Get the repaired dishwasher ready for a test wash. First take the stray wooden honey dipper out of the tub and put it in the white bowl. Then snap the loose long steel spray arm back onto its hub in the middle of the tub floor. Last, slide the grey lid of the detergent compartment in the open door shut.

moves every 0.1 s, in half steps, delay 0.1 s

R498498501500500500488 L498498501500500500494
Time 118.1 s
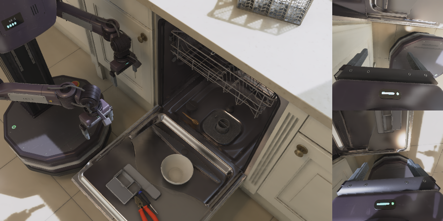C556 R436790421500600500431500428110e345734427 L456798493500600500431500428110e379722529

R501488491496500495500 L511486488496498495500
R505470475487498485472 L532468469489494485485
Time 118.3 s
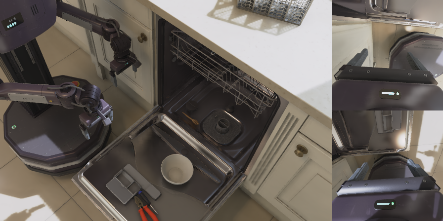C556 R436788420501600499431500428110e345734426 L457797492501600499431500427110e379722529

R509456462481496479500 L551452454484492478500
R510446453478494476460 L560442445481492473477
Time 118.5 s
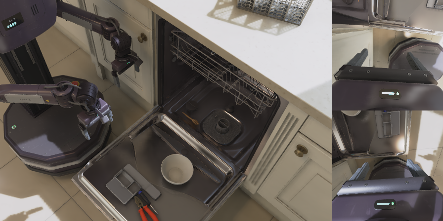C556 R437782415512599489433500426084e342734421 L464790486512599491434502424089e379723529

R513434448476494472469 L567436439478490471500
R511426444476494472460 L568434438478490471491
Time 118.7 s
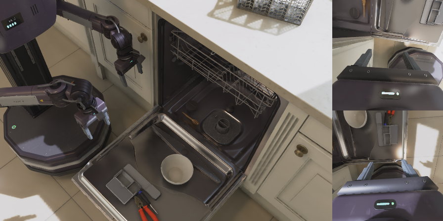C556 R439775409523595481434500425056e338733413 L472783479524596484438502422080e381723531

R512420438480492477500 L570432438481490473500
R512416433486492483464 L570430438483490474491
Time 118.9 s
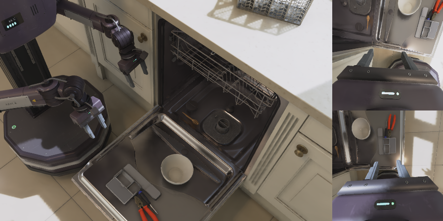C556 R440768403529592476436500423037e335732407 L478777473531593480440503420078e386724534

R511412436492492488500 L569430440485488480500
R508414439496492493477 L567430441488488483491
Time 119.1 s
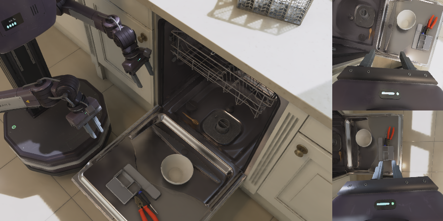C556 R441758396535590474439501421012e335732408 L486770467540589476444503417069e393727535

R505426444497494497500 L565432441493490485500
R505442456497496499500 L566434443497490490491
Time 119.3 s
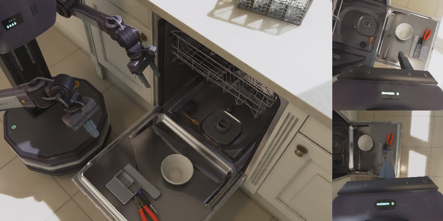C556 R442748388537589474441501419000e338733412 L495761458546585476449504414053e403729535

R504464473 L565432441498488494500
R501486489 L561434443499488496495
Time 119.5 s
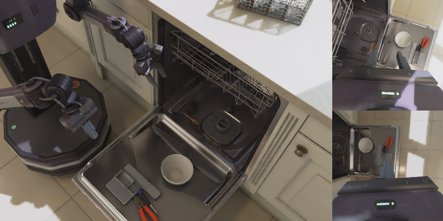C556 R443745386537589474442500419000e341733413 L501755453548584477452504413051e415732530

L554442451499490496500
L541454464499494496500
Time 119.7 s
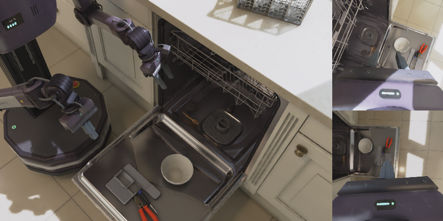C556 R443745386537589474442500419000e341733413 L507749448550584479455504411046e424732525

L524470478499496498500
R498498501
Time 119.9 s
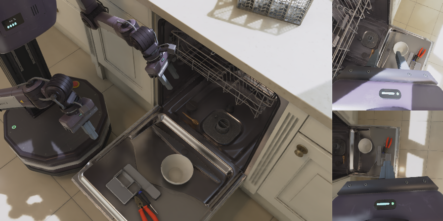C556 R443745386537589474442500419000e341733413 L510745445551583480457504410046e429732521

hold
hold
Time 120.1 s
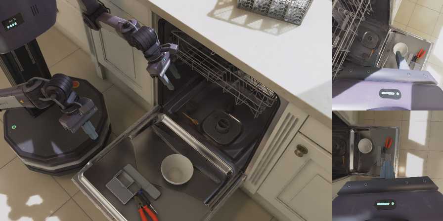C556 R442745386537589474442500419000e341733413 L510745445551583480457504410046e429732521

hold
L500498500
hold
R498498501
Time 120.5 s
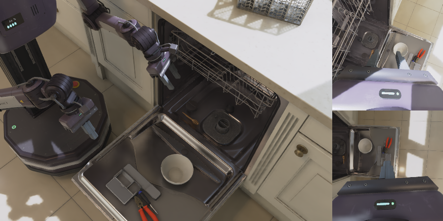C556 R442745386537589474441500419000e341733413 L511745445551583479457504410046e429732521

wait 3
R498500501 L498500501
R498504501e501508502 L498504501e500506500
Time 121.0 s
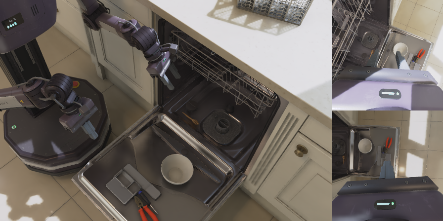C556 R443745386537589474441500419000e341733413 L511745445551583479457504410046e429732521

R498512501e501514502 L498512501e502514499
R498518501e501522502 L497518499e502522499
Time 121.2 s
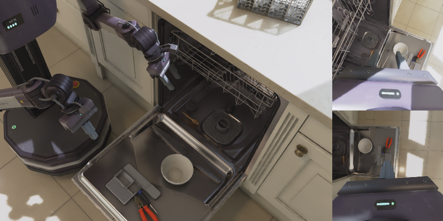C556 R442747386537589474441500419000e341734413 L511747445551583479457504410046e429734521

R498524501e501528502 L498524501e501526497
R497530499e501534502 L498530501e501532497
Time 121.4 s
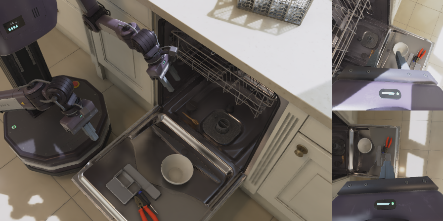C556 R442749386537589474442500419000e340737413 L511750445551583479457504410046e429736521

R498536501e501538502 L498534501e501538497
R498542501e500540500 L498540501e500540500
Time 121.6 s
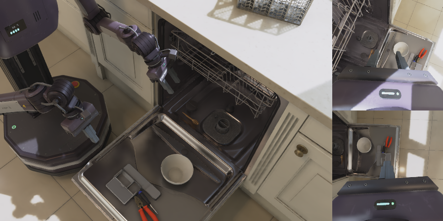C556 R442754386537589474441500419000e340742413 L511754445551583479457504410046e429741521

R498546501e498540501 L498546501e501540502
R498546501e498540501 L498546501e501540504
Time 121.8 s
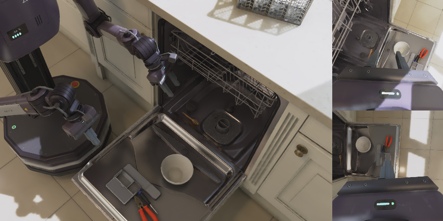C556 R442759386537589474442500419000e340746413 L511759445551583479457504410046e429745522

R498544501e500540500 L498542501e501540502
R498538501e501540502 L498538501e502540499
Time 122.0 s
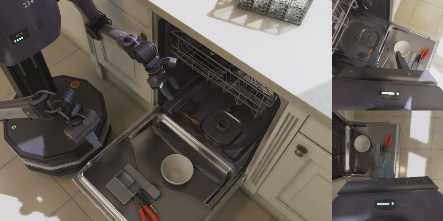C556 R442765386537589474441500419000e340750413 L510765445551583479457504410046e429749522

R498540501e501540502 L498540501e502540499
R500540500e500540500 L500538500e502540499
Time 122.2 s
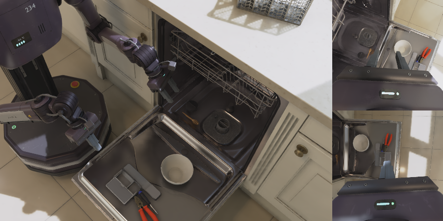C556 R442770386537589474441500419000e340755413 L510770445551583479457504410046e429754522

R500536500e502540499 L500536500e501540497
R498536501e503540501 L498536501e501540497
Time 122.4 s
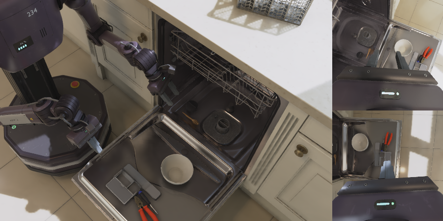C556 R442773386537589474441500419000e340759413 L511773445551583479457504410046e429758522

R498540501e501540502 L498538501e500540500
R498538501e501540502 L498538501e502540499
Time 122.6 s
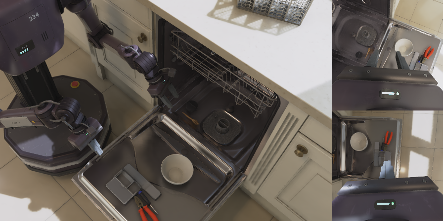C556 R442779386537589474442500419000e340764413 L511779445551583479457504410046e429763522

R500536500e503540501 L498536501e501540497
R500534500e503540501 L498534501e501540497
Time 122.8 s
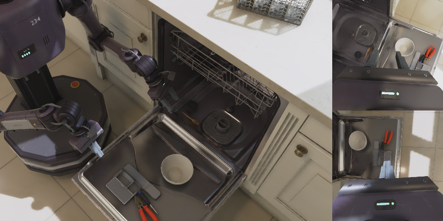C556 R442783386537589474442500419000e340768413 L511783445551583479457504410046e429767522

R498538501e500540500 L500538500e502540499
R498540501e500540500 L500540500e502540499
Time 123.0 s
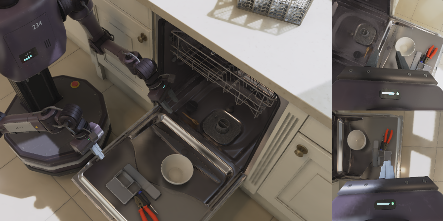C556 R442786386537589474441500419000e340773413 L511786445551583479457504410046e429772522

R498538501e501540502 L498538501e499540498
R500536500e503540501 L498536501e499540498
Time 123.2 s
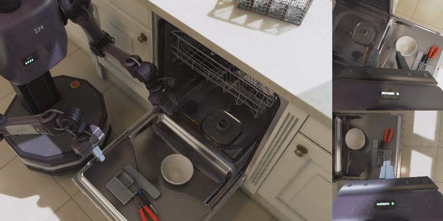C556 R442792386537589474442500419000e340777413 L511792445551583479457504410046e429776522

R500536500e503540501 L498536501e501540497
R498542501e500540500 L498540501e502540499
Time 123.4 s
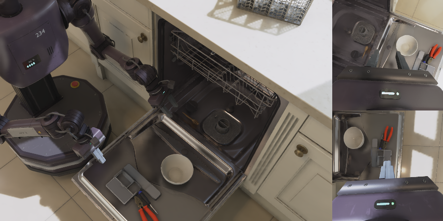C556 R442795386537589474442500419000e340782413 L511795445551583479457504410046e429781522

R497542499e498540501 L498540501e502540499
R498538501e501540502 L500538500e502540499
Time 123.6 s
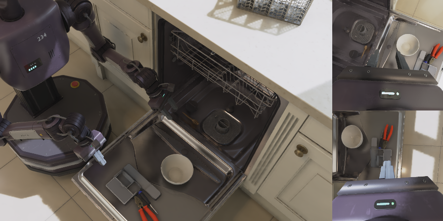C556 R442801386537589474441500419000e340786413 L511801445551583480457504410046e429785522

R500536500e503540501 L500534500e501540497
R500536500e503540501 L497536499e501540497
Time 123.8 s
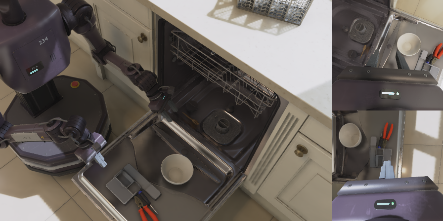C556 R442805386537589474441500419000e340791413 L511805445551583479457504410046e429790522

R498538501e500540500 L497538499e500540500
R498538501e500540500 L498538501e500540500
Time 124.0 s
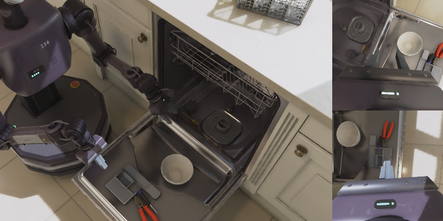C556 R442809386537589474441500419000e340795413 L510809445551583479457504410046e429794522

R498540501e500540500 L501538502e500540500
R500538500e501540502 L500536500e502540499
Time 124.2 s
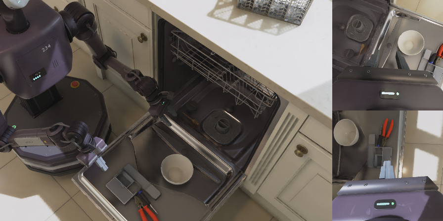C556 R442813386537589474441500419000e340799413 L511813445551583479457504410046e429798522

R500538500e501540502 L498538501e502540499
R500538500e501540502 L498538501e500540500
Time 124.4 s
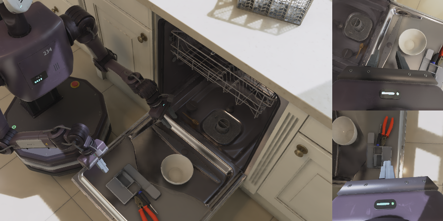C556 R442819386537589474442500419000e340804413 L510819445551583479457504410046e429803522

R498538501e500540500 L500538500e500540500
R498538501e500540500 L500538500e501540497
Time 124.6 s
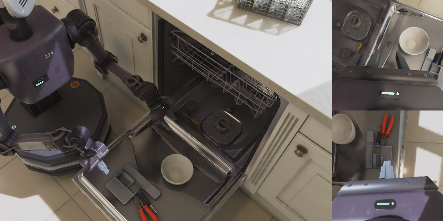C556 R442822386537589474441500419000e340808413 L511822445551583479457504410046e429807522

R498540501e501540502 L498538501e500540500
R500536500e501540502 L498536501e500540500
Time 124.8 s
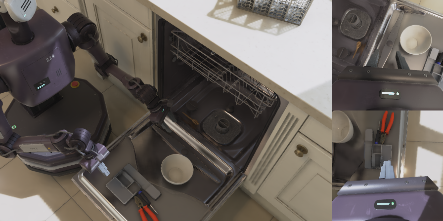C556 R442828386537589474442500419000e340813413 L510828445551583479457504410046e429812522

R500538500e501540502 L500538500e500540500
R500538500e501540502 L500538500e501540497
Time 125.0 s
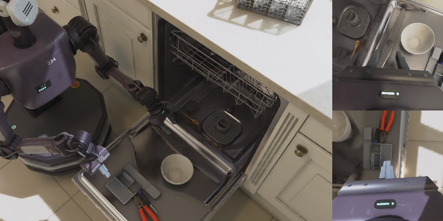C556 R442832386537589474442500419000e340817413 L511832445551583479457504410046e429816522

R498538501e500540500 L500538500e500540500
R498536501e500540500 L498536501e500540500
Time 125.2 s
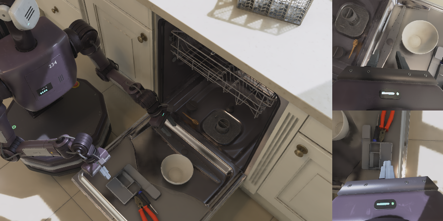C556 R442835386537589474441500419000e340822413 L511835445551583479457504410046e429821522

R500536500e501540502 L498536501e500540500
R500534500e503540501 L500532500e501540497
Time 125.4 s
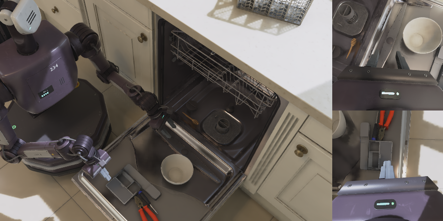C556 R442839386537589474442500419000e340826413 L510840445551583479457504410046e429825522

R500528500e504540501 L500526500e502540493
R500520500e504532501 L500520500e501532496
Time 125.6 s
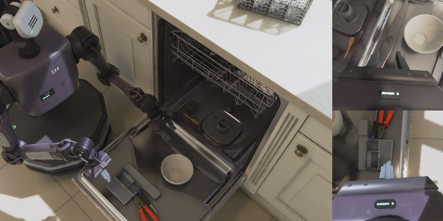C556 R442843386537589474442500419000e340831413 L511843445551583480457504410046e429830521

R497512499e503518501 L500514500e499518498
R497508499e499508503 L497506499e500508500
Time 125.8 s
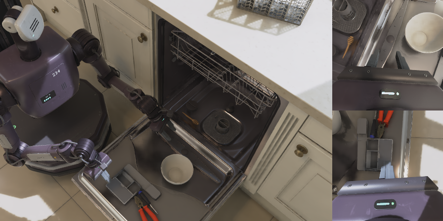C556 R442844386537589474441500419000e341833413 L511845445551583479457504410046e429832521

R500504500
hold
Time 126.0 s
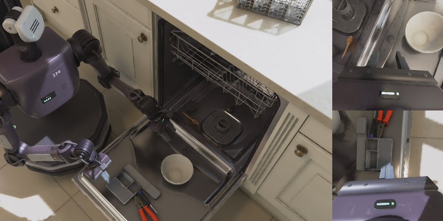C556 R442845386537589474441500419000e341833413 L510845445551583479457504410046e429832521

L500500500
R498500501
hold
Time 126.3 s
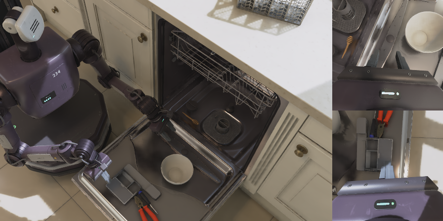C556 R442845386537589474441500419000e341833413 L511845445551583479457504410046e429832521

hold
L505496503
L517492507501500497500
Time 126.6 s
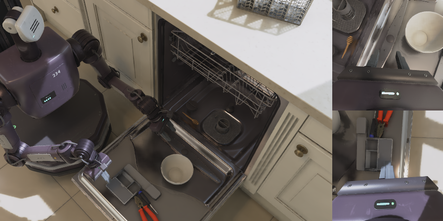C556 R442845386537589474441500419000e341833413 L512844445551583480457504410046e429832521

L531488513
L545484521503500495500
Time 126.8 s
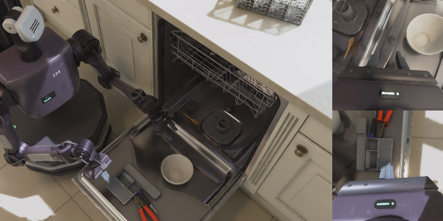C556 R442845386537589474441500419000e341833413 L516843447552583480457505410046e430832519

L553480529503502495500
L562478537503502495500
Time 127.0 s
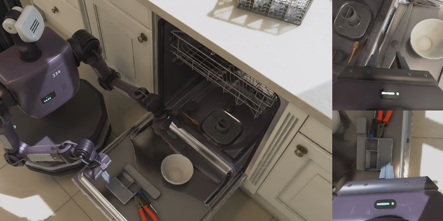C556 R442845386537589474441500419000e341833413 L521842449554582481457507410046e430833516

L567478544503502497500
L569482551506502498500
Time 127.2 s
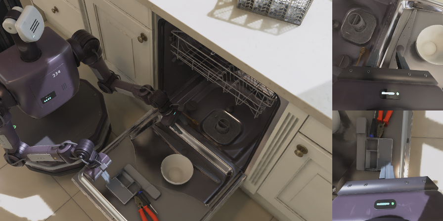C556 R442845386537589474441500419000e341833413 L530839455554582481456509411046e431833511

L564486555506502498500
L559494559504504499500e513496454
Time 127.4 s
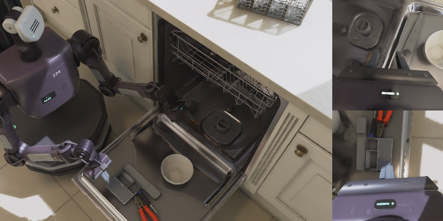C556 R442845386537589474441500419000e341833413 L537838462554582482455511411046e434832507

L551502559503506501500e510494444
L543512564503508503500e513490443
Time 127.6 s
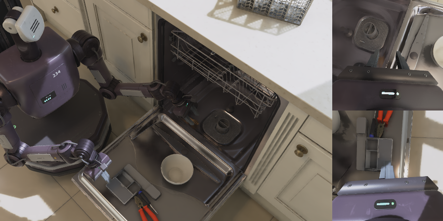C556 R442845386537589474441500419000e341833413 L543839468553583481452511413046e434832500

L533520557502508506500e516488451
L523528545500510506500e515486455
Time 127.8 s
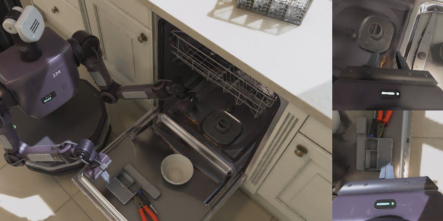C556 R442845386537589474441500419000e341833413 L545841473551584480449510414046e436830494

L513534534500512506500e511486456
L504538524497512505500e508486460
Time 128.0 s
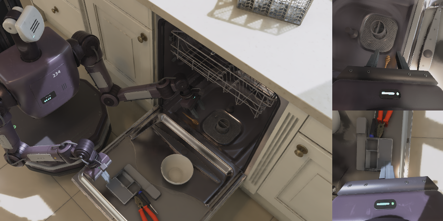C556 R442845386537589474441500419000e341833413 L547845477547585477445508417046e437828489

L497538516497512505500e507486462
L492536507498512507500e509484468
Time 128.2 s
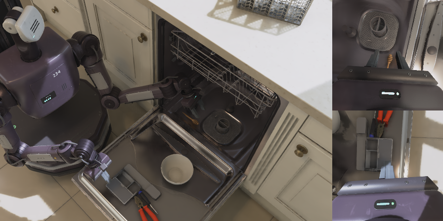C556 R442845386537589474441500419000e341833413 L547849478544585473441505419046e438827484

L490532501496512506500e506486473
L489528497495510504500e503490476
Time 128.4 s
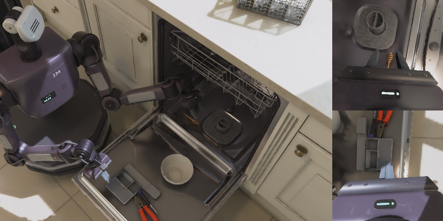C556 R442845386537589474441500419000e341833413 L546853479541586470437502422046e439825481

L488522495497508503500e503492482
L492512496499506503500e503494491
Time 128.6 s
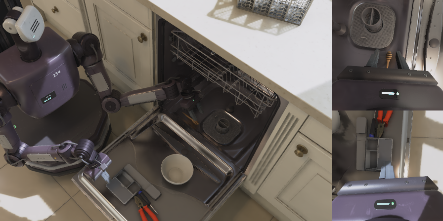C556 R442845386537589474441500419000e341833413 L544856478538586467434500425046e439824479

L495506497e503496497
hold
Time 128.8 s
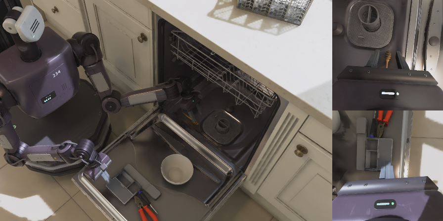C556 R442845386537589474441500419000e341833413 L544857478538586466434500425046e439823478

hold
hold
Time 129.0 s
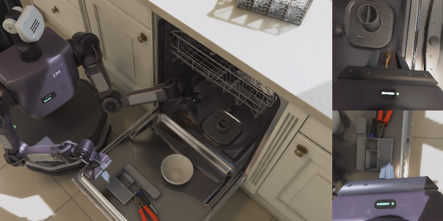C556 R442845386537589474441500419000e341833413 L544857478538586466434500425046e439823478

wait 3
L498496501
hold
L500496500
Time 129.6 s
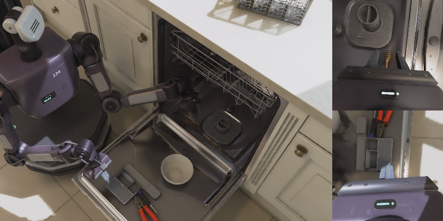C556 R442845386537589474441500419000e341833413 L544857478538586466434500425046e439824478

hold
hold
L497518499500502500500
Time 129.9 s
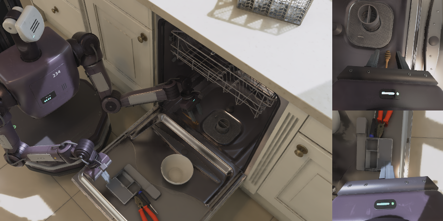C556 R442845386537589474441500419000e341833413 L544857478538586466434500425046e439824478

L497540499500504500500
L497546497499504498500
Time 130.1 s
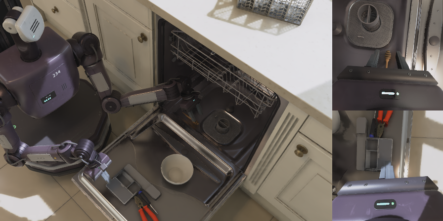C556 R442845386537589474441500419000e341833413 L544860478537586466433500426046e439823476

L497540499
L499534498
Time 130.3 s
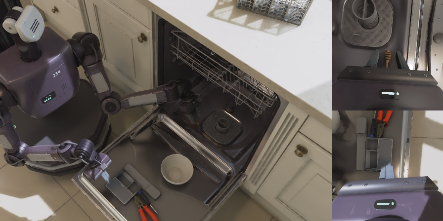C556 R442845386537589474441500419000e341833413 L544866477537586465432500427046e438822474

L500526500
L498514501
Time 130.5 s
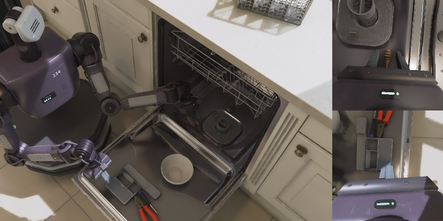C556 R442845386537589474441500419000e341833413 L544869477537586465432500427046e438821473

hold
hold
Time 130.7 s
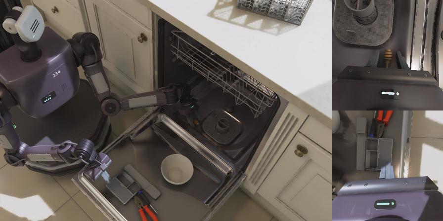C556 R442845386537589474441500419000e341833413 L544870477537586465432500427046e438821473

L500496500500502500494
hold
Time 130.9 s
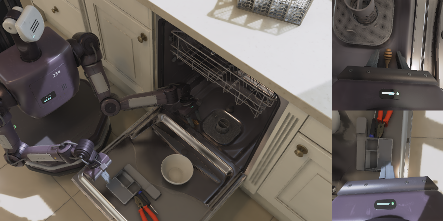C556 R442845386537589474441500419000e341833413 L544870477537586465432500427046e438821473

hold
hold
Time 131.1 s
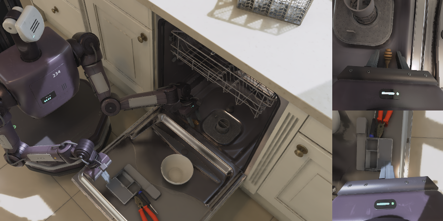C556 R442845386537589474441500419000e341833413 L544870477537586465431500427046e438821473

hold
L500498500500500500494
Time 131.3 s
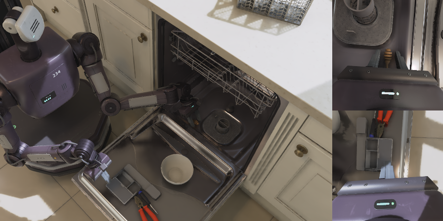C556 R442845386537589474441500419000e341833413 L544870477537586465431500427040e438821473

hold
L500498500500500500494
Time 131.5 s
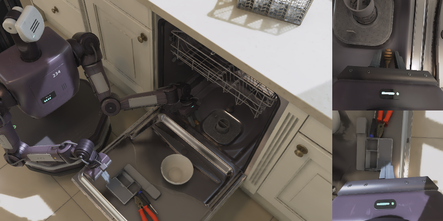C556 R442845386537589474441500419000e341833413 L544870477537586465431500427034e438821473

hold
L497498499500500500494
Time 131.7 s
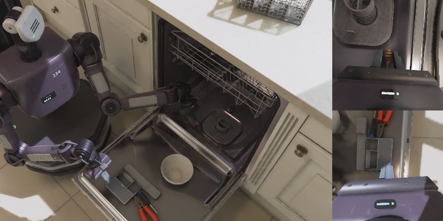C556 R442845386537589474441500419000e341833413 L544870477537586465431500427028e438821473

hold
L500498500500500500494
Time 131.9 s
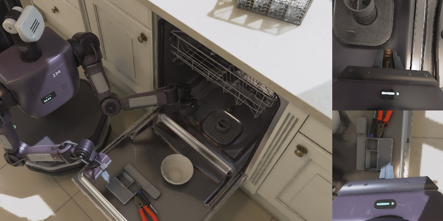C556 R442845386537589474441500419000e341833413 L544870477537586465431500427023e438821473

hold
L500498500500500500494
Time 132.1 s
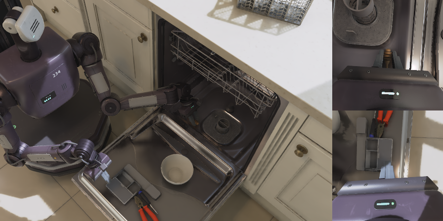C556 R442845386537589474441500419000e341833413 L544870477537586465431500427023e438821473

hold
hold
L499470496
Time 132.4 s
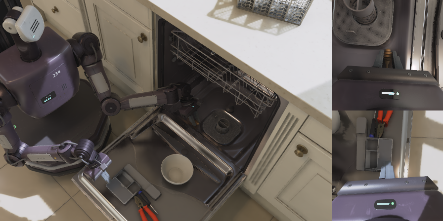C556 R442845386537589474441500419000e341833413 L544869477537586465431499427023e438821473

L498442494
L501436496
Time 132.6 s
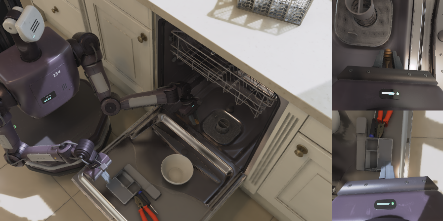C556 R442845386537589474441500419000e341833413 L544862476537586465432500427023e438822475

L499448496
L499468496
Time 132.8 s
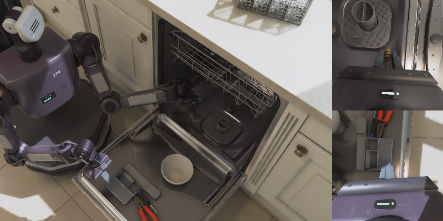C556 R442845386537589474441500419000e341833413 L544857476537586465432500427023e439823478

hold
hold
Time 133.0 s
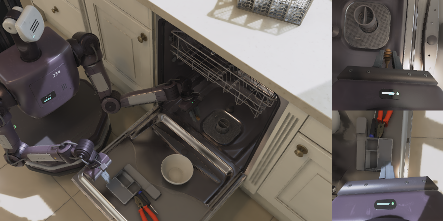C556 R442845386537589474441500419000e341833413 L544857476537586465431500427023e439824478

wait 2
L501496496
L503492489
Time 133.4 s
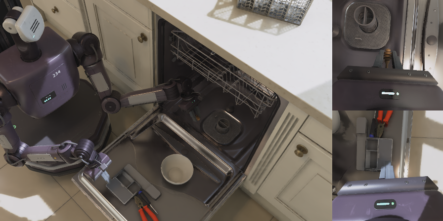C556 R442845386537589474441500419000e341833413 L544857476537586465431500427023e439823478

L507488477502500499500
L509484463503502501500
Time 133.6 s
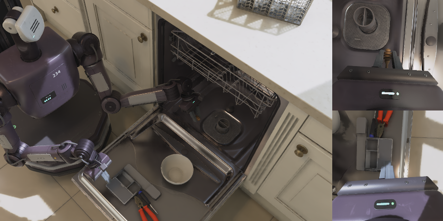C556 R442845386537589474441500419000e341833413 L545856473537586465431500427023e439823478

L511480450503502501500e510502512
L512476439503502501500e511502513
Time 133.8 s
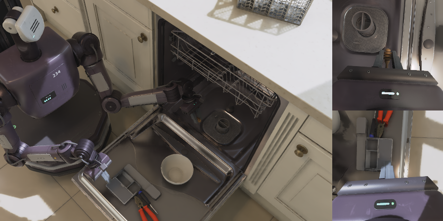C556 R442845386537589474441500419000e341833413 L546854468536587466431500428023e441824480

L508474428503504503500e516498512
L507468418503504503500e521494508
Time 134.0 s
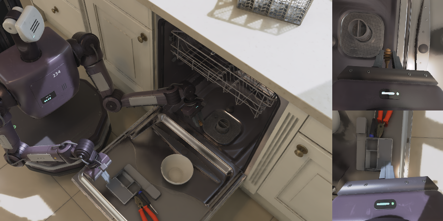C556 R442845386537589474441500419000e341833413 L547851460534588467430500429023e442824481

L502466409504504505500e525490505
L496468403504504505500e525488500
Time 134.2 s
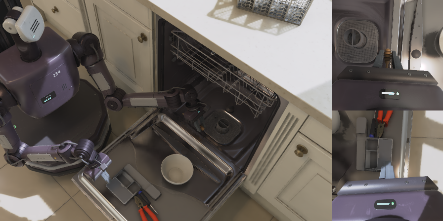C556 R442845386537589474441500419000e341833413 L547848450532589468429500430023e445823482

L489470399504502505500e523484495
L479472395504502505500e524482488
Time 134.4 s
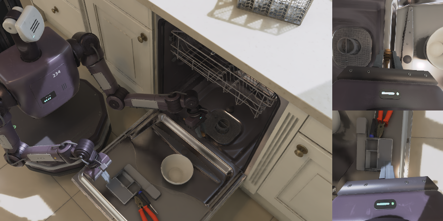C556 R442845386537589474441500419000e341833413 L547846441530590470428500430023e448821482

L470474400504502505500e520482485
L463480405504500505500e518482484
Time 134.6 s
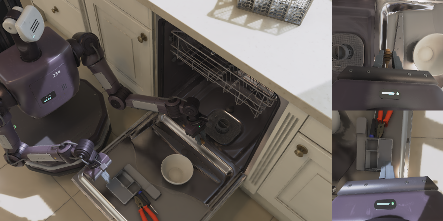C556 R442845386537589474441500419000e341833413 L544843430528592471428500431023e451819480

L459488412504498507500e515480482
L454494422504498507500e512480479
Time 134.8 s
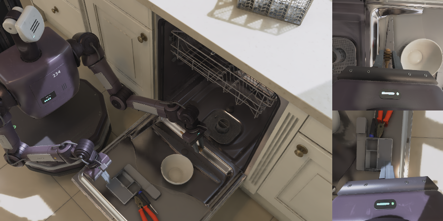C556 R442845386537589474441500419000e341833413 L539841417526593474428500430023e452817479

L453498433504498505500e508484480
L455502445504496505500e507486483
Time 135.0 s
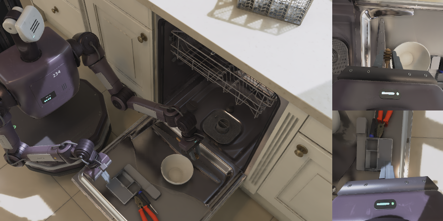C556 R442845386537589474441500419000e341833413 L535841411524594476429501430023e453815477

L459506456504494505500e506488486
L462510468504494505500e502490487
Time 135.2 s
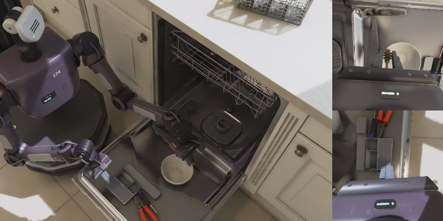C556 R442845386537589474441500419000e341833413 L529842405523595479430501428023e454814475

L467510477502494506500e501492489
L474508483501496504500e502494493
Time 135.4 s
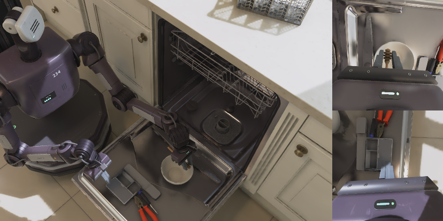C556 R442845386537589474441500419000e341833413 L525844402522596480432500427023e454813474

L480506490503496503500e503494495
L487504494e503496497
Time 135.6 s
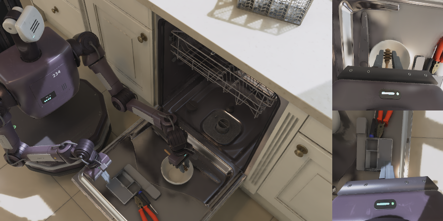C556 R442845386537589474441500419000e341833413 L524844401521596481433500426023e454813474

L493500498e504498499
L498500501
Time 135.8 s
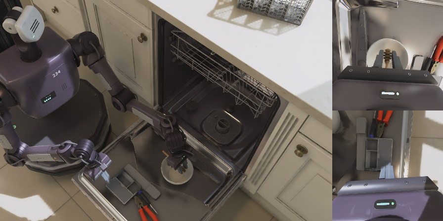C556 R442845386537589474441500419000e341833413 L522845400521596482433500425023e454813473

hold
hold
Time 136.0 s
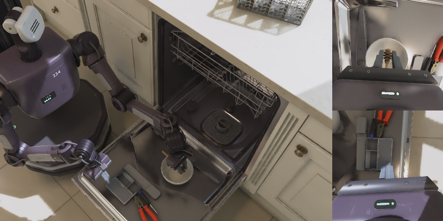C556 R442845386537589474441500419000e341833413 L522845400521596482433500425023e454813473

L498524501506500506500
L497548503511500513500
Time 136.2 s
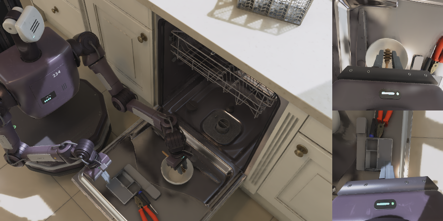C556 R442845386537589474441500419000e341833413 L522847400519597484433500425023e455812473

L497554503511500513500
L499546503509498510500
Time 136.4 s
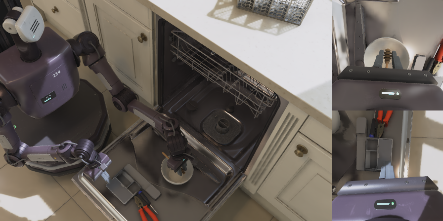C556 R442845386537589474441500419000e341833413 L522854400513598488433500425023e457810472

L498538501506500506500
L498526501503500501517
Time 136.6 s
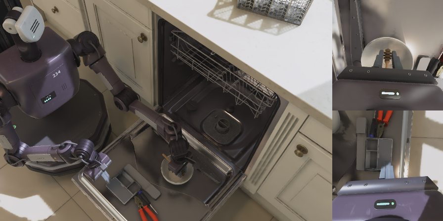C556 R442845386537589474441500419000e341833413 L522857401511599491434500425023e458808471

L498514501
hold
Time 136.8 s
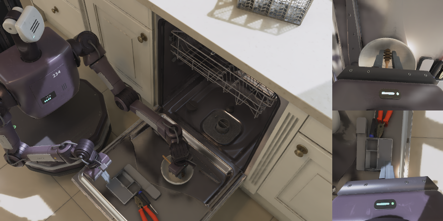C556 R442845386537589474441500419000e341833413 L522860400511599491434500425023e458808472

hold
hold
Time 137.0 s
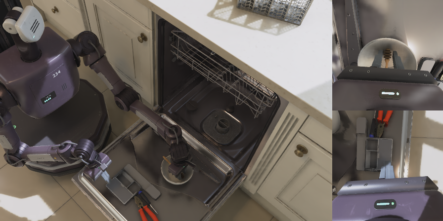C556 R442845386537589474441500419000e341833413 L522860400511599491434500425040e458808472

hold
hold
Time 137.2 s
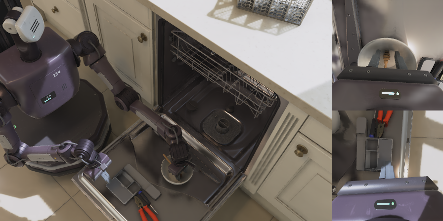C556 R442845386537589474441500419000e341833413 L522860401511599491434500425040e458808472

hold
L499470503497500497500
L497442505494500494505
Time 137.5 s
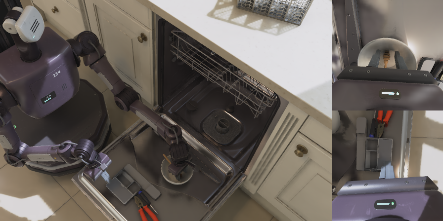C556 R442845386537589474441500419000e341833413 L522858401512599490434500425040e457809472

L502432518488502489500
L506436540485502486513
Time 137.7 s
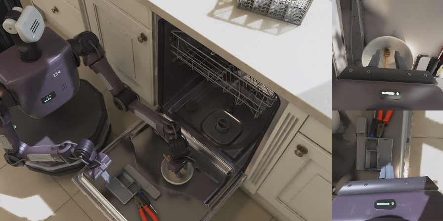C556 R442845386537589474441500419000e341833413 L522849404517597484433499426040e455812473

L512456565482502483500
L515480581479504481515
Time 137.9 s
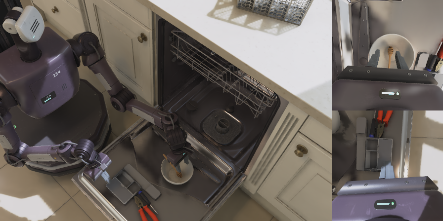C556 R442845386537589474442500419000e341833413 L524845412523594477432498426058e450818477

L517502587477504482500
L517518585477502482504
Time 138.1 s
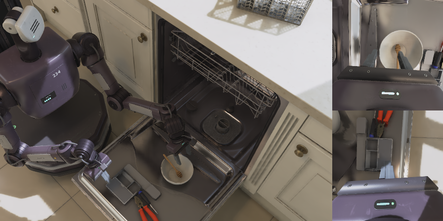C556 R442845386537589474442500419000e341833413 L525845419528591470432497427058e444823483

L514534577478500484500
L512540570479498488503
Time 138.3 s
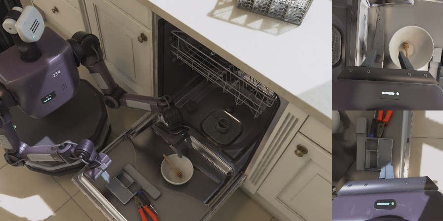C556 R442845386537589474442500419000e341833413 L527850430534585461431494428066e439828490

L508534556484498490500
L506524540489500493500
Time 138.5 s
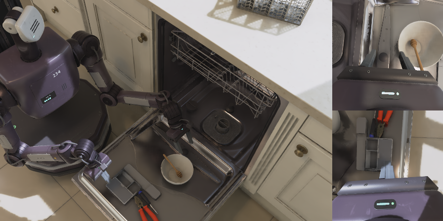C556 R442845386537589474442500419000e341833413 L528853434537582457432493427065e435831495

L505512522494500496500
hold
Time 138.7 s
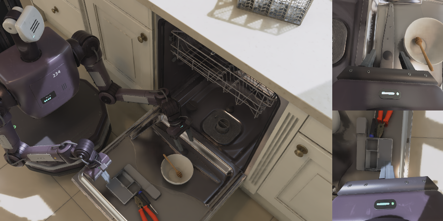C556 R442845386537589474441500419000e341833413 L529855437538581455431492428065e433831497

hold
hold
hold
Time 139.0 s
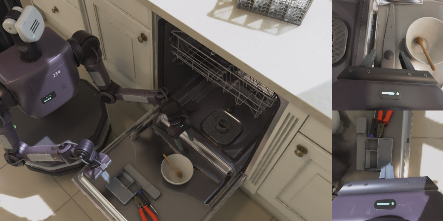C556 R442845386537589474441500419000e341833413 L529855437538581455431492428065e433831498

hold
L498526492
L498552486498500501500
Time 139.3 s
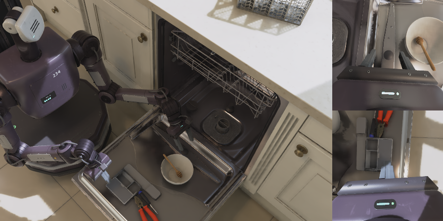C556 R442845386537589474441500419000e341833413 L528859436538581455431492428065e433832499

L498556488
L497544490
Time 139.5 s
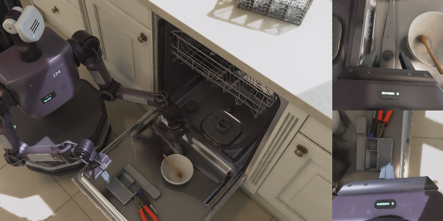C556 R442845386537589474441500419000e341833413 L528865434538581455431491428065e433832503

L496536495
L497528497
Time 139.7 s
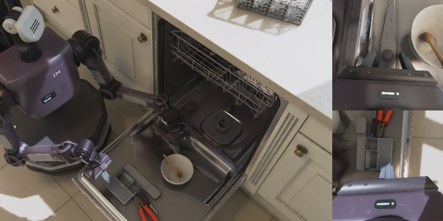C556 R442845386537589474441500419000e341833413 L528869434538581454431491428065e433832505

L497516499
hold
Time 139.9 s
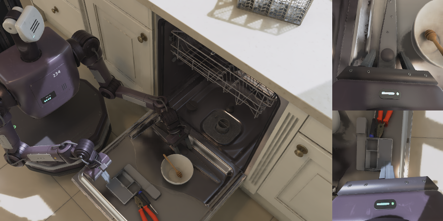C556 R442845386537589474441500419000e341833413 L528870434538580454431492428065e433832506

hold
L498500501500500500460
L498500501500500500460
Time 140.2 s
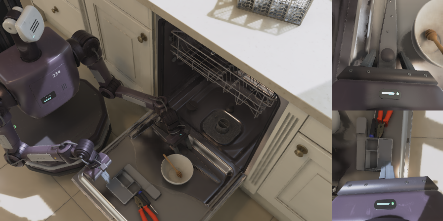C556 R442845386537589474441500419000e341833413 L528870434538580454431492428065e433832506

L498500501501500502460
L499498498501500502460
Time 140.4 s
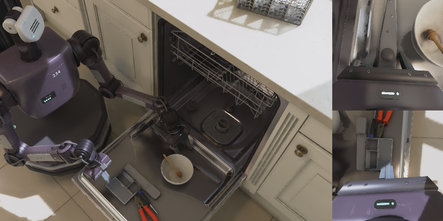C556 R442845386537589474441500419000e341833413 L528870434538581455431492428052e433832506

L499498498500500500460
L499498498498500501490
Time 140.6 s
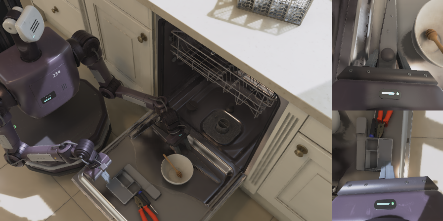C556 R442845386537589474441500419000e341833413 L528870434538581455431492428051e433832506

L500498500500500500490
L500498500500500500490
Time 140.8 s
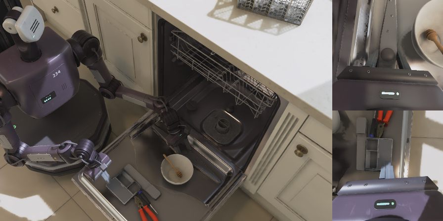C556 R442845386537589474441500419000e341833413 L528870434538581455432491428051e433832505

hold
hold
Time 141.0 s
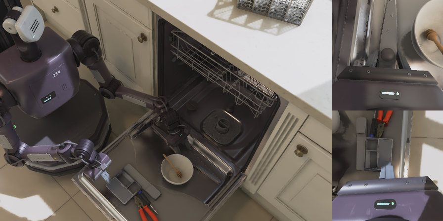C556 R442845386537589474441500419000e341833413 L528870434538581455432491428051e433832505

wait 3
L501476502
L504452505
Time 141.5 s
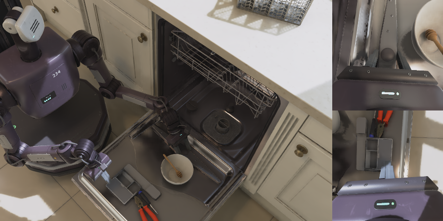C556 R442845386537589474441500419000e341833413 L528870434537581455432491428051e433832505

L512440513499496498500
L517444522501492497500
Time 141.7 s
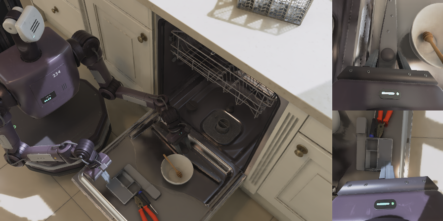C556 R442845386537589474441500419000e341833413 L529862435538581455432491427051e434832502

L528446535501486497500
L538452547503480497500
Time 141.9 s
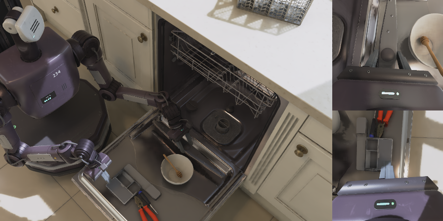C556 R442845386537589474441500419000e341833413 L532857439541581457436492423051e435832501

L536462545503482497500
L526472534501486497500
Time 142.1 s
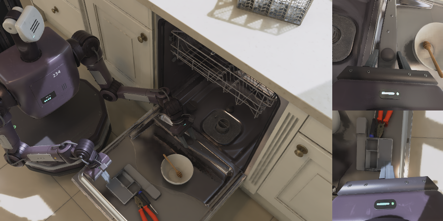C556 R442845386537589474441500419000e341833413 L536853443544581461441494420051e436831501

L514484517
hold
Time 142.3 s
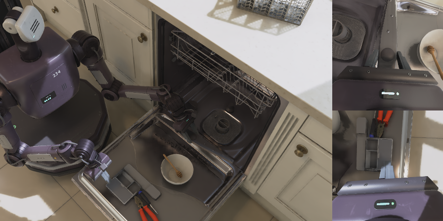C556 R442845386537589474441500419000e341833413 L538851446546581463444494417051e437831501

hold
L498498501
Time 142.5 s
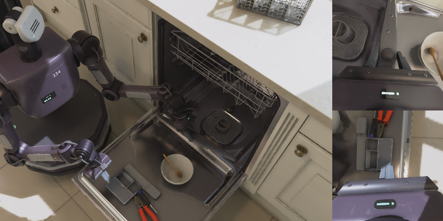C556 R442845386537589474441500419000e341833413 L538851446546581463444494417051e437831501

hold
L503494501500498500500
L514490504
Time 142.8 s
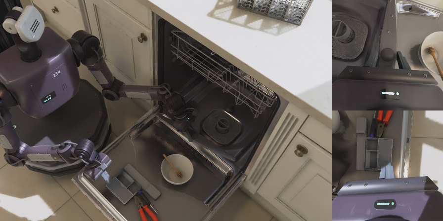C556 R442845386537589474441500419000e341833413 L539851446547581464445494417051e437831501

L528482508502496499500e519492486
L540474514502494499500e522488476
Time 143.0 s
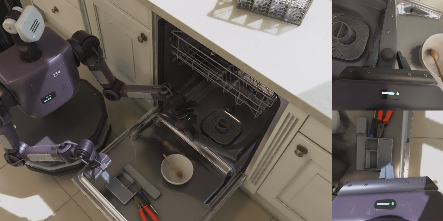C556 R442845386537589474441500419000e341833413 L543849448547581465447495416051e439830500

L553466521501494497500e526484471
L562464530501492497500e531482473
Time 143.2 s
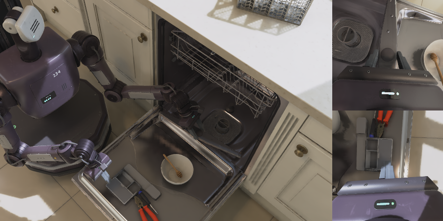C556 R442845386537589474441500419000e341833413 L548846450548581466448495415051e442828496

L564464536501488497500e534480476
L562466543501486497500e536480482
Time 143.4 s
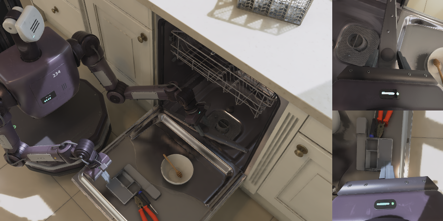C556 R442845386537589474441500419000e341833413 L557842454550581469453496412051e446826493

L560472550502486499500e536478487
L558478555502486499500e534478487
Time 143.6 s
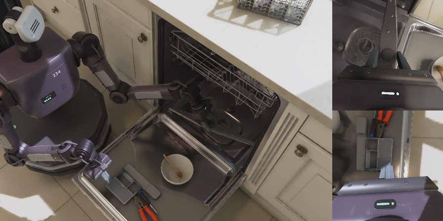C556 R442845386537589474441500419000e341833413 L562840459551581471456496410051e450823491

L550482558501486497500e528480489
L542492558501486497500e524482490
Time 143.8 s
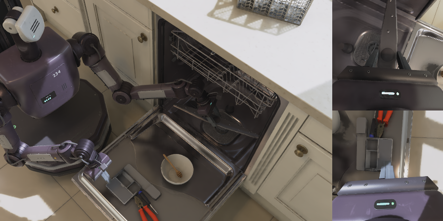C556 R442845386537589474441500419000e341833413 L568838465553581474461496408051e453821490

L535500558503486497500e520482485
L527510557503486497500e515482481
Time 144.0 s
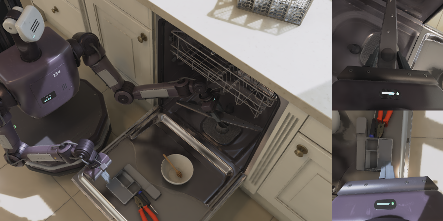C556 R442845386537589474441500419000e341833413 L573839473555581478467497406051e455819488

L515518552502488499500e510482474
L503526543502490499500e504482467
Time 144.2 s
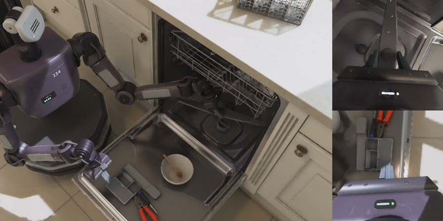C556 R442845386537589474441500419000e341833413 L574842478556581480470497405051e457817485

L494532533504492499500e498484461
L486532523504494499500e495482458
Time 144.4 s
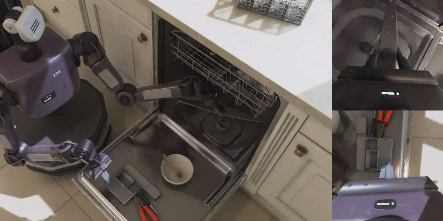C556 R442845386537589474441500419000e341833413 L573845481557581482472498404051e456815480

L481532512e490482457
L480530504502498499500e490484461
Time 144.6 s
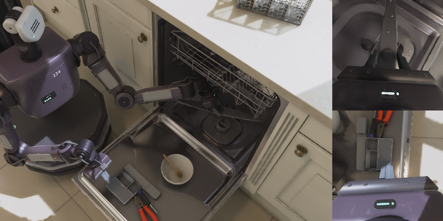C556 R442845386537589474441500419000e341833413 L571850483557581484474499404051e455813476

L481524500502500499500e490486468
L483516499e492488475
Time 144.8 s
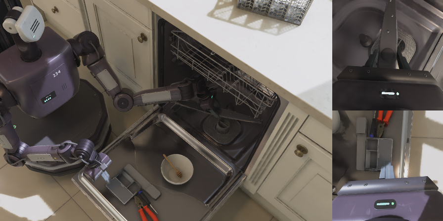C556 R442845386537589474441500419000e341833413 L570852482557581484473500404051e454811472

L489508499e495492485
L495502497e500496494
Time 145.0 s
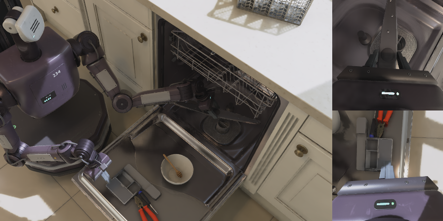C556 R442845386537589474441500419000e341833413 L568854482557581484473500404051e453811470

hold
L498496501
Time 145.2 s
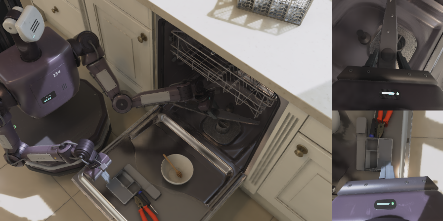C556 R442845386537589474441500419000e341833413 L568854482557581484473500404051e453810469

hold
hold
L518498515502492499500
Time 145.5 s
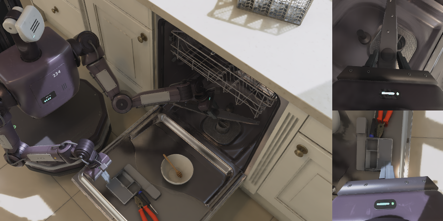C556 R442845386537589474441500419000e341833413 L569854483557581485474500403051e453810469

L539498531502482499500
L549496541500476500500
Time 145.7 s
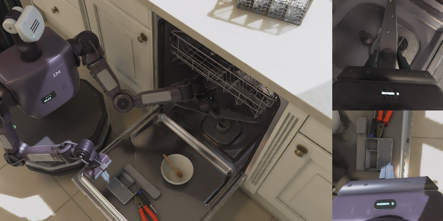C556 R442845386537589474441500419000e341833413 L574854487558581490482501402051e457809471

L551496542499476498500
L552496544499474498500
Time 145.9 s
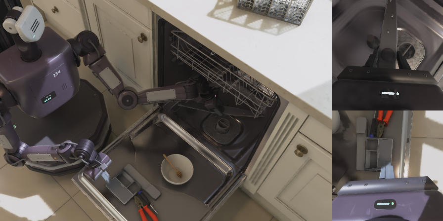C556 R442845386537589474441500419000e341833413 L580854492559581495492500400051e462806474

L549496543500474500500
L546496540500478500500
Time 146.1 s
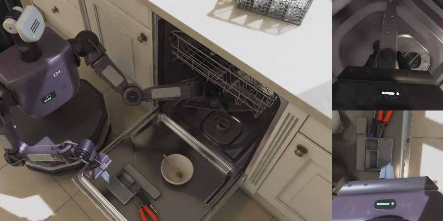C556 R442845386537589474441500419000e341833413 L586854496559581501502500400051e467802477

L540498533499482498500
L526502523499488498500
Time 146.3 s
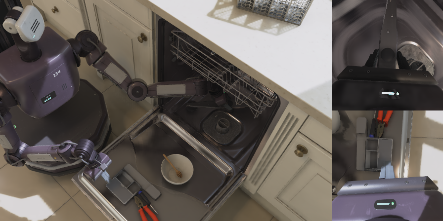C556 R442845386537589474441500419000e341833413 L590855500559581505508500400051e472799481

L512506513
L504504505
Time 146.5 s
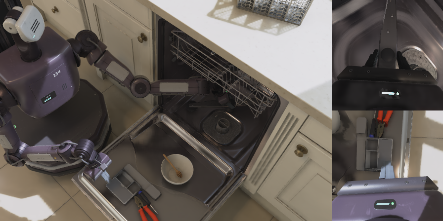C556 R442845386537589474441500419000e341833413 L591856501559581505509500400051e474798483

hold
hold
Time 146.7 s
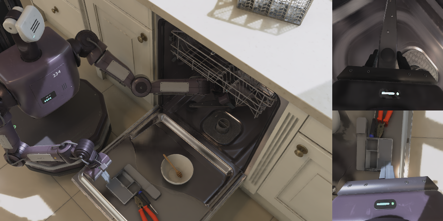C556 R442845386537589474441500419000e341833413 L591856501559581505509500400051e474798483

hold
L498504501
L498510501500498500500
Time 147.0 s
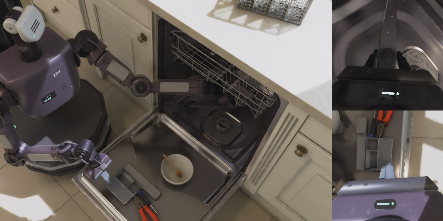C556 R442845386537589474441500419000e341833413 L591856501559581505509500400051e474798483

L498514501
L496520501500500500500
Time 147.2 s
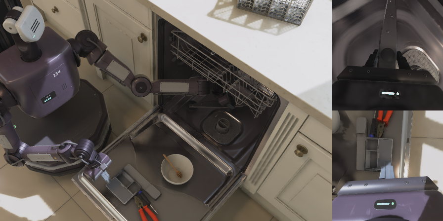C556 R442845386537589474441500419000e341833413 L591857501559581506510500400051e474798484

L496528501
L496538501
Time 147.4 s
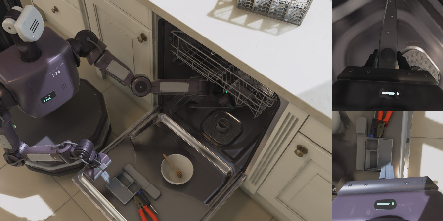C556 R442845386537589474441500419000e341833413 L591857501560580506509500400051e474798484

L496546501
L496554501
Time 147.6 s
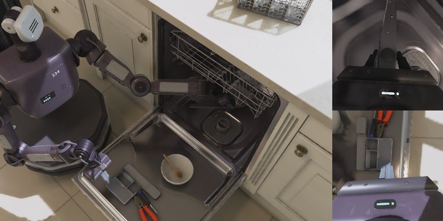C556 R442845386537589474441500419000e341833413 L591858501560579505509500400052e473799484

hold
hold
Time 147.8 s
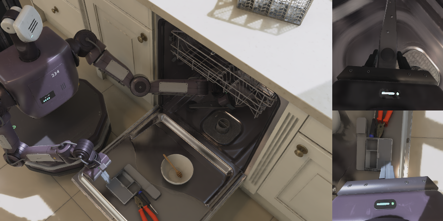C556 R442845386537589474441501419000e341833413 L591858501561579506509500400052e473799484

L494548502
hold
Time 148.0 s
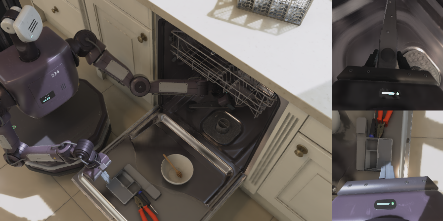C556 R442845386537589474442501419000e341833413 L591858501561579506509500400052e473799484

L494546502
L494532502
L494516502
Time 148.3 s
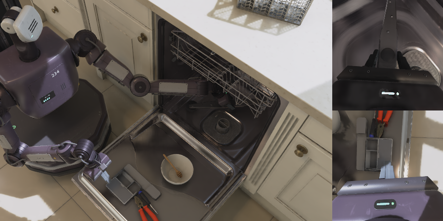C556 R442845386537589474442500419000e341833413 L591858501561579506509500400051e473799484

L494502502e508488499
L494490502
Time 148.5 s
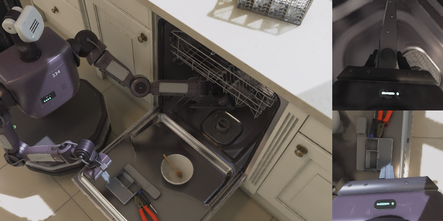C556 R442845386537589474442500419000e341833413 L591858501560580506509500400052e474799483

L495488504
R498498501
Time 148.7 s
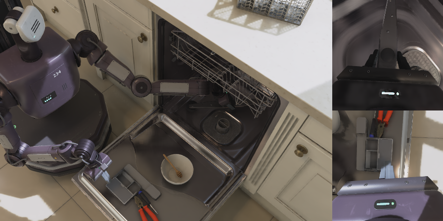C556 R442845386537589474441500419000e341833413 L591858501559580505509500400051e474798483

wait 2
L495488504501500502521
hold
L494488502
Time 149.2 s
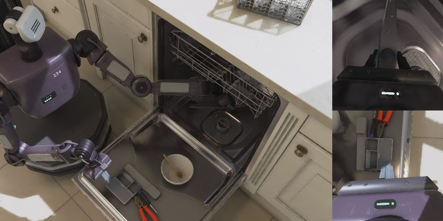C556 R442845386537589474441500419000e341833413 L591858501559580505509500400051e474798483

hold
hold
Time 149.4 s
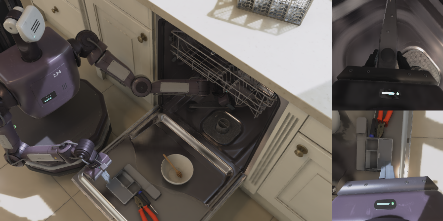C556 R442845386537589474442500419000e341833413 L591857501559580506509500400067e474798483

hold
hold
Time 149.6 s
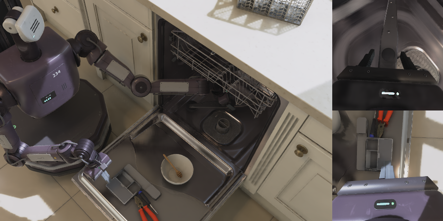C556 R442845386537589474442500419000e341833413 L591857501559581506509500400072e474798483

L500498500
L495486497499502498500
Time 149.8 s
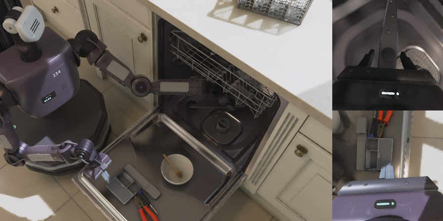C556 R442845386537589474441500419000e341833413 L591857501559581506509500400072e474797483

R498498501 L487468494496510493500
L473462475496518493500
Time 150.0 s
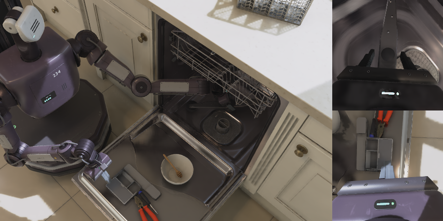C556 R442845386537589474441500419000e341833413 L590854500561579502506499400072e472799481

L457468451499522496500
L446478429503526501500
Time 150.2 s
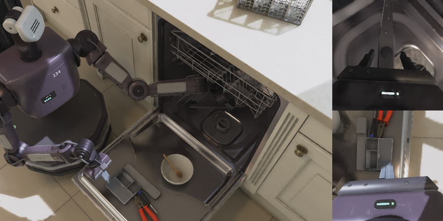C556 R442845386537589474441500419000e341833413 L585850495562578497497498400072e467803476

L442484416505528503500
L440488410506528504500e452518463
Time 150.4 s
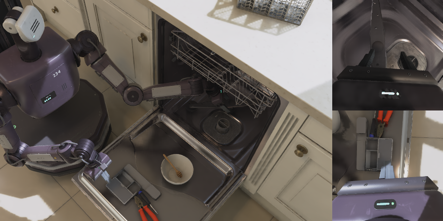C556 R442845386537589474441500419000e341833413 L580849489561579493489499401072e461806472

L441488408506526504500e457512465
L444486409505524503500
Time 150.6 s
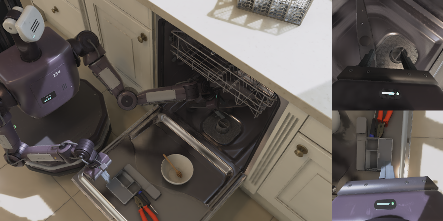C556 R442845386537589474441500419000e341833413 L572848476558580487476502403072e456807468

L445488406503524503500
R509512495501500502500 L447488406502522506500
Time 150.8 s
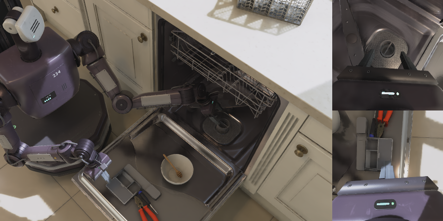C556 R442845386537589474441500419000e341833413 L567847468557581484470503405072e451809465

R525536486504502505500 L450486409501522504500
R534550483507504508500 L457488419503520503500
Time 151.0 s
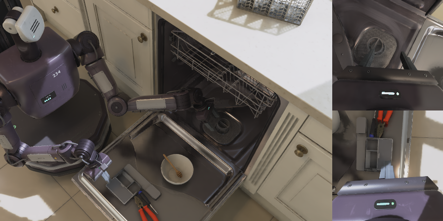C556 R445849385535590474441500419000e343833413 L560845455553582479460503408072e448809463

R533548485507504508500 L465490438503514503500e484494484
R524532488504502505500 L477492461501510502500
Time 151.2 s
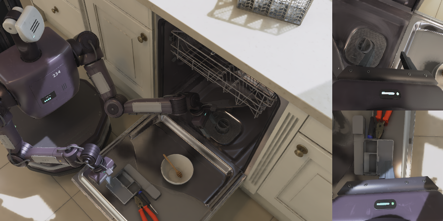C556 R449855383531592476440500420000e348832413 L556844448551583477455503411072e446809462

R509512495 L490494482
R500502500
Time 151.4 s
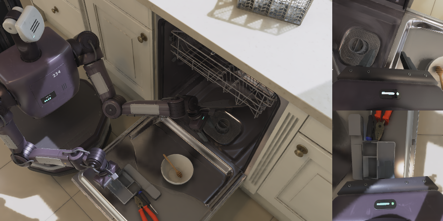C556 R450856382530593477439500420000e349832412 L555844446550583476452503412072e445809461

hold
hold
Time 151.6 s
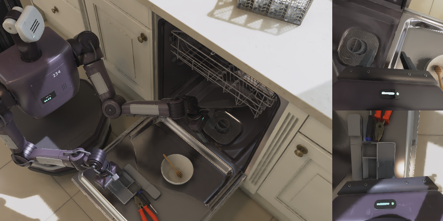C556 R450856382530592477440500420000e349832413 L555844446550583476453503412072e445809461

R505518503
R513534508503502501500
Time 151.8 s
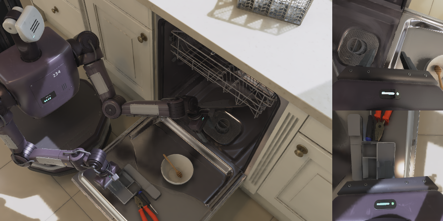C556 R450858382530592477440500420000e349832412 L555844446550583476453503412072e445808461

R521526520
R531508532
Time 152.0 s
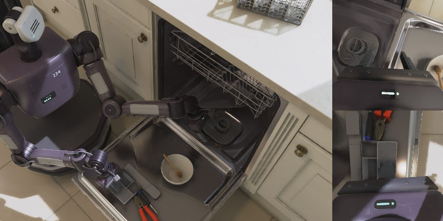C556 R453862384529593478439500421000e350832412 L555844446550583476453503412072e445809461

R535500537
R536500539
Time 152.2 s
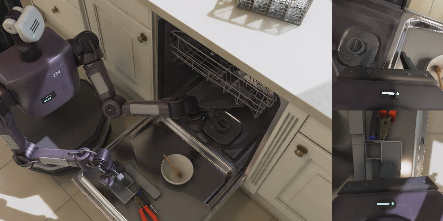C556 R457862388529593477439500421000e353831411 L555844446550583476453503412072e445808461

R532500534
R526500528
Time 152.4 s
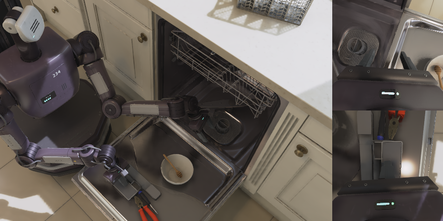C556 R460862392529593477439500421000e356830410 L555844446550583476453503412072e445808461

R519500521
R516500516
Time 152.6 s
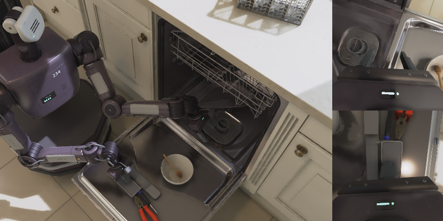C556 R462862394529593477438500421000e358829410 L555844446550583476453503412072e445808461

R510500512
hold
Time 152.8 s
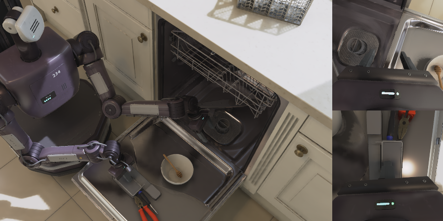C556 R463862395528593477438499422000e359829410 L555844445550583476452503412072e445808461

R509500510
hold
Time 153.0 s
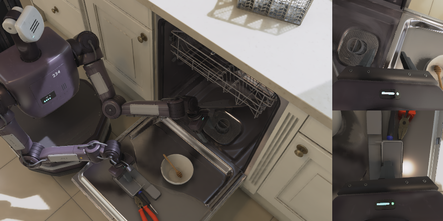C556 R463862395528593477438499422000e359829410 L555844446550583476453503412072e445809461

R507498508501498496510
R495486497501498496506
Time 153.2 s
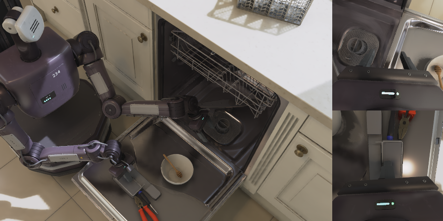C556 R463862395527593476438498422000e359829409 L555844446550583476453503412072e445809461

R481470485503496495526
R466448479 L497496499
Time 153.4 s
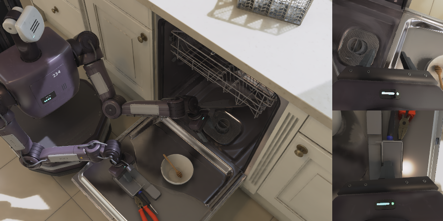C556 R462860394528593476438499421008e358830410 L555844446550583476453503412072e445809461

R454438475499498496540 L497496499
R447442473496498495540 L497498497
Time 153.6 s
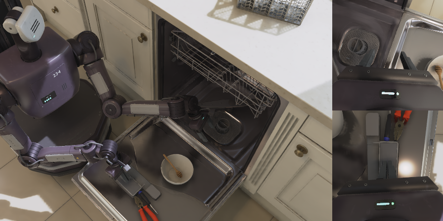C556 R456852391530592477440500420010e354831411 L555844446550583476453503412072e445809461

R448450475496496495540
R458462480497496497540
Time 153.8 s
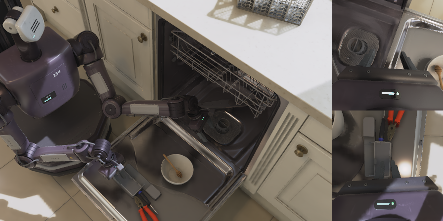C556 R450846388533591476441500419039e350832412 L555844446550583476452503412072e445809461

R470472486499498496540
R486484494499500498540
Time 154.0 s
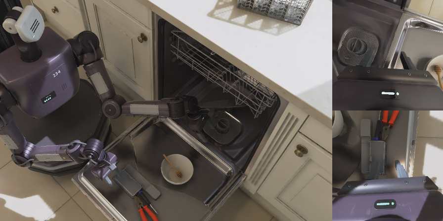C556 R448844387534591476441500419042e348832413 L555844446550583476452503412072e445809461

R496494499498500501540
R500498500498500501528
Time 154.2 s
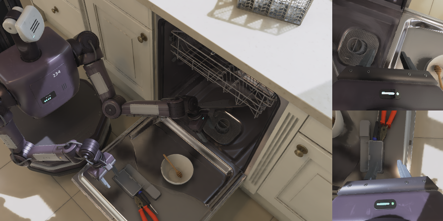C556 R446843386534591476442500419067e347832413 L555844446550583476453503412072e445809461

hold
hold
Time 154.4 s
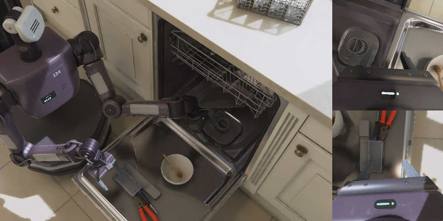C556 R446843386534591475442500419088e347832412 L555844446550583476453503412072e445809461

hold
hold
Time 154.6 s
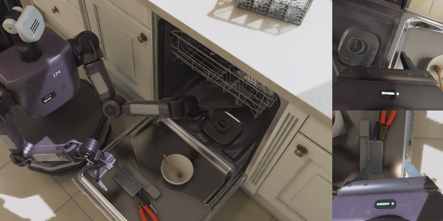C556 R447843386534591475442500419088e347832412 L555844446550583476453503412072e445809461

hold
hold
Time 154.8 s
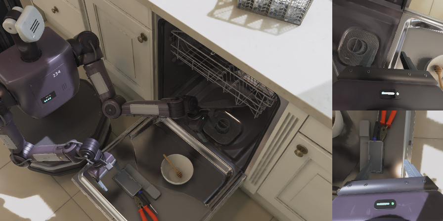C556 R447843386534591475442500419088e347832412 L555844446550583476453503412072e445809461

hold
hold
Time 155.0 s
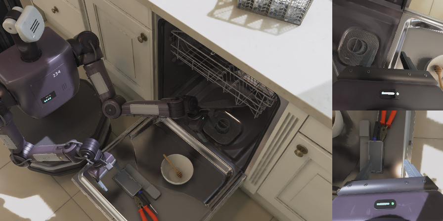C556 R447843386534591475442500419088e347832412 L555844446550583476453503412072e445809461

hold
hold
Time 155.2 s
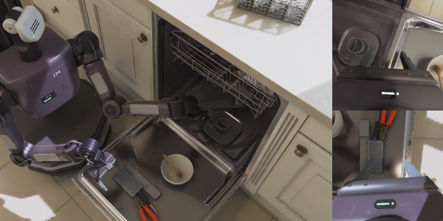C556 R447843386534591475442500419088e347832412 L555844446550583476453503412072e445809461

done
